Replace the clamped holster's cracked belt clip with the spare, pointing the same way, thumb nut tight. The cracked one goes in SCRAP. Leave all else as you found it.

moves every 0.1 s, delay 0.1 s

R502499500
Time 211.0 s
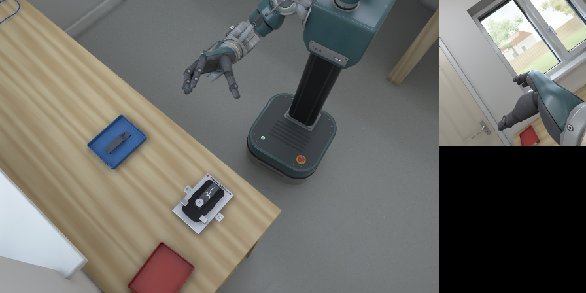C566 R502687375506501400410457494096t515488623i521606624m504606625r487607622l472604602e500772456

Rm500498500
Ri498500500m500481499r500489501l500498501
Ri496500500m500456485r500458494l502476507
Ri495500500m502445462r502437467l506446496
Rm502460456r503450448l507439468
Ri498500500l505462455
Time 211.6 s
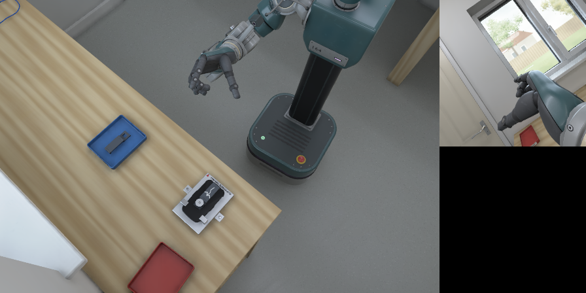C566 R502687375506501400410457494076t515488623i517605624m505552599r488550602l476562605e500772456

Rl501489465
Rm500499494l500500486
Rm500500495r500501495l501500495
Rl501501497 B504503498
Rr500500498l501500498 B513509491
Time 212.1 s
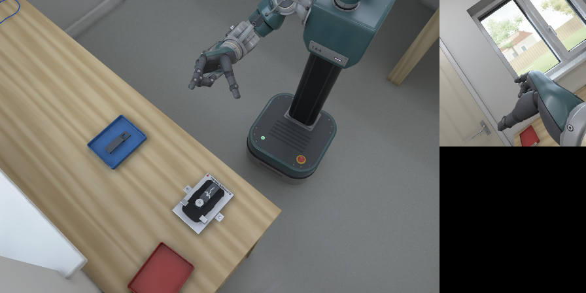C566 R502687375506501400410457495072t515488623i515605624m506543574r490540567l479538561e500772455

Rr500500499l500501499 B526518482
B538527474
B546532470
B549534468
B547532470
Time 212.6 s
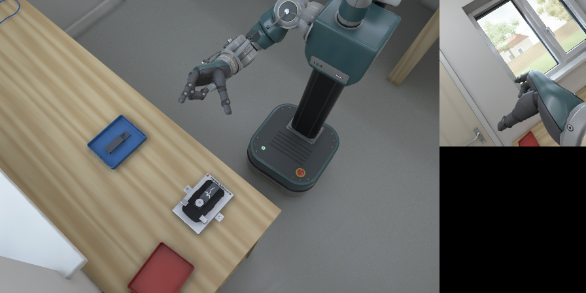C566 R495687362498501400410457502072t515488623i515606624m506543574r490540566l479539560e500772445

B541528473
B530520480
B517511488
hold
hold
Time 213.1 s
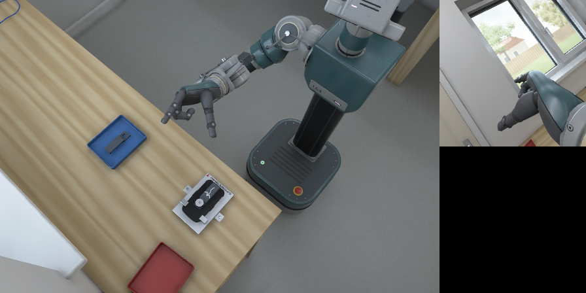C566 R487687351490501400410457508072t515488623i515606624m506543574r490540566l479539560e498772432

hold
hold
hold
hold
hold
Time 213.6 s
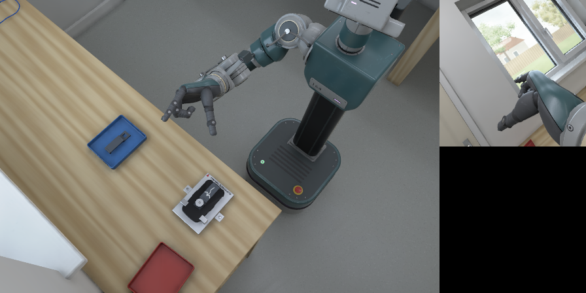C566 R487687352490501400410457508072t515488623i515606624m506543574r490540566l479539560e498772432

hold
hold
R498500499503499498500t500502501i500498501
R495501498508498495500t500507501i500493501
R491502498514495493500t500512501i500488501
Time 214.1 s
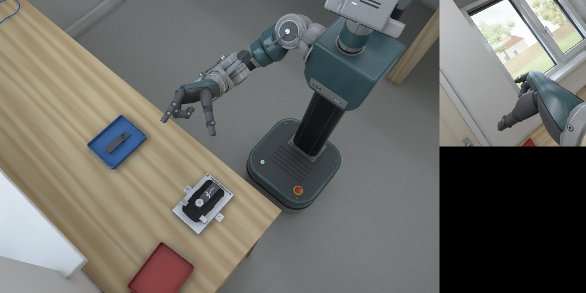C566 R486687351492506401408460505068t515490623i515602625m506543574r490540566l479539560e496769432

R490503499520492492500t500514501i500489500
R494505501526487493500i500493499
R500506504528482497500i500492500
R507509509526477504500t500503498i500488500
R512511513522474510500t500508499i500488500
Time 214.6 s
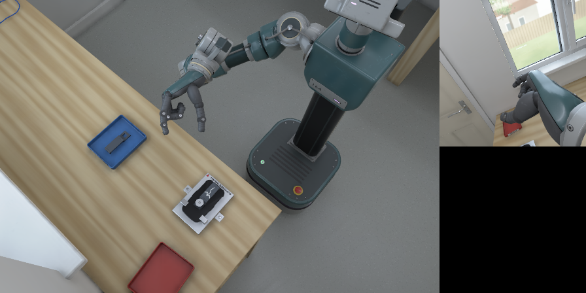C566 R484692352514543411408472472046t515504625i515587626m506543574r490540566l479539560e486754435

R515514514517473516500t500511500i500496500
R515518514513472520500t500505500i499500500
R513523512508472524500t501512499i501486498m500500499r500500499l500500499
R511526509503473527500t500499500i500497500m501500500e508518516
R509531505499475529500t500501500i500498500e512526513
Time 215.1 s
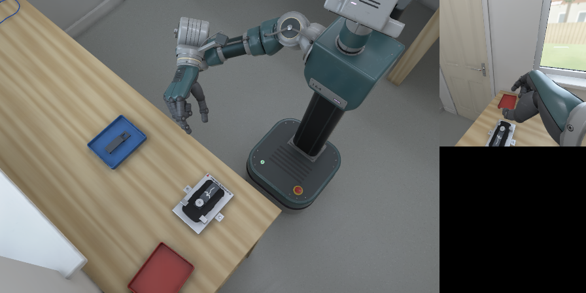C566 R490703360530572437445459427026t516517624i516572625m506543574r490540566l479539560e483750447

R507536501497478531500t499499500i499505500m500500501
R504542495495481533500r500500501
R502547490495484534500
R500553484496488536500t500501500
R499557480498491537500
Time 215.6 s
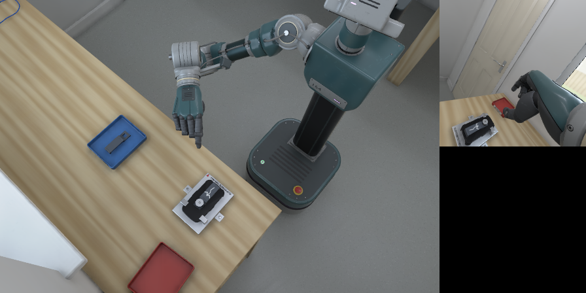C566 R491727357503580439508439421028t515517624i515576625m506543574r490540566l479539559e493768455

R500557476502493537500
R500555473505495538500e512514501
R501549470508497538500e507508491
R503543469511499536500e502504483
R505534469513501533500e499501475
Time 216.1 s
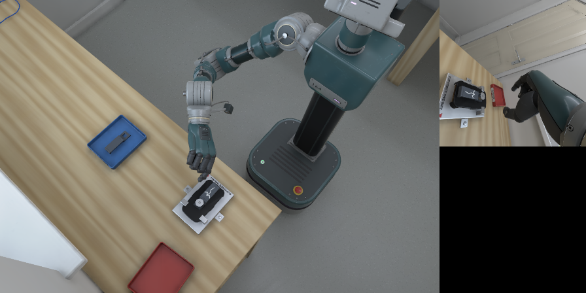C566 R488754343457573447548468418028t515517624i515576625m506543574r490540566l479539559e499774453

R506528472513501529500e500502472
R506521478510501522500
R505517486507501515500
R503512493503501508500
R502509498
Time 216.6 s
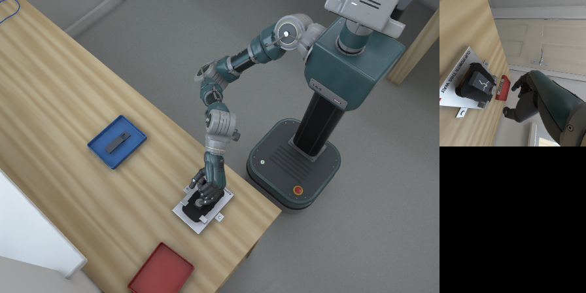C566 R489765333432560458552500415028t515517624i515576625m506543574r490540566l479539559e499775442

R502505500
hold
R501500500
hold
Rt500502500i500498500
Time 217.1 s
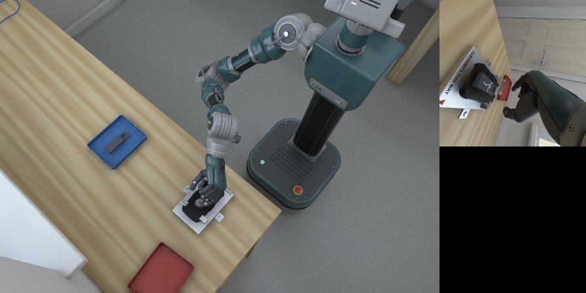C566 R489766333432560458552500415028t515517624i515576625m506543574r490540566l479539559e500776443

R502502500t500505500i500496500r500500499
R502507499499500499500t501520496i502481496m500500497r500500497l500500499
R503514497498499499500t500501500i500500501m500501500r499500500l500500501
R503519496497499499500i500504501m500500501r500500501l500500501
R504521497498499499500i499508502
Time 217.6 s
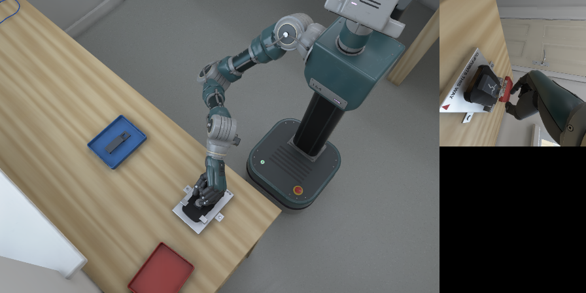C566 R490771333433560457553497415015t515527623i516569625m506544573r490540565l479539559e501777444

R504519498498500499500
R502513499499500499500
R501507499
R501503500
R502501500
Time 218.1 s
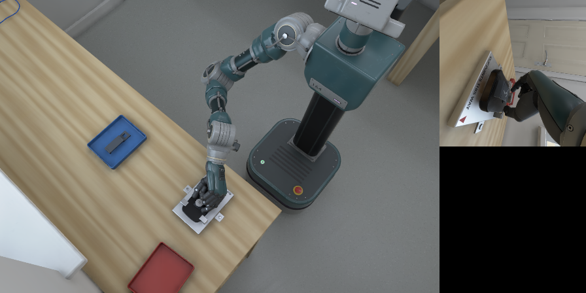C566 R490778332434560455553495415023t515520624i515573626m506543575r490540566l479539560e505781447

hold
Rt500503500i500497500
Rt500509500i500491500
Rt500512500i500488500
Rt500504500i500495499
Rt502518495i503481494m500500497r500500498l500500498
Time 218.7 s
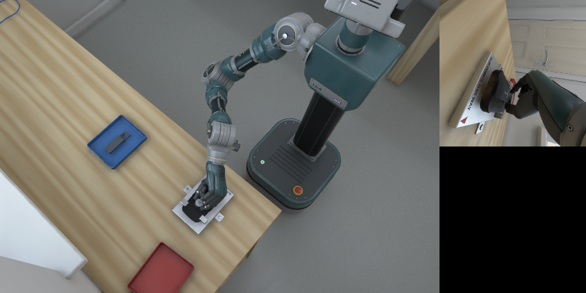C566 R491778332434560455553495415010t515529624i515565626m506543574r490540566l479539560e505781447

Rt504533486i506467484r500500497l501500497
R501499501500499500500t505542478i508459476m500500497
R501499501500492501500m500500497r500500497l501501497
R501499502500485501500t506542477i509458475m500500497r500500497
R500499502500481500500m500500497r500500497l500500498
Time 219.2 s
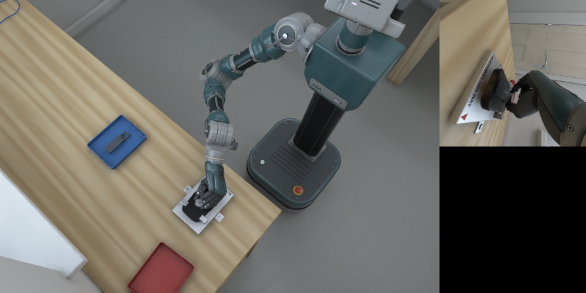C566 R490778332439560449561495421007t515532624i516563625m506544570r490540562l479540556e501777450

R500499502500480500500m500500497r500500497l500500498
R500499502500480500500
R499499502500480499500m500500497r500501497l500501498
R499499502500481499500
R499498502499482500500t504532485i507466484
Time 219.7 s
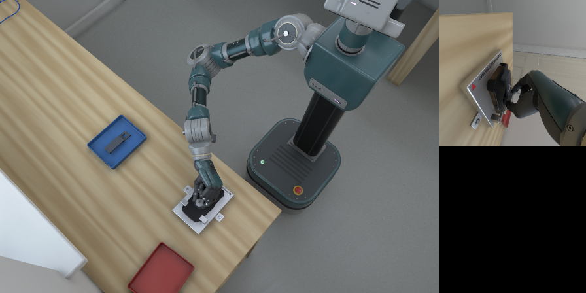C566 R490778332458561432583495444007t515532623i515564625m506544566r491541558l479540553e493767455

R501498501499488500500t501511497i502487497m500500501r500499501
Rt500499500i501500500l500499501
Rt500498500i500501500
Ri500501499m500500501
Rt500499499i500502499
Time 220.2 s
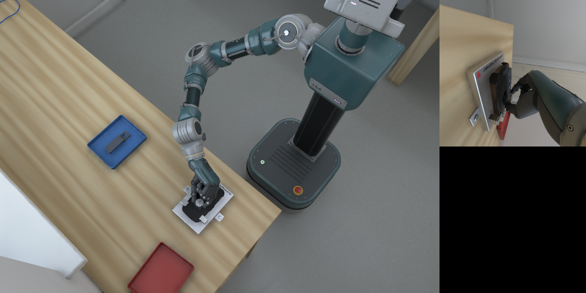C566 R490778332468560427590495456011t516529624i515566625m506544566r491540559l478540553e491764455

Rt500494500i500505500m500500502r500500501l500500501
Rt500493500i500505500m500500502r500500503l501499502
R501500499501501500500t500495501i500503501m500500505r500500503l501499503
R499500495502507503500t500499500i500499500m500500505
R497500491503514505500t500501500m500500504r500500502l500500502
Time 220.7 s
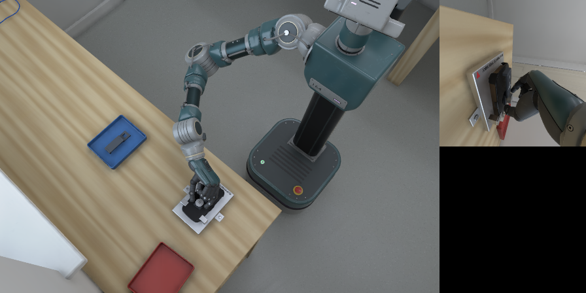C566 R489778331464561429588497453020t515523624i515571625m506543571r491540562l479538556e491764454

R496499489502517504500t500501500i500499500r500500502l500500502
R495499488500517501500m500500502
R493498492499511500500r499500502l500500502
R493499500500505500500
R500498522r500500502
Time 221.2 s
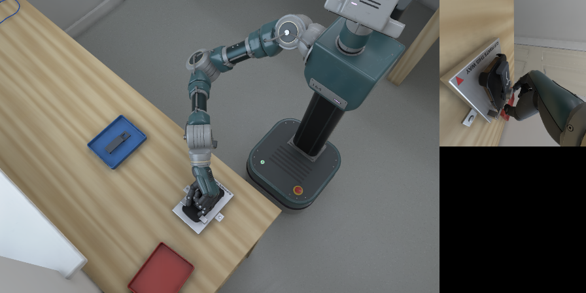C566 R486778327448560439576499435018t515524624i515570625m507543574r490540564l479538559e492766450

R513496539
R529495531
R536497508i501488499
R521501476i500492499
R498505457i500498499e504512457
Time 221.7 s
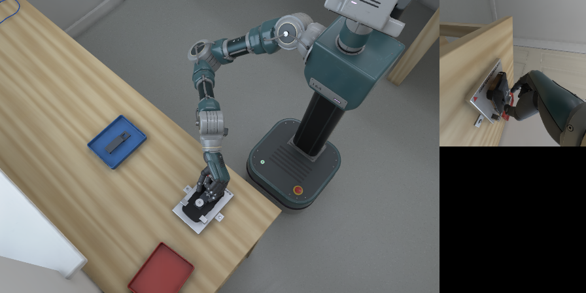C566 R496777335447560440575500434018t515523624i515569625m507543574r490540566l479538559e494768455

R475504469
R467502493t498509499i500501500
R481498523t499509500
R505495542t500502500
R528496532
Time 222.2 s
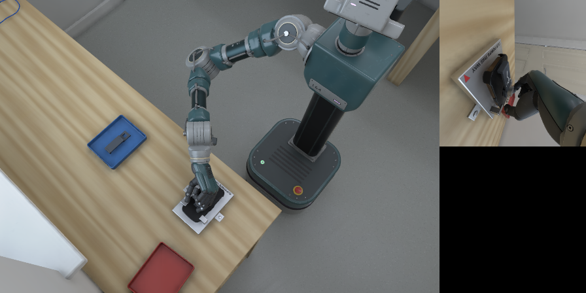C566 R486777332448560440575500434019t515525624i514574626m507543574r490540566l479538559e492766452

R536496508t500499500
R521500476i501493499
R498504457i500498500
R475504469i500500501
R467502492i500501500
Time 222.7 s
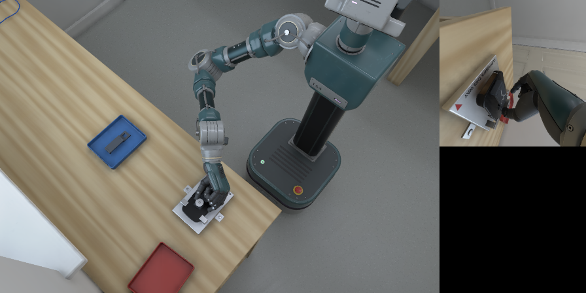C566 R493777328447560441575500434027t517514625i515569625m507543574r490540566l479538559e494769450

R481499523t499509499
R504495543t500502500
R528495532
R536497508i501488499e508511501
R521500476i501492500e508516471
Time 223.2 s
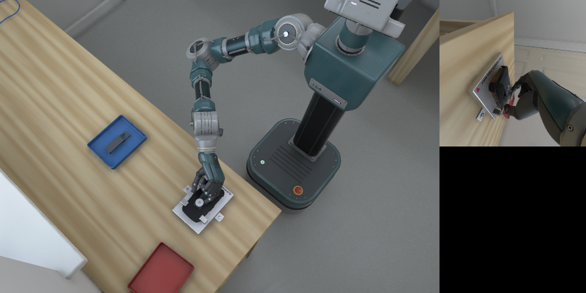C566 R494776338448560440575500434019t515524625i515571625m507543574r490540566l479538559e493766459

R498504458i500498500
R476503469
R467502492
R481499523t499509499i500501500
R504496542t500502499
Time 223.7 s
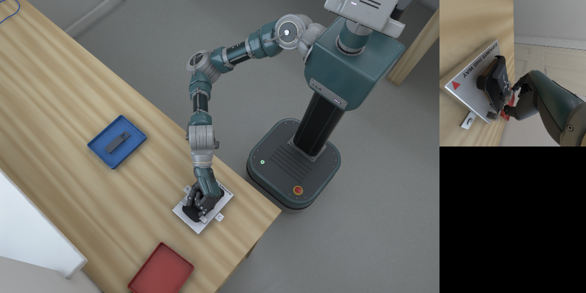C566 R486778328448561440575500434019t515523625i515569625m507543574r490540566l479538559e493767449

R528496532
R536497508t500499500i501489499
R521500476i501492499
R498504457i500498500
R476503469
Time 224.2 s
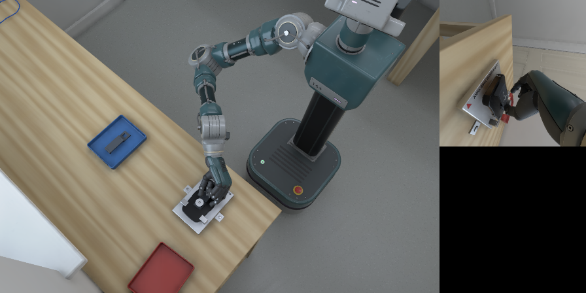C566 R495777332447560440575500434019t516522624i515569625m507543574r490540566l479538559e494768455

R468501493t498509499
R481498524t499509499
R504496542t500502500
R527496531e505502529
R536497508e508512501
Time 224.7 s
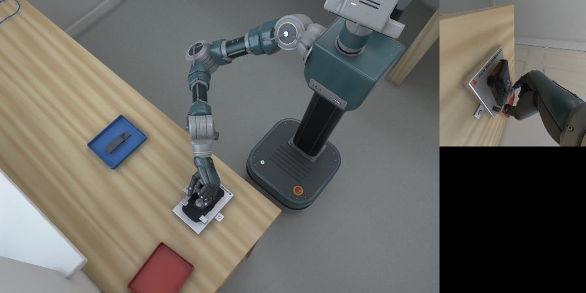C566 R490777337448560440575500434020t515524624i514575626m507543574r490540566l479538559e493765460

R521500476i501492499
R499504458i500498500
R480503469i499500500
R473502490i500501500
R481499501t499510499i500501500
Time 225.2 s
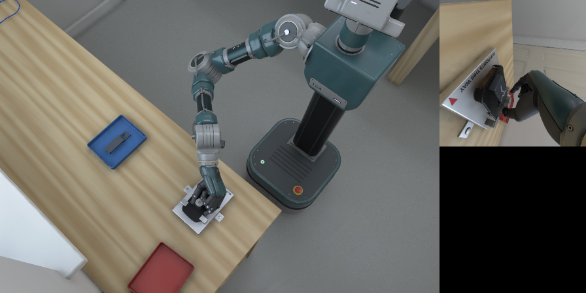C566 R489778327448561440575500434020t515522625i515569625m507543574r490540566l479538559e493767448

R493498504t499503500
hold
Rt500499500
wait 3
R502499501
hold
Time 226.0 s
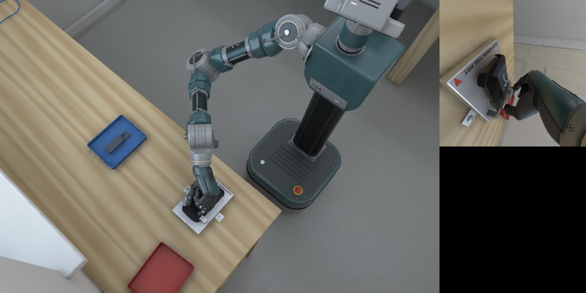C566 R487777327448560440575500434018t515524624i515570626m507543574r490540566l479538559e492766449

R502499500
hold
hold
R497500500
R495499503
R501499522
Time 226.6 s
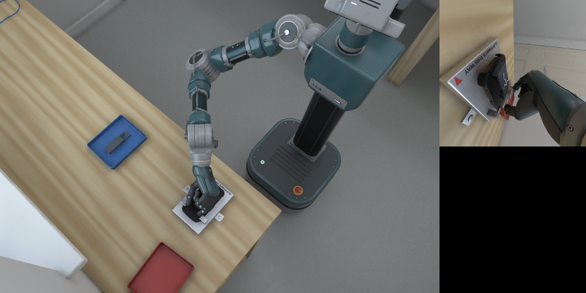C566 R485777328448560440575500434018t515524624i515570626m507543574r490540566l479538559e492766450

R513498539
R529497530
R536497507i501488499
R521500476i501493499
R498503458i500498500
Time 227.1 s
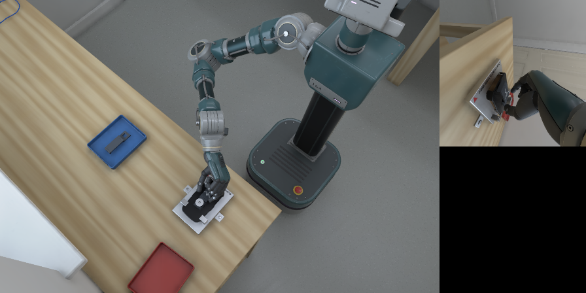C566 R496776335447560440575500434018t515524624i515569625m507543574r490540566l479538559e494768455

R476502469
R466501492i500501500
R481500522t498510499e496491527
R504497542t500503500
R528497532t500501500
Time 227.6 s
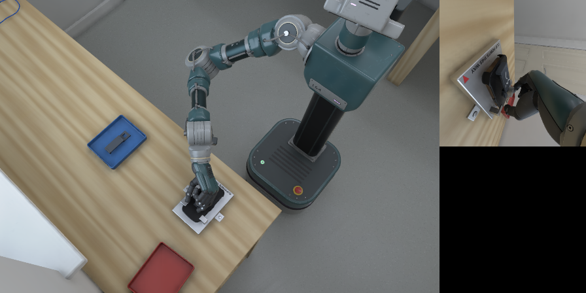C566 R486777332448561440575500434019t515524624i515574626m507543574r490540566l479538559e492765452

R536497508t500499500i501489499
R521499476t500499500
R498502458i500498500
R475502469i500501500
R467501492t497509499i500501500
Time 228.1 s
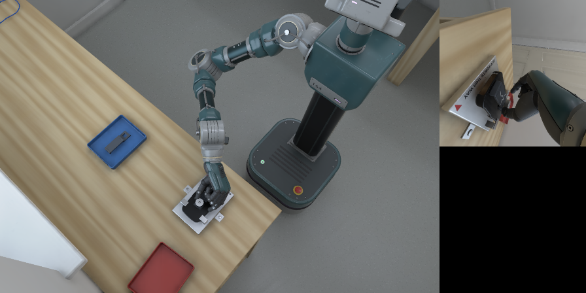C566 R491777328447561440575500434025t516516625i515569625m507543574r490540566l479538559e493768449

R481500522t499510499
R504497542t500503500
R528497532t500500501
R536497508t500499500i501489499
R521499476
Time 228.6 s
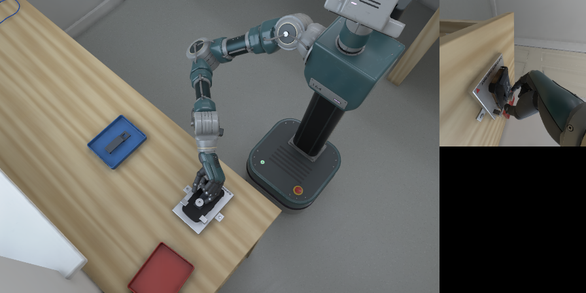C566 R493776338448560440575500434019t515524625i515573626m507543574r490540566l479538559e492765460

R498502458i500498500e503511457
R476502469e498500473
R467501492
R480500522t498510499
R504498543t500503500
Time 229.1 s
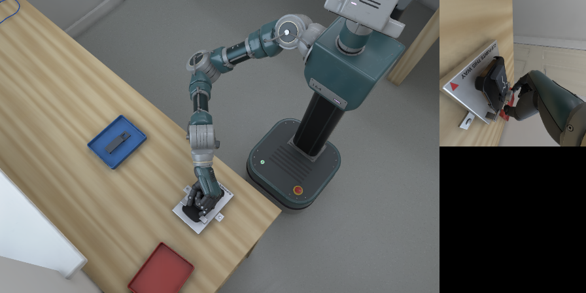C566 R486777330448561440575500434018t515524624i515569626m507543574r490540566l479538559e492766452

R528497533t500501500
R536497508t500499500
R521499476i501494499
R498502457i500499500
R476502469
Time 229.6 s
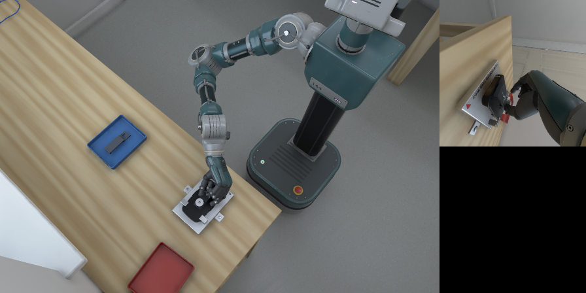C566 R495776330447561440575500434026t518516625i515569625m507543574r490540566l479538559e494768451

R467501492
R481500523t498510499
R504497542t500503500
R528497532t500501500
R536498508t500499500i501489498e508512501
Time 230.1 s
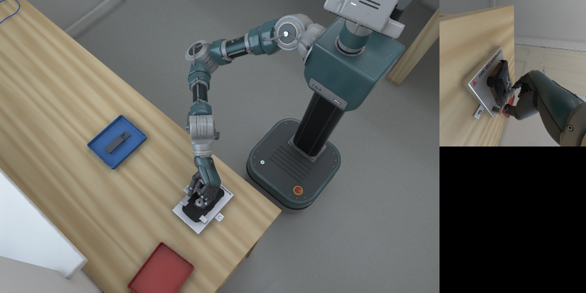C566 R491777338448560440575500434019t515525624i514575626m507543574r490540566l479538559e492764460

R521499476i501493499
R498502458i500499500
R475501469
R467501492
R481499522t499510499
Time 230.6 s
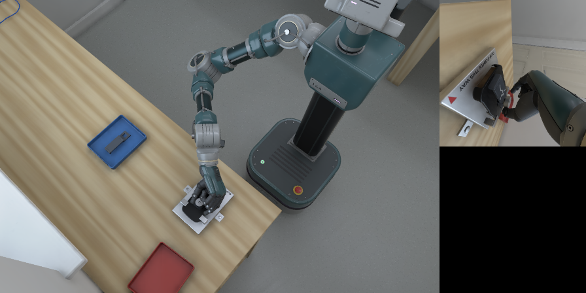C566 R488777327448561440575500434020t515522624i515570626m507543574r490540566l479538559e492766449

R504498542t500503500
R527497532t500501500
R536498508t500499500i502489499
R522499476i501494499
R499502458i500499500
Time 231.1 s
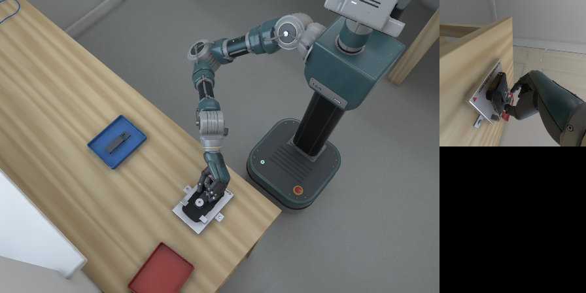C566 R496776337448560440575500434017t515525624i515570626m507543574r490540566l479538559e493766459

R479502470
R475500492
R490500511t500510499
R507499519t500503500
R512500515t500501500e504503514
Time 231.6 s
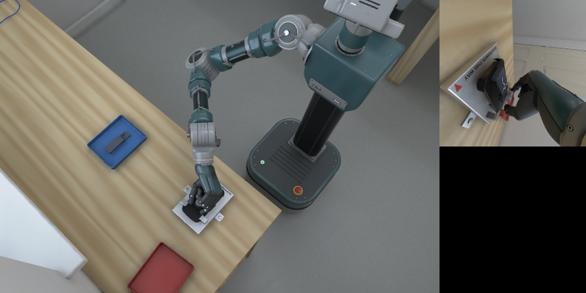C566 R489777330448561440575500434017t515525624i515570626m507543574r490540566l479538559e492766451

Rt500499500
hold
hold
hold
Rt500504500i500494499
hold
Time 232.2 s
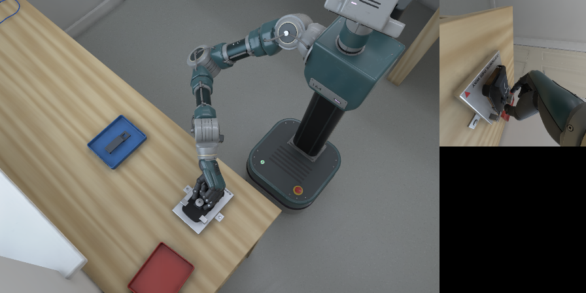C566 R491777332448560440575500434018t515524624i515570626m507543574r490540566l479538559e493767454

R501500500t500504500i500494500
Rt500504500i500496500
Rt500499500i500501500
Rt500506499i501493498m500500499r500501499l500501500
Rt501514496i502486495m500500497r500500497l501501498
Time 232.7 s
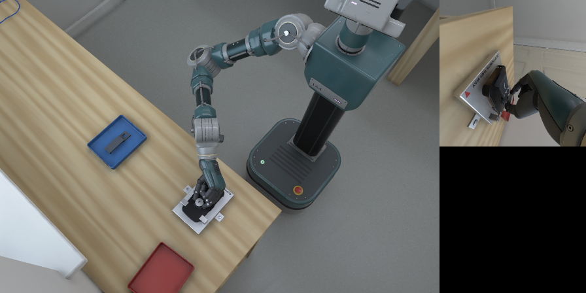C566 R491777332448560440575500434012t515528624i515565626m507543574r490540566l479538559e493767454

Rt502519494i503481493
R501499500i503482494m500500497r500500497l501500497
R501497500t502519494i503482494m500500497r500500497
R501496500t502518494m500500497l500500498
R501495500m500500497r500500497l500500498
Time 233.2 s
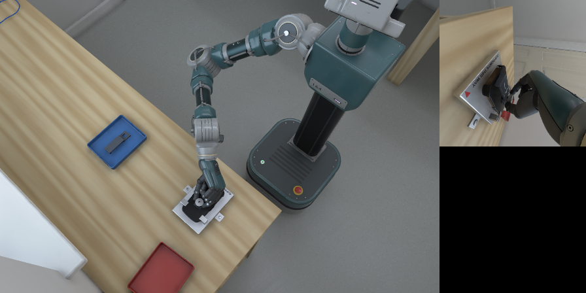C566 R491777332448560440575500434009t515530624i515563625m507544570r491540562l479539556e493767454

Rm500500497l500500498
Rm500500497r499500497l500501498
hold
Rm500500497r500501498l500501498
hold
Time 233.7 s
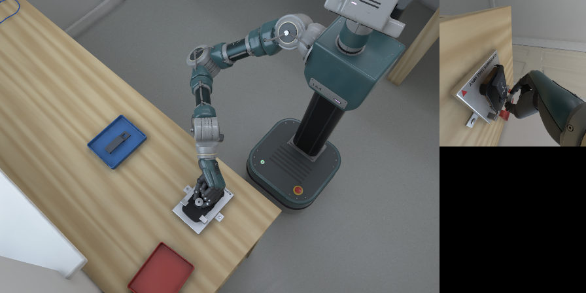C566 R491776332448560440575500434008t516530624i515563625m507544566r490540558l479540553e493766454

R501498500
R501497500i503482494m500501499r499501499l500501499
R501494500
R501491500
R504492499t501517495r500502499
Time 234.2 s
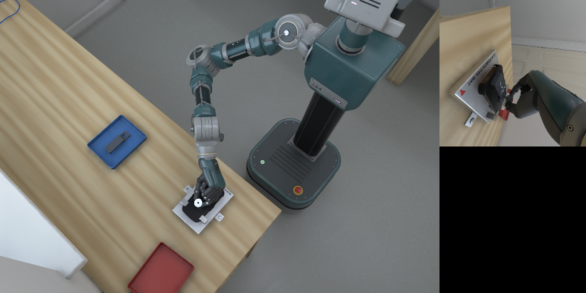C566 R491775332448560440575500434007t516531623i515562625m507544563r490541556l478541551e492766454

R508495497
R518499494
R530504489
R543509485
R551513481
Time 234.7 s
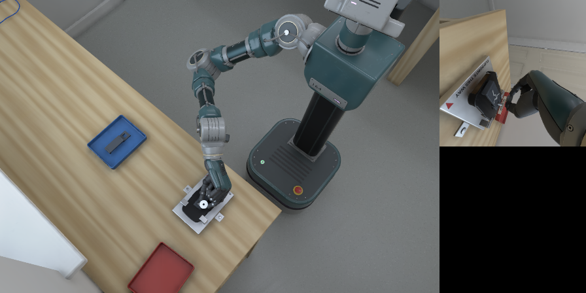C566 R499774329448560440575500434007t515531624i515561625m507545563r490543556l478542551e495770447

R549516482
R540518486
R526519491
R514521496
R506518499
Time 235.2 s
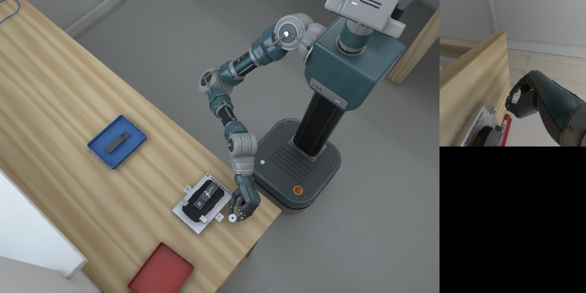C566 R518782322448560440575500434007t515531624i515561625m507545563r490543556l478542551e503779438

R503512500
R501506500
hold
Rt501509497i502491497
Rt501500500i500499500
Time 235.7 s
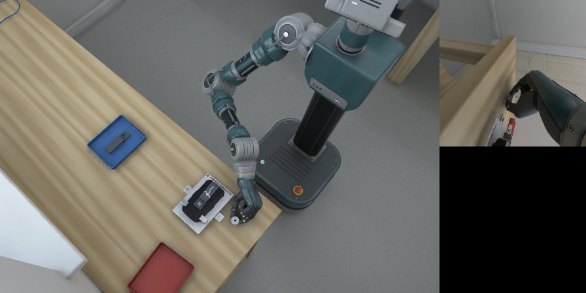C566 R520787321448560440575500434007t515531624i515561625m507545563r490543556l478542551e505781440

Rt501499500i500501500
Rt501499500i500501500
R501500500t500498500i500502500
Rt500498500i500502500
Rt500492500i500509500m500499504r500499504l500499503
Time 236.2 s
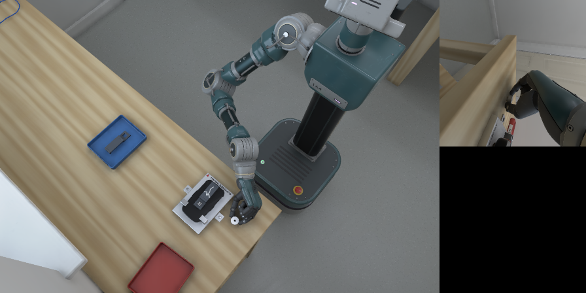C566 R519787321448560440575500434011t516528624i516564625m507545563r490543556l478542551e505781440

Rt500490500i500510500m500500506r500499503
Rm499500506r500498506l501498506
Rm499500506r500499504
Rm500499505r500500504l500500503
Ri500501500r500500503l500500502
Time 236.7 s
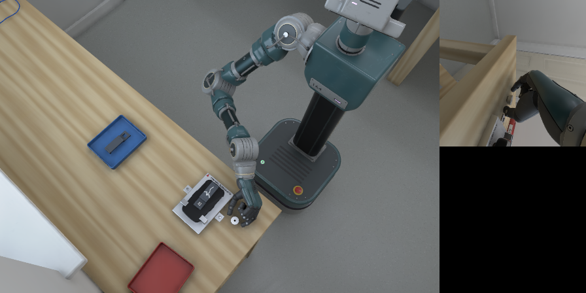C566 R519787321448560440575500434026t515519624i516574625m506544571r490541562l479539557e505781440

Rm500500502l500500502
Rr500500502
Rr500500502
Rr500499501
hold
R501498500t500499500i500501500
R501494500
R501488500
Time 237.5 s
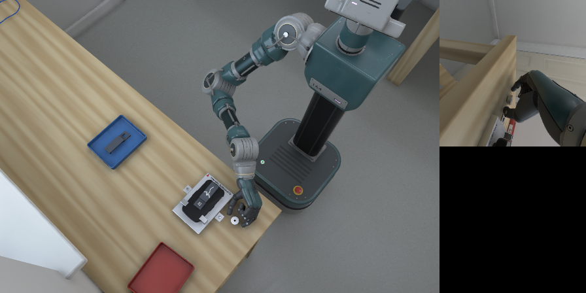C566 R519787321448560440575500434027t515518624i516576625m506544574r490540566l478539559e505780440

R500483501e496496495
R494479504501500500500e492493498
R486478509501500499500
R474480515502500498500
R464484521503500497500
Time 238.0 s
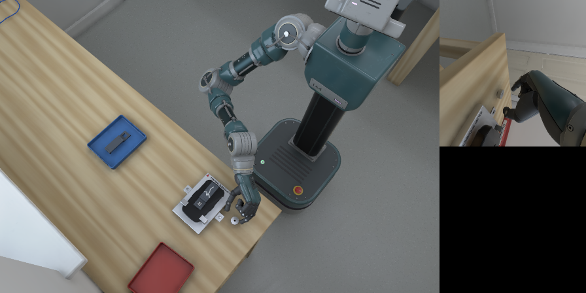C566 R515778324448561440575500434028t515517624i515576625m506544574r490540566l478539559e500775441

R459487523504500497500
R461490522504500497500
R469493518503500498500
R479495512502500499500
R489498507502500499500
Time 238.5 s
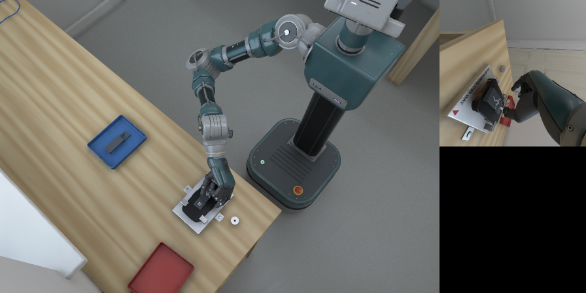C566 R497773334451567444575500434028t515517624i515576625m506544574r490540566l478539559e492766451

hold
R500499501500500500500
R501499500
hold
R501502500t500502500i500499500
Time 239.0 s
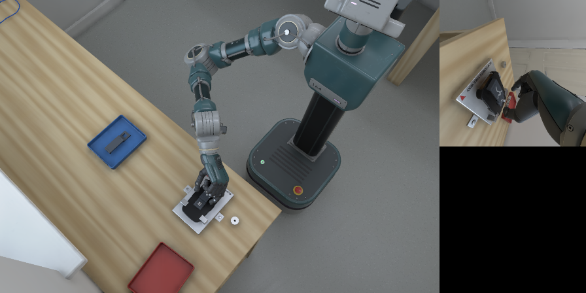C566 R494772336452568445576500434028t515517624i515576625m506544574r490540566l478539559e491764453

R502504500t500507499i500493499m500500499r500500499l501500499
R502508500t500502500i500499500m500500501r500500501l501500500
R501512500t500507499i500493499m500500499r500500499l500500499
R501514500t500498501i500502501m500500501r500500501l500500501
R501511500
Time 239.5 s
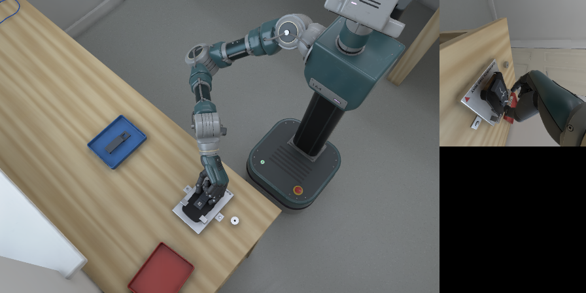C566 R494776336452568445576500434021t515522624i516572625m506543574r490540566l479539559e492765454

R501506500
hold
hold
Rt500503500i500496500
Rt500509500i500491500
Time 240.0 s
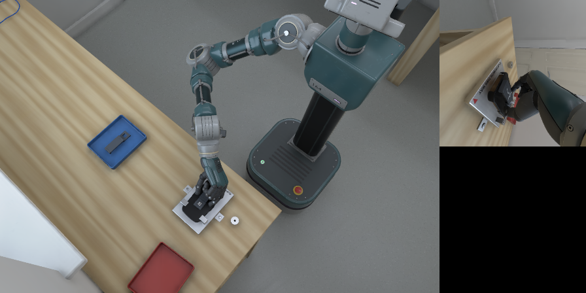C566 R494779336452568445576500434024t515520624i516574626m506543575r490540566l479539560e492766455

Rt500512500i500487500
Rt500502499i500497499
Rt500507498i500492497m500500498r500500498l500500499
Rt501513496i502486495m500500497r500500497l500500497
Rt501517495i502484495m500500497r500500497l501500497
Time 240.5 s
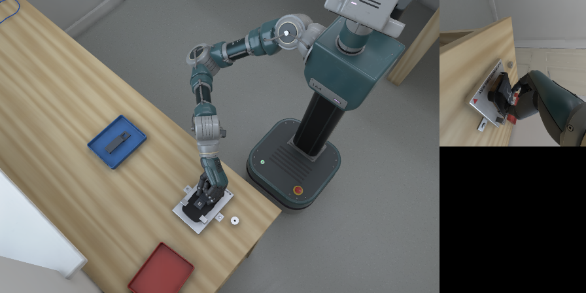C566 R494779336452568445576500434013t515527624i515566625m506544574r490540565l479539559e492766455

Rm500500497r500500497
Rm500500497r500500497l501501498
Rm500500497r500500497l500500498
Rm500500497r500500497l500500498
Rm500500497r500500497l500500498
R502497500
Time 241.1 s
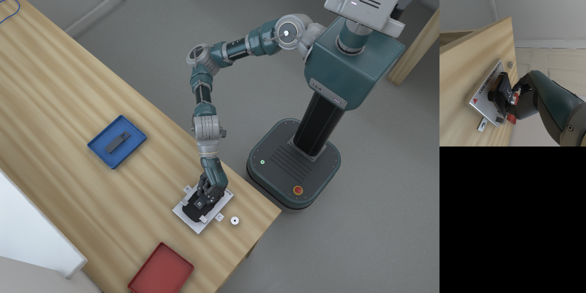C566 R494779336452568445576500434012t515528624i515566625m506544568r490540560l479540554e492766455

R502493500m500500497r500501498l500501498
R502488500
R501485500
R500487499m500501498r499501499l500501499
R499491496
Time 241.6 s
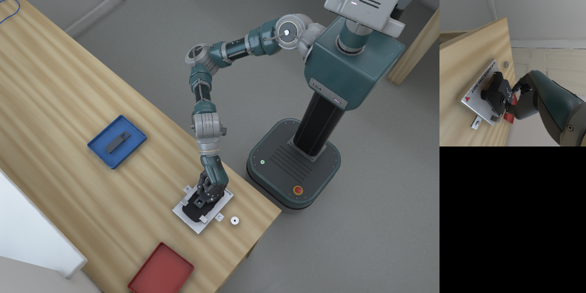C566 R494774336452568445576500434012t515528624i515566625m507544564r490541558l478541552e491764454

R495493488
R491494479r500501499l500500499
R484497468
R480500459
R477502453
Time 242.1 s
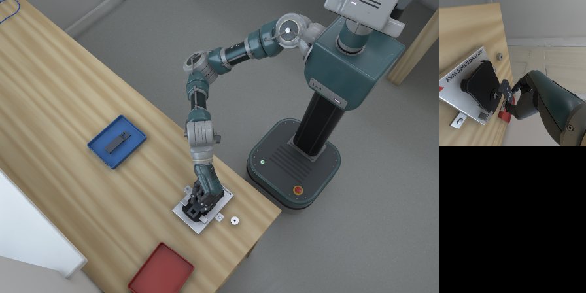C566 R488772325452568445576500434012t515528624i515566625m507545563r490542556l478542551e490763445

R476503451
R475504450
R475504450
R476505451
R476504452
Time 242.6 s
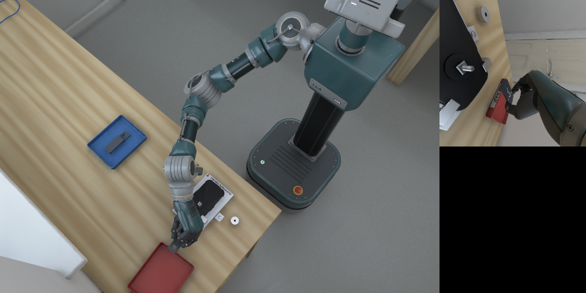C566 R475774300452569445576500435012t515528624i515566625m507545563r490542556l478542551e492759420

R478503456
R481503462
R488502473
R493501483
R497500493
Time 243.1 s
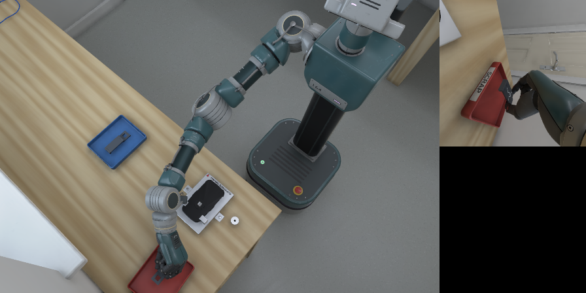C566 R465776280452568445576500435012t515528624i515566625m507545563r490542556l478542551e500748396

hold
hold
hold
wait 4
R502502501
R502507501
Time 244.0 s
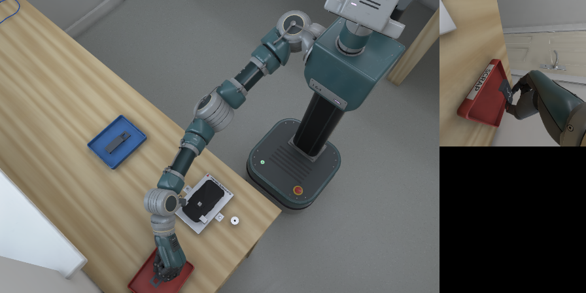C566 R464776279452568445575500434012t515528624i515566625m507545563r490542556l478542551e501747394

R502515501
R502519500
R502519500
R502514501500500500500
R502509501
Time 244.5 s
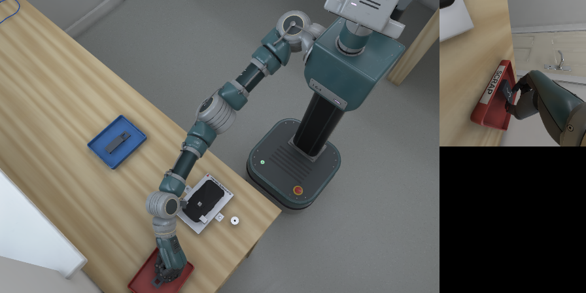C566 R464783279452568445576500434012t515528624i515566625m507545563r490542556l478542551e503749393

R502504501
R502501501
Rt500512497i502488497r500501500
Rt500504499i501496499
Rt500499500i500501500r500499500
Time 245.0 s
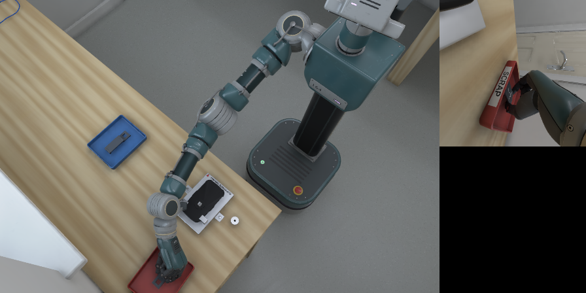C566 R464786279452568445576500434012t515528624i515566625m507545563r490542556l478542551e504750393

Ri500501500r500499500
Rt501498500i500501500
Rt501498500i500502500
Rt501496500i500504500
Rt500496500i500503500
Rt500496500
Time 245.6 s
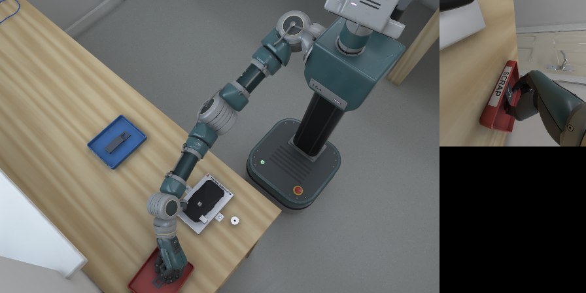C566 R464786279452568445576500434020t515523624i515571625m507545563r490542556l478542551e504750393

Rt500497500
Rt500499500
Rt500501500
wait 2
R502495500t500497500i500504500m500499505r500499502l500499501
R502490501t500496500m500500506r500499506l501498505
R501484503500502500500t500496501i500504500m500500506r500499505l501499504
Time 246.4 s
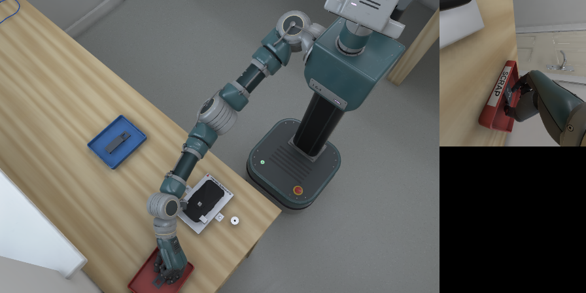C566 R464785279452568445576500434024t515520624i515574625m507544567r490541559l478540552e504749393

R499480507501506499500m500500506l500500504
R496481515503512497500m500499505r500500502l500499504
R493485522504519495500r500500502l501499504
R490492529505526493500m500500502r500500502
R488495534505531491500r500500502
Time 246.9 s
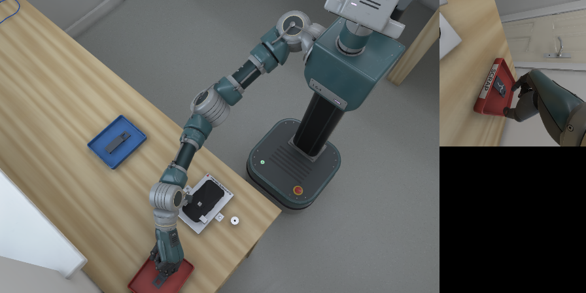C566 R460777288444574462556500417027t515517625i515576625m507543574r490540564l479539559e497751402

R486497536504533490500r500500502l500500501
R485499537504533490500r500500502
R485499537503533490500
R485498537501534489500
R484498537500534489500
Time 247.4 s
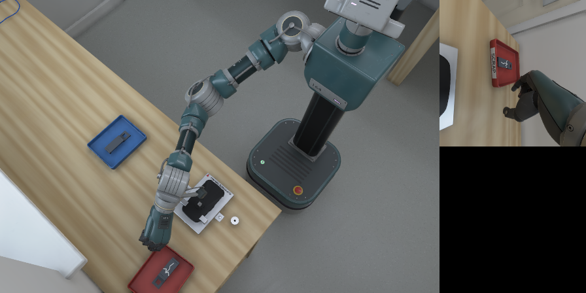C566 R453777307446584496506499400028t515518625i515576625m507544574r490540566l479539560e494754410

R483499538499533489500
R483499538498533490500
R483499539497534490500
R484498539495534491500
R483499540494533492500
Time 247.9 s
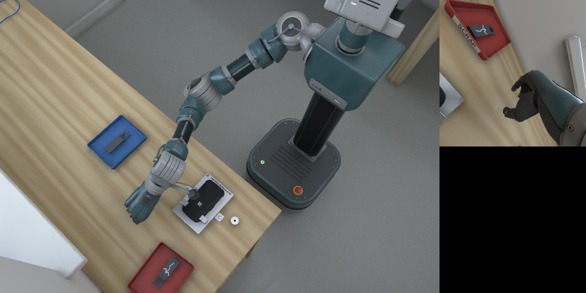C566 R444777330471594519443499418028t515518625i515576625m507544574r490540566l479539560e492757417

R483499541494533493500
R483499540494533494500
R483499541496534496500
R483499542497534497500
R484500542499534499500
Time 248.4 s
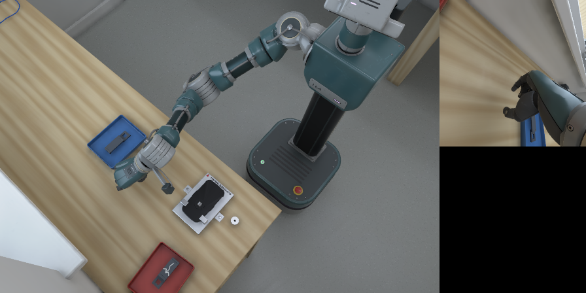C566 R436777349491598520409499459028t515518625i515576625m507544574r490540566l479539560e491759422

R484500542500534500500e496496505
R484499542501535500500e495493503
R484499542501535500500
R484499542501535500500
R484499542501534500500
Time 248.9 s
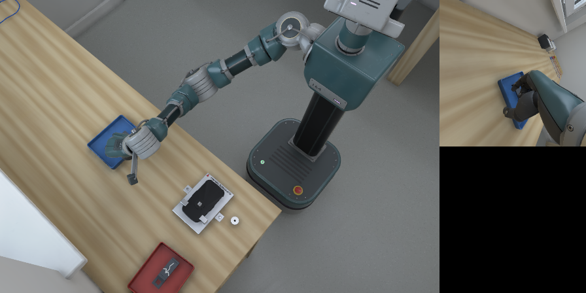C566 R427777374506598520404500527028t515518625i515576625m507544574r490540566l479539560e489757425

R485499540501531500500
R486499535500528500500e501496491
R491499526500521500500e508504481
R497501516501513500500e510506481
R500501507e506503489
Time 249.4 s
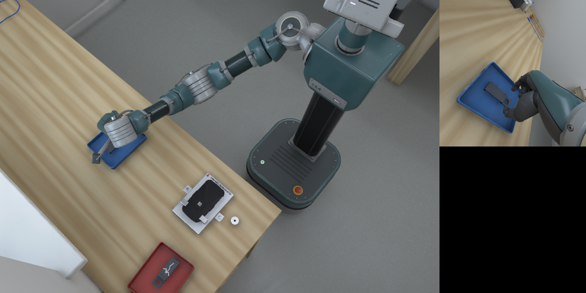C566 R421777389514598515424501566028t515518625i515576625m507544574r490540566l479539560e491757420

hold
R501499500500500500500
hold
hold
hold
hold
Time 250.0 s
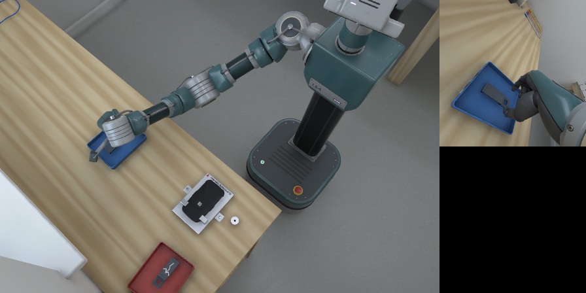C566 R420777390514598515425500567028t515518625i515576625m507544574r490540566l479539560e491757419

hold
R501498499
hold
R501499500
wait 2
R502503500t500504500i500498500
R502508500t501509498i501492499m500500498r500500499l500500498
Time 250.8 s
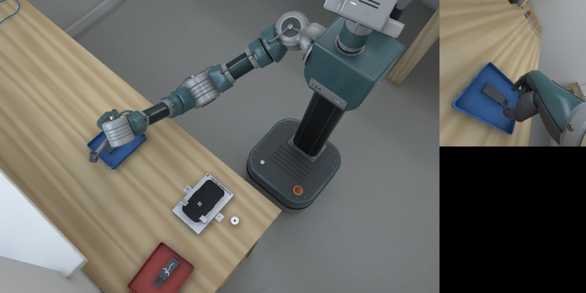C566 R420777390514598515425500566027t515518625i515576625m507544574r490540566l479539560e491756419

R502514499t500501500i500499500m499500500r499500500l501500500
R502517499r500500501l500500501
R502514500m500500501r500500501l500500501
R502508500t500498500
R502503500
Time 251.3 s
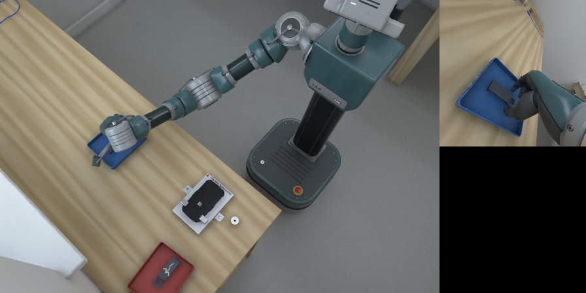C566 R420784389514598515425500566025t515520625i515575625m506544574r490540566l479539560e493759419

hold
hold
Rt500506500i500495500
Rt500512500i500489500
Rt500512500i500488500
Rt500502500i500496500
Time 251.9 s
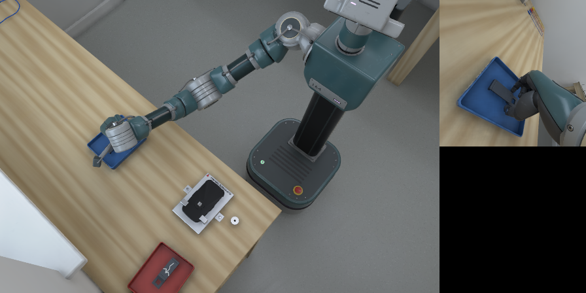C566 R420785389514598515425500566018t515524624i515570625m506544574r490540566l479539560e493760419

Rt501505498i501495498m500500499r500500499l500500499
Rt502512496i502489496m500500497r500500497l501500497
Rt502517495i502485495
Rm500500497r500500497l501501497
Ri502485496m500500497r500500497l501500497
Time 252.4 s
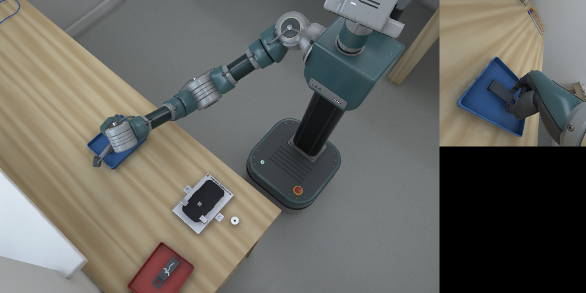C566 R420785389514598515425500566012t515528624i515566625m506544572r490540564l479539558e493760419

Rm500500497r500500497l500500498
Rm500500497r500500497l500500498
hold
Rm500500497r500501497l500501498
R501497500
R501493500m500500497r500501498l500501498
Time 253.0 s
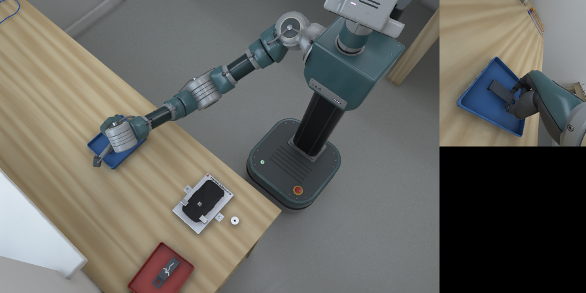C566 R420785389514598515425500566012t515528624i515566625m507544567r490540559l479540554e493760419

R503486500500498501500
R505480498500495501500m500501498r499501499l500501499
R510480494500489500500
R517483489500482500500
R524489484500474500500r500501499
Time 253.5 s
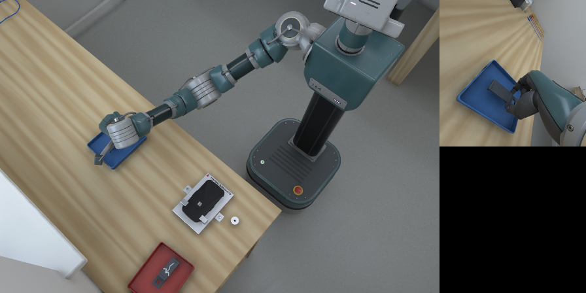C566 R423777388512598517418500558012t515528624i515566625m507545563r490542557l478541551e493761421

R528494481499468500500
R530497479499465500500e507519521
R531498479499464500500
R531497479499464500500
R532497478498464500500
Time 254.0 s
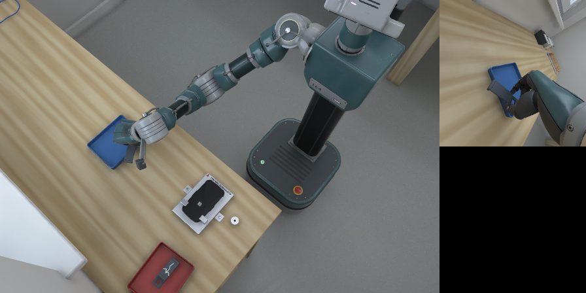C566 R435775378502598520400500509012t515528624i515566625m507545563r490542556l478541551e496769429

R531497479498464500500
R531498479499464499500
R531498480499464499500
R531498479499464499500
R530498480499464499500
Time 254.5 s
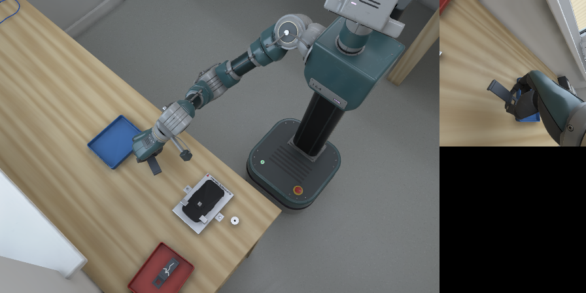C566 R451774367490598516416500446012t515528624i515566625m507545563r490542556l478541551e499774436

R530497479499464499500
R530498479498464499500
R530498479499464499500
R530498480499465499500
R530497479499465499500
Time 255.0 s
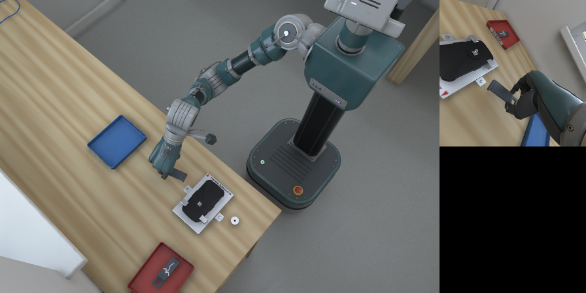C566 R466774356484598506466500406012t515528624i515566625m507545563r490542556l478541551e499775439

R530498479499464499500
R530497479500464500500
R530497480500464500500
R530498480500464499500
R528498480500465499500
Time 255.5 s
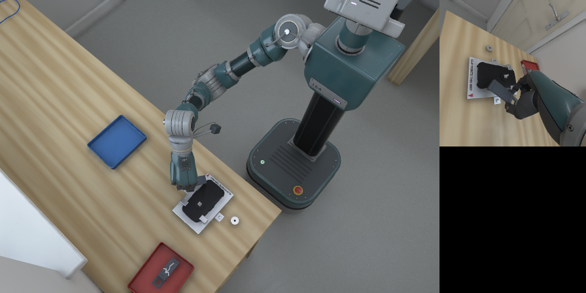C566 R483773343484599494536500407012t515528624i515566625m507545563r490542556l478541551e497770430

R526498481500468500500
R522498485499474500500
R516499490499482500500
R509499495500489500500
hold
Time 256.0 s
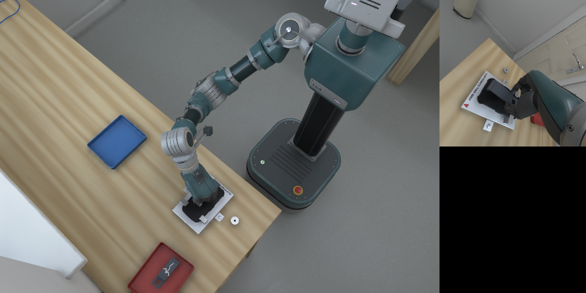C566 R493772335489599488574500433012t515528624i515566625m507545563r490542556l478541551e497766421

hold
hold
Rt500516495i502484495r500501499
hold
R501500500
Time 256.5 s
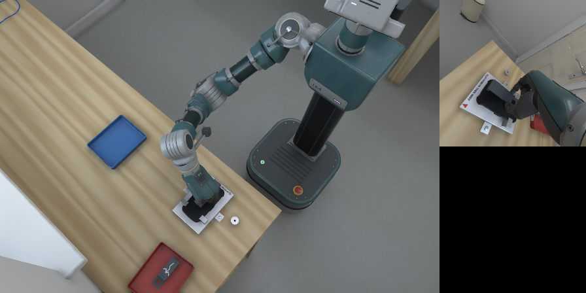C566 R493772335489599488575500434012t514528624i515566625m507545563r490543556l478541551e497766421

hold
hold
R502500500
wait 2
R500501500500501500500
R499503499
R499508499500501500500
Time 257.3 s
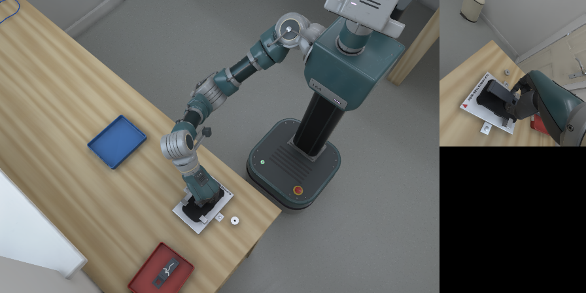C566 R493772335489599488575500434012t514529624i515566625m507545563r490543556l478541551e497766421

R500511499500501500500t503515496
R501511500
R501508500
R501506500
R501503500
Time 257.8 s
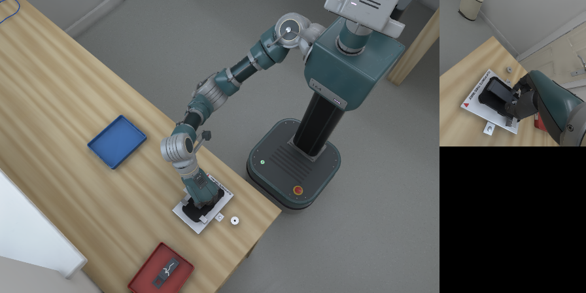C566 R493777335489599488574500433012t515528624i515566625m507545563r490543556l478541551e498768422

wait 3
Rt500508498i501492498
Rt500499500i500499500
Ri500501500
Rt500499500i500502500
Rt500498500i500502500
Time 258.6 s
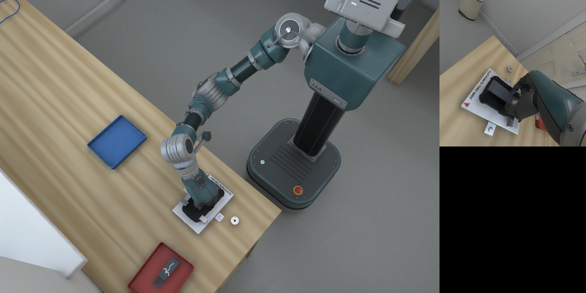C566 R493778335489599488574500433015t515526624i515568625m507545563r490543556l478541551e498769422

Rt500497500i500502500
R502500500t500494500i500505500m500499504r500498504l500499502
Rm500498507l501498505
Rm500498507r500498507l500499504
Rt500498500i500502500m500500506
R501497500t500497500i500503500m500501504r500500504l500500502
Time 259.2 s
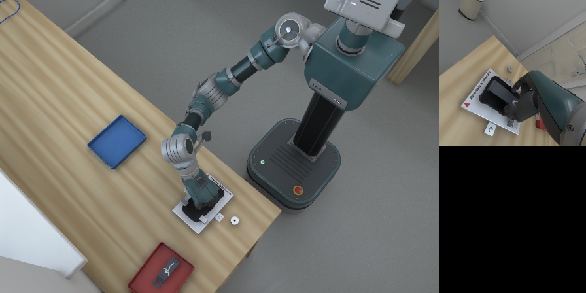C566 R493778335489599488574500433023t514520624i515573625m507543570r490541562l478540556e498769422

R501494500m500501503r500500502
R506490499498500502500r500500502
R513488496493500506500l500500502
R523492492487499511500
R533499488482499517500r500500501
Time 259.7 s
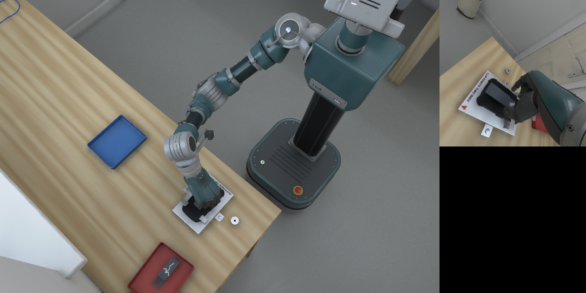C566 R495775334486598484574500433027t514518624i515576625m507544574r490540565l478540558e498769422

R541505485478499520500l501500501e523530516
R545509483475499522500
R542511483476499521500l501499501
R535512486479500518500
R524511490485500512500
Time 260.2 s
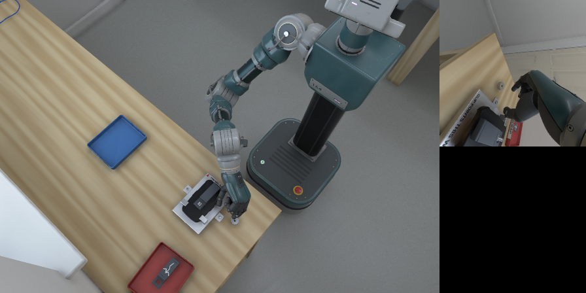C566 R513777324456574450575501434027t514518624i515576625m507544574r490540566l479539559e510783430

R514509495492500507500
R506505498497500503500
R503503500499500501500
hold
R501500500
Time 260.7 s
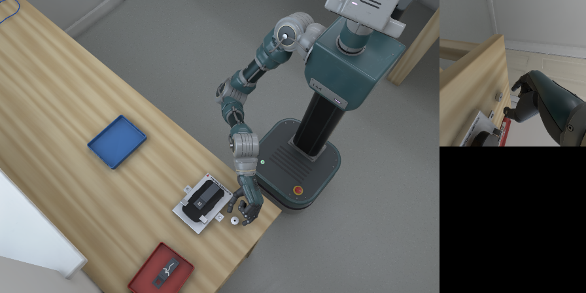C566 R520780321447560440575500434027t514518624i515576625m507544574r490540566l479539560e517788435

hold
hold
R500503500t500501500i500498500
R499508499t501504500i501495500r500500499l500500499
R499514499t500501500i500498500r500499500
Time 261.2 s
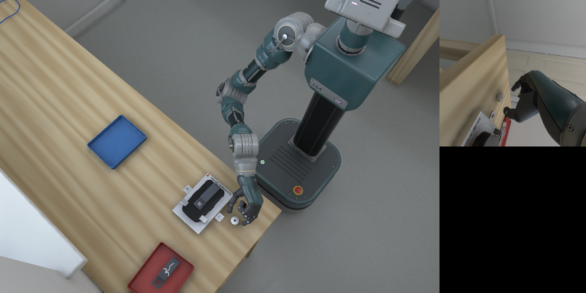C566 R519781321448560440575500434026t514518624i515575625m507544574r490540566l479539560e517789435

R499516499t501505500i501495500r500500499
R500514499t500499500i500501500r500500501
R501509500l500500501
R501504500
R501501500
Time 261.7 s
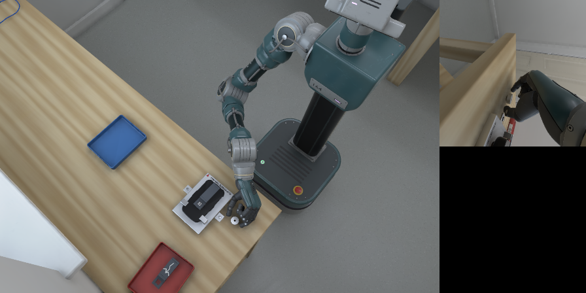C566 R519787321448560440575500434024t515519624i515574625m507544574r490540567l479539560e518790438

hold
Rt501502500i500498500r500500499
Rt501508500i500492500
Rt500512500i500489500
Rt500511500i500489500
Rt500501500i500498500
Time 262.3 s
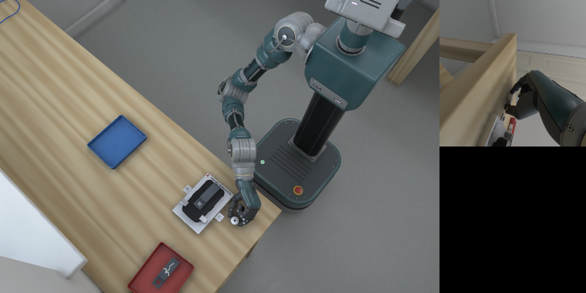C566 R519787321448560440575500434011t515529624i515565626m507544574r490540566l479539560e518790438

Rt501504499i501494498m500500499r500500499l500500498
Rt501510497i502488496m500500497r500500497l501500497
Rt501514496i502487496
Rt501515496i502486496m500500497r500500497l501501497
Rt501515496m500500497r500500497
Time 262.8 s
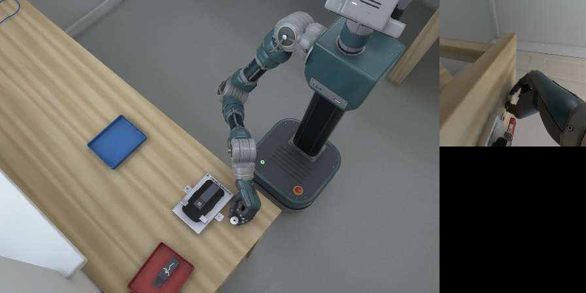C566 R519787321448560440575500434009t515529624i516562625m507544571r490540563l479539557e518790438

Rt501515496i502486496m500500497r500500497l500500498
Rt501516495i502485495m500500497r500500497l500500498
Rt501517495i502484495m500500497r500500497l500500498
R501499500t502517495m500500497l500501498
R501495500m500500497r500501498l500501498
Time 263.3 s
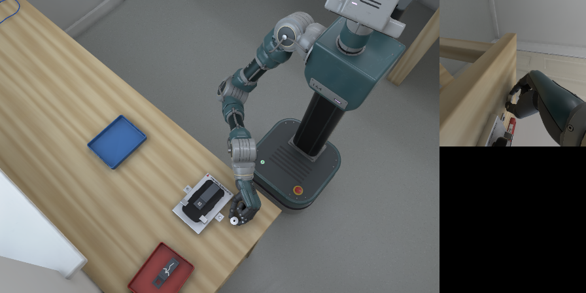C566 R519787321448560440575500434008t515530624i515562625m507544566r490540559l479540553e518790437

R501490500e500500496
R501482501i503483494m500501498l500501499
R499475501r499501499l500501499
R490472504
R479475509
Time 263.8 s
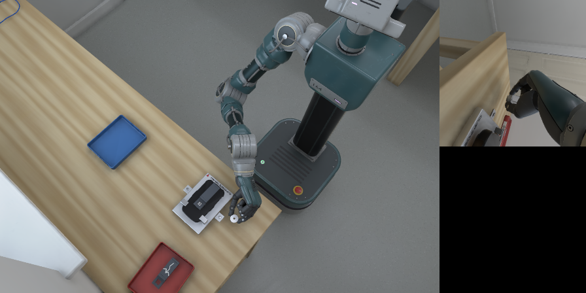C566 R518779321448560440575500434009t515530624i516562625m507545563r490541557l478541551e516788435

R465482516r500502499
R455488520e477485523
R454493520e480486526
R460496517e485488523
R473499512e491492516
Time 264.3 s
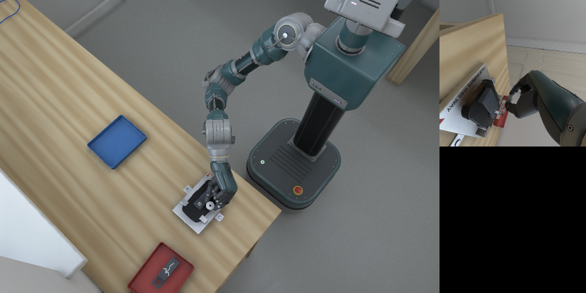C566 R498772330448560440575500434009t515530624i516562625m507545563r490543556l478542551e506781442

R486501507
R495501503
hold
R501500500
hold
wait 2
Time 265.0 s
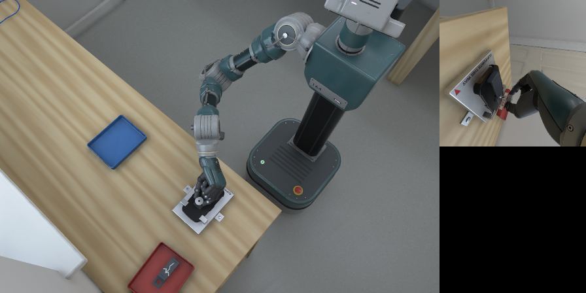C566 R492772332448561440575500434009t515530624i516562625m507545563r490543556l478542551e503779447

R502501500
R502502500
R501504500
R501505500
R501506500
R501507500
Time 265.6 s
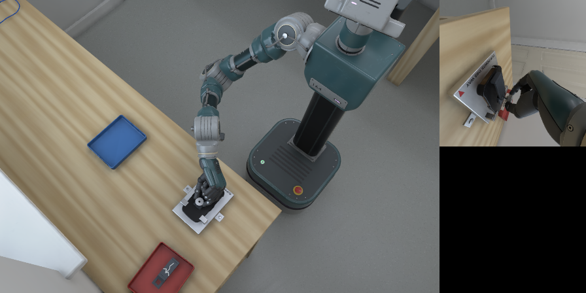C566 R492775332448561440575500434009t515530624i516562625m507545563r490543556l478542551e504779447

R501506500
R502504501
hold
R501500500
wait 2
Rt501509498i501492498
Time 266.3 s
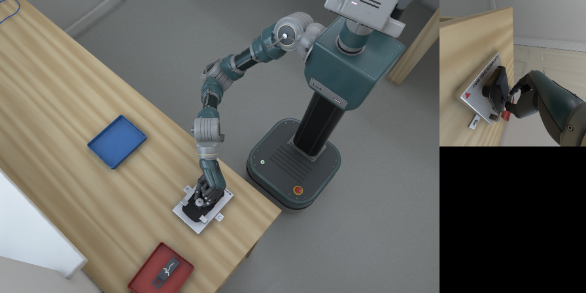C566 R492777332448561440575500434010t515529624i515563626m507545563r490543556l478542551e504780449

Rt500499500i500499500
Ri500501500
Rt500499500i500501500
Rt500499500i500502500
Rt500498500i500502500
Rt500495500i500506500m500498503r500498504l500500502
Ri500504500m500500506r500499503l500499503
Rt500498500m499500506r500498507l501497504
Rm499500506l501498505
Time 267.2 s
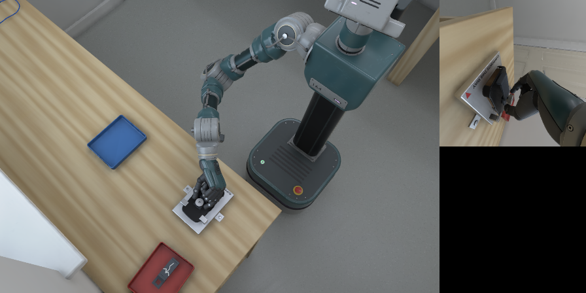C566 R491777332448561440575500434018t515524624i515569626m507544567r490542559l478541553e504780449

R497499495m500499505r500500504l500500503
R488499486m500499504r500500502l500500503
R486499482m500500502r500500502
R492499484m500500501
R511500496l501500501
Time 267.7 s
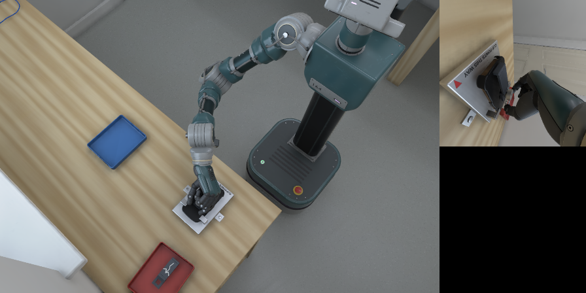C566 R487777327448561440575500434018t515524624i515570626m506543573r490541565l478539559e503779444

R533500511r500500501
R535499525l500500501e511511522
R517497536e504504534
R490497528t503510499e496495529
R464500504t501503500
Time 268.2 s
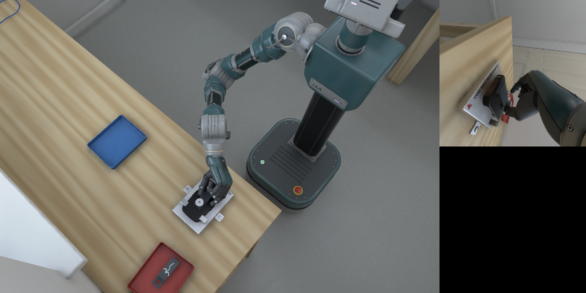C566 R496776337448560440575500434019t514523624i515570626m506543574r490541566l478539560e506781451

R465503478500500500500
R485502463
R510501472i500490499
R538499497
R538497522i500499500
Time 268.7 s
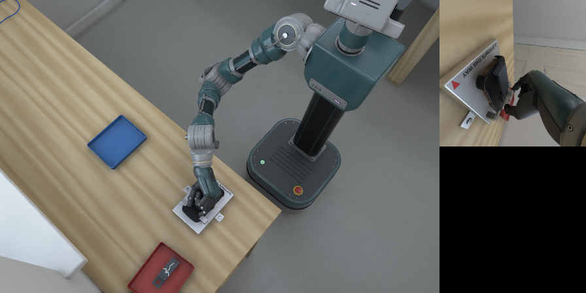C566 R489777327448561440575500434017t515524625i515570626m506543574r490541566l478539560e503779444

R518497536e504503534
R491497528t503510499e497495528
R464501504t501503499e489490506
R464502478e489491481
R485502463t500499500e496498465
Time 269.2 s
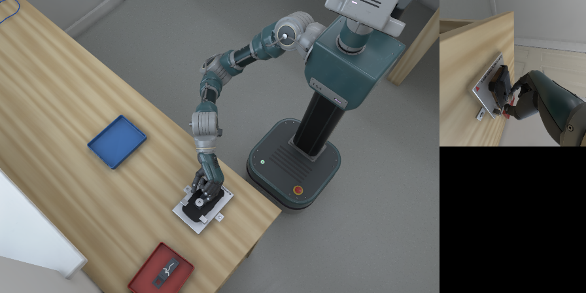C566 R489777336449561439576499435021t515525624i515577626m506543574r490541566l478539560e503779453

R510501471i500489498e505504472
R538500497i500496499e512511495
R539497523i499500500e510510519
R518496537e503502535
R490497527t502510499i500501500
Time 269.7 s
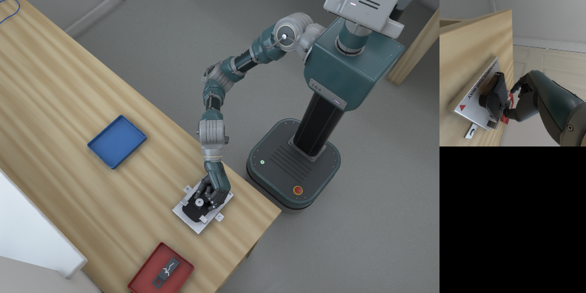C566 R496777333448560440575500434023t514519625i515570625m506543574r490541566l478539560e505781447

R464501503
R465503478t500501500
R485501464
R510501471i500489499
R538499496e513512494
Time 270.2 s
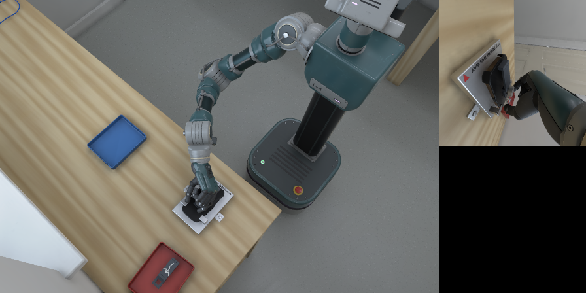C566 R486777328448560440576500434018t515524624i515572625m506543574r490541566l478539560e502778447

R539497522i500499500e512511518
R518496537e504502535
R491497528t503510499e495493529
R464501503e488489507
R464503478t500501500e489492482
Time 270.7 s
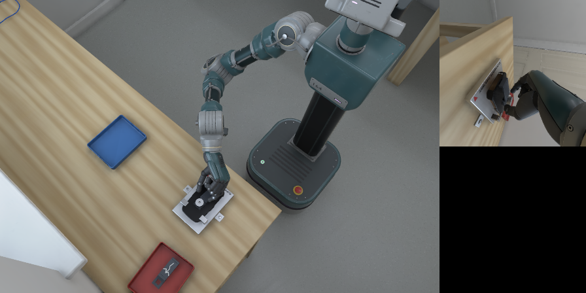C566 R492776338447560440575500434018t515524624i515570625m506543574r490541566l478539560e504780454

R485502464e496498466
R510501472t500499500i500489499e505505472
R538499497i500496500e512511494
R539496522i500499500
R518496537
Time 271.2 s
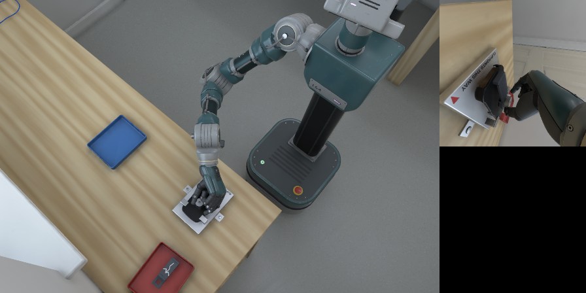C566 R493777329447560440575500434026t513515625i515569625m506543574r490541566l478539560e504780444

R490497528t503510499
R464502503t501503500
R465504478t500501500
R485502463i500498500
R509501472i500490499e506506471
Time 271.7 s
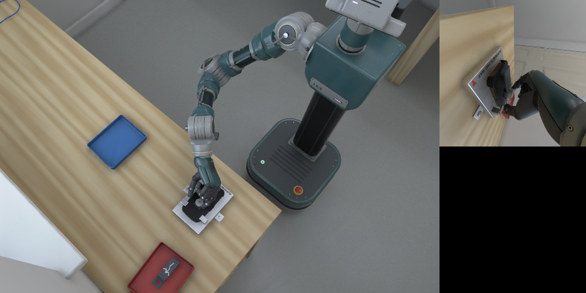C566 R486777332448560439576500435021t515524624i515576626m506543574r490541566l478539560e502777451

R538499497e513513493
R539496522i500499500
R518495537
R490497528t503510499
R464502503t501503500
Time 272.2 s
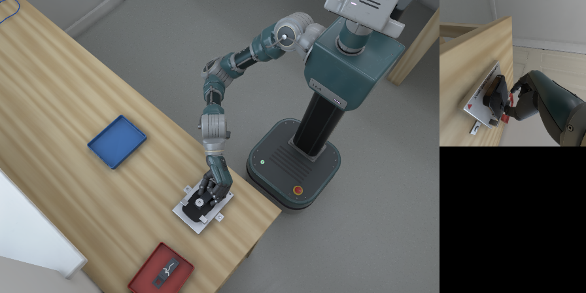C566 R496776337447560440575500434019t515523625i515570626m506543574r490541566l478539560e505780451

R465504478
R485502463t500499500
R510501472i500490499e506506471
R538498497e513512493
R539496522i500499500e511510518
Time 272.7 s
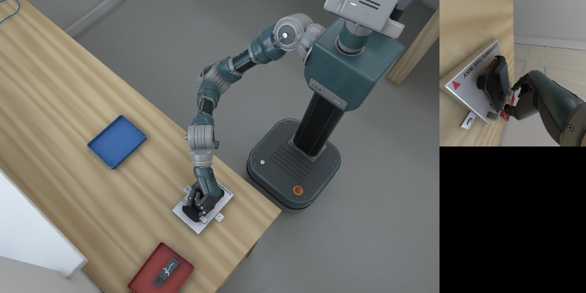C566 R489778327448561440575500434018t515524624i515570625m506543574r490541566l478539560e502778444

R518496537e502501534
R490497528t502510499e495493529
R463502503e489489507
R464504480t500501500
R485503470
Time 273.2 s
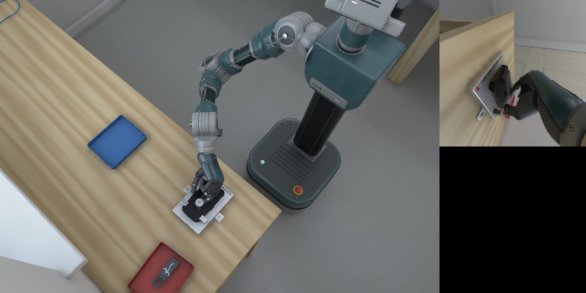C566 R488777334449560439576499435022t515524624i515579626m506543574r490541566l478539560e502777452

R498502474i500489499
R506499487
Ri500499500
hold
R502500500i500501500
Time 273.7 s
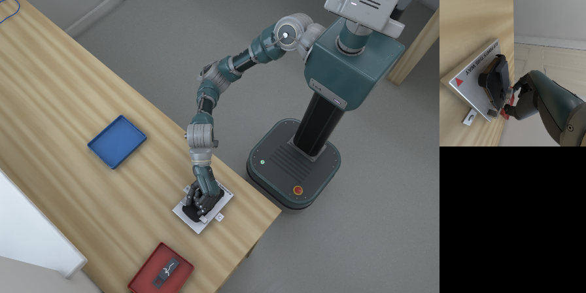C566 R487777328448560440575500434017t515524624i515569626m506543574r490541566l478539560e502778445

hold
hold
R502500499
hold
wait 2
R501499496
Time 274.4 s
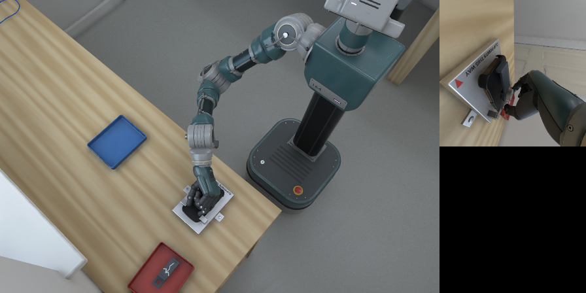C566 R487778327448560440575500434018t515524624i515570626m506543574r490541566l478539560e502778445

R505499494
R523499503
R538498517
R527496532
R506496536t503510499e500497535
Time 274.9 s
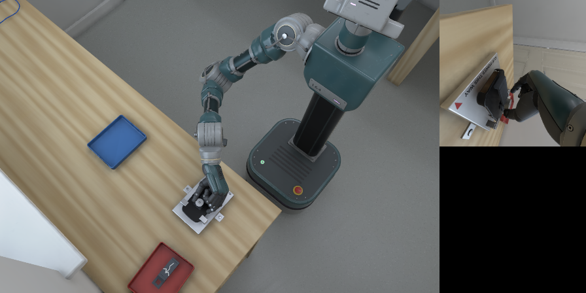C566 R495777331447560440575500434028t513514625i515570626m506543574r490541566l478539560e504780446

R476499517t502509499e493491519
R460504490t501502500e490491494
R473504469
R496502464t500499500i500494499
R526499483i500493499
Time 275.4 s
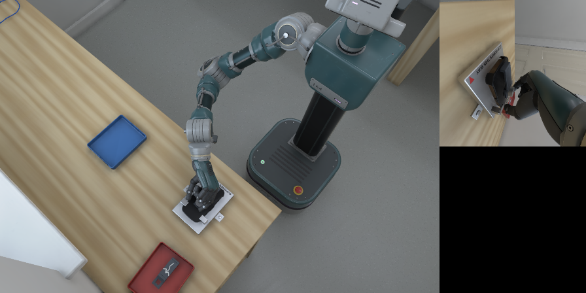C566 R486778330448560440576500435019t515525624i515573626m506543574r490541566l478539560e501777449

R542496510i500498500
R529495532
R507496536e500498535
R476500516t502508499e493492519
R460505490t501502500e490491494
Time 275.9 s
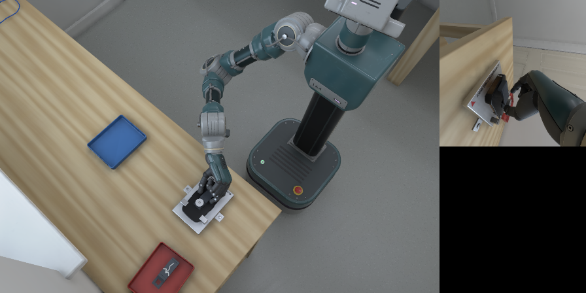C566 R495776338447560440575500434018t515523624i515570626m506543574r490541566l478539560e504779453

R474503469
R496502465t500499500
R526499483i500493499
R542496510i500499500
R529495531
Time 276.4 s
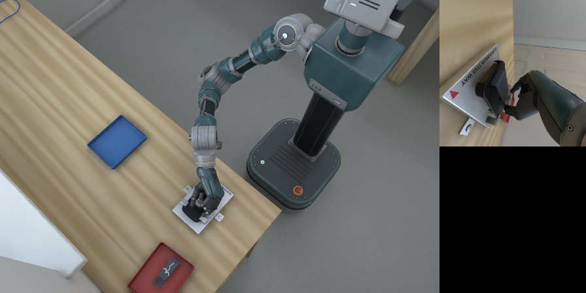C566 R492778327447560440575500434022t514520625i515569625m506543574r490541566l478539560e502778444

R507496536t503510499e500497535
R476500517t502508500e493491519
R460505490t501502500e490491494
R474504469e494496472
R496502464t500499500i500493499e501502465
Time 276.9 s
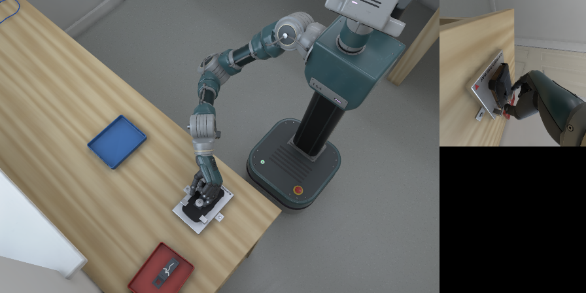C566 R487777334448560439576499435021t516525624i515579626m506543574r490541566l478539560e502777453

R526499483i500493499e508508482
R542495510i500498500e511511506
R529494532
R507495536t503510499
R476500517t502508499
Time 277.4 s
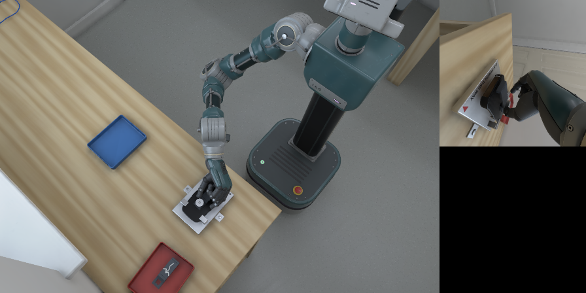C566 R496776337447560440575500434019t515523625i515569626m506543574r490541566l478539560e503779453

R460505490t500502500
R474505469
R495503464t500499500
R525499483t500499500i500493499
R542495510e513512505
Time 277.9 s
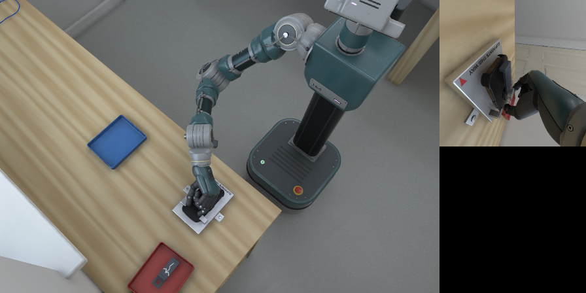C566 R487778326448561440576500434017t515524624i515570626m506543574r490541566l478539560e501777446

R529494532i500500499
R508497536t506509499i500501500
R476501517
R460505491500499500500t501502500
R473504474500494500500i500499500
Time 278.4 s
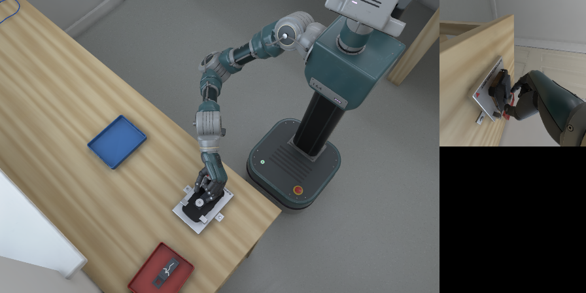C566 R490777337448560439576500434019t515524624i515573626m506543574r490541566l478539560e502777455

R492502472500490501500t500499500i500492499
R507501487500485500500i501490499e495496486
R512498505500484500500i500497500
R510498512498485498500i499500500
R507499509497488496500i500501500
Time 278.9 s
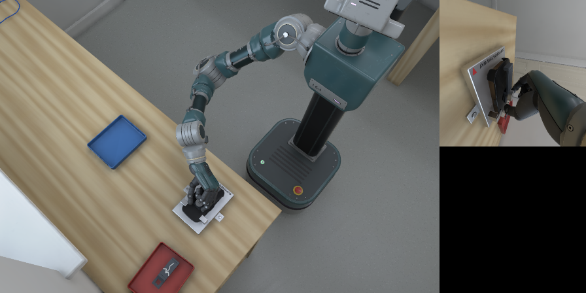C566 R489778330463560430588500453017t515524624i515569625m506543574r490541566l478539560e498774448

R504500504498493496500i500501500
R502500501
hold
Rt500502500i500498500
Rt500508500i500495500
Rt500509500
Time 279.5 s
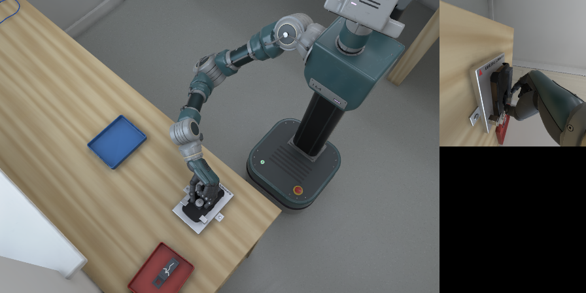C566 R490778332472560425592495461017t515524624i515569625m507543574r490541566l478539560e498774450

Rt500504500i500495500
Rt500498500i500495500
Rt500509498i501491498r500500499l501500499
Rt502527490i504475490m500500497r500500497l501500498
Rt505542479i507463479l501500497
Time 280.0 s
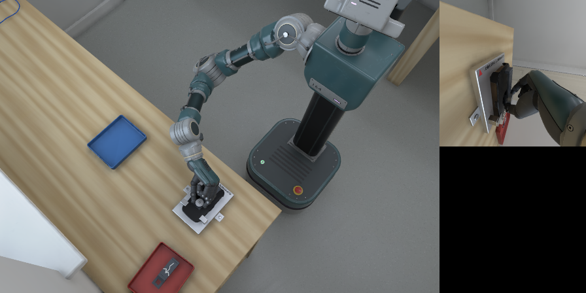C566 R490778332471560425592495461010t515528624i515563626m507543574r490541566l479539559e498774450

R501499500500501500500t507545476i509460476m500500497r500500497
R502499500500507500500t507545476i509460476m500500497r500500497l501500497
R503499500500513500500m500500497r500500497
R504499499500517500500m500500497r500500497l500500498
R504499499500518501500t508543478i508461478m500500497r500500497l500500498
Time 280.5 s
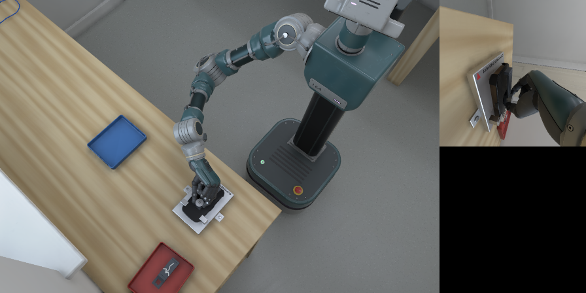C566 R491778332463560429587494450008t513530624i516562625m507544569r490540561l480539555e499775452

R504499499500518501500t507541479i507463480m500500497l500500498
R503499499500518500500t507539481i507465482m500500497r500501497l500501498
R503499498500518500500t507538482i506467483m500500497
R503500498500518500500t507536483i505468484m500501498l500501499
R503500499501518501500t507536484i505470485r499501499l500501499
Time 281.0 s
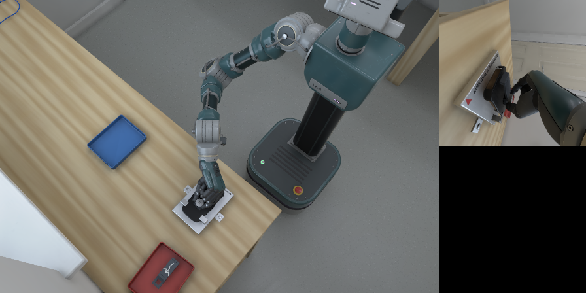C566 R491778331443560444567494426009t513529624i516562625m507544564r491541557l479540552e506782449

R503500499501517501500i505470486m500501499
R502500499500511501500t508537483i504468484r499501499l500501499
R501499501500505500500t509539482i505468484r500501499
R501499501
hold
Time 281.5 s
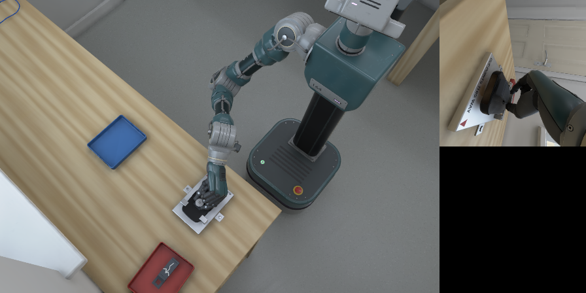C566 R491778331434560455552494415009t513529624i517562625m507545563r490542556l478541551e511786445

Rt507529489i503476490
Rt502510498i501491498
Rt500499500i499500500
Rt499499500i499501500
Rt500499500i500501500
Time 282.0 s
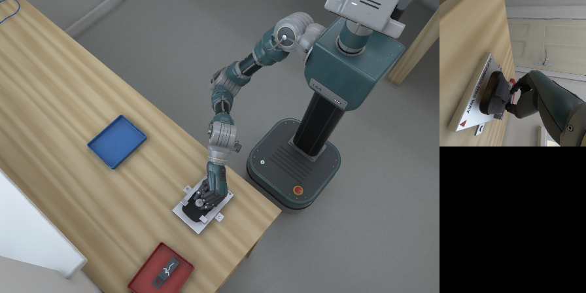C566 R491778331434560456552494415012t513527625i517564625m507545563r490543556l478541551e511786444

Rt500498500i500501500
Rt501494499i500505499m500500502r500499502l500499501
Rt501492499i499511499m500499506
Rt502494500i499512500m500498507r500498506l501498505
Rt501498500i499505500m500499507r500499504l501499504
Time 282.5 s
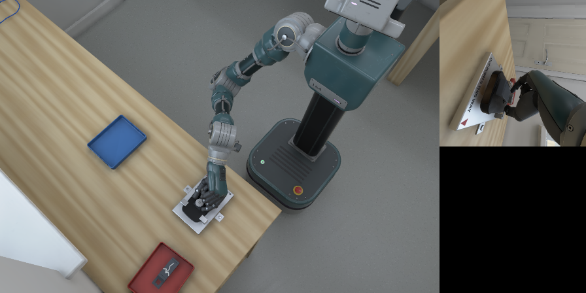C566 R491778332433560456551494414025t514520624i516575625m507544568r490541559l478540553e511786444

Rt501497500i499502500m499500505
R501497500501500501500t500492500i499506500m499501504r500500502l500500504
R501493500t500487500i499512500
R502488502502499501500t500488500i500512500r500500502l500500503
R504482505502497502500r500500502
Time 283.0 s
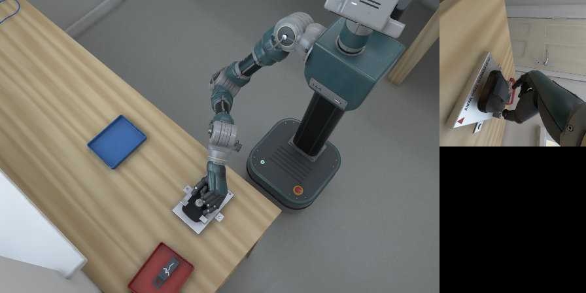C566 R491776332433560457552496415042t515508624i515587625m506544574r490540563l478539559e510785443

R505475512502494502500r500500502
R507470518502491501500r500500502e482485508
R509466525501488501500r500500502e481482515
R510465528501486501500
R510468527500487500500
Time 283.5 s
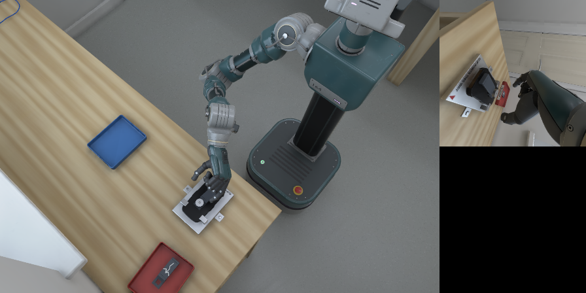C566 R495760341440560447566500425047t515505624i515590625m506544574r490540566l478539559e501777449

R509474523500488500500
R506481516500491500500
R504487510500495500500
R503494505
R502498502500499500500
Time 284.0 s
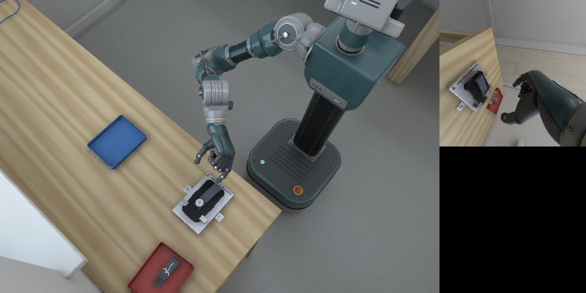C566 R497752349447560440575500434047t515505624i515590625m506544574r490540566l478539559e496771455

hold
hold
hold
hold
hold
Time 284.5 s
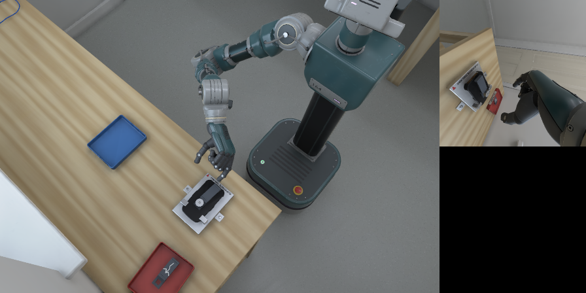C566 R497752349448560439576500435047t515505624i515590625m506544574r490540566l478539559e496771455

R501499500
hold
hold
R501500500
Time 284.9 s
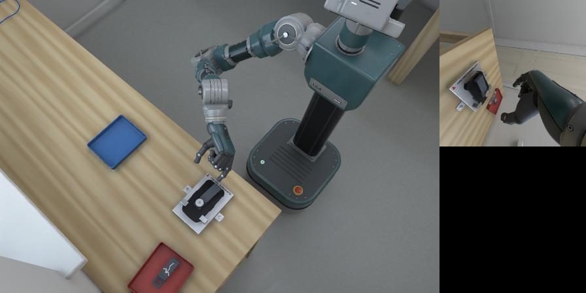C566 R497752349448560439576500435047t515505624i515590625m506544574r490540566l478539559e496771455

done
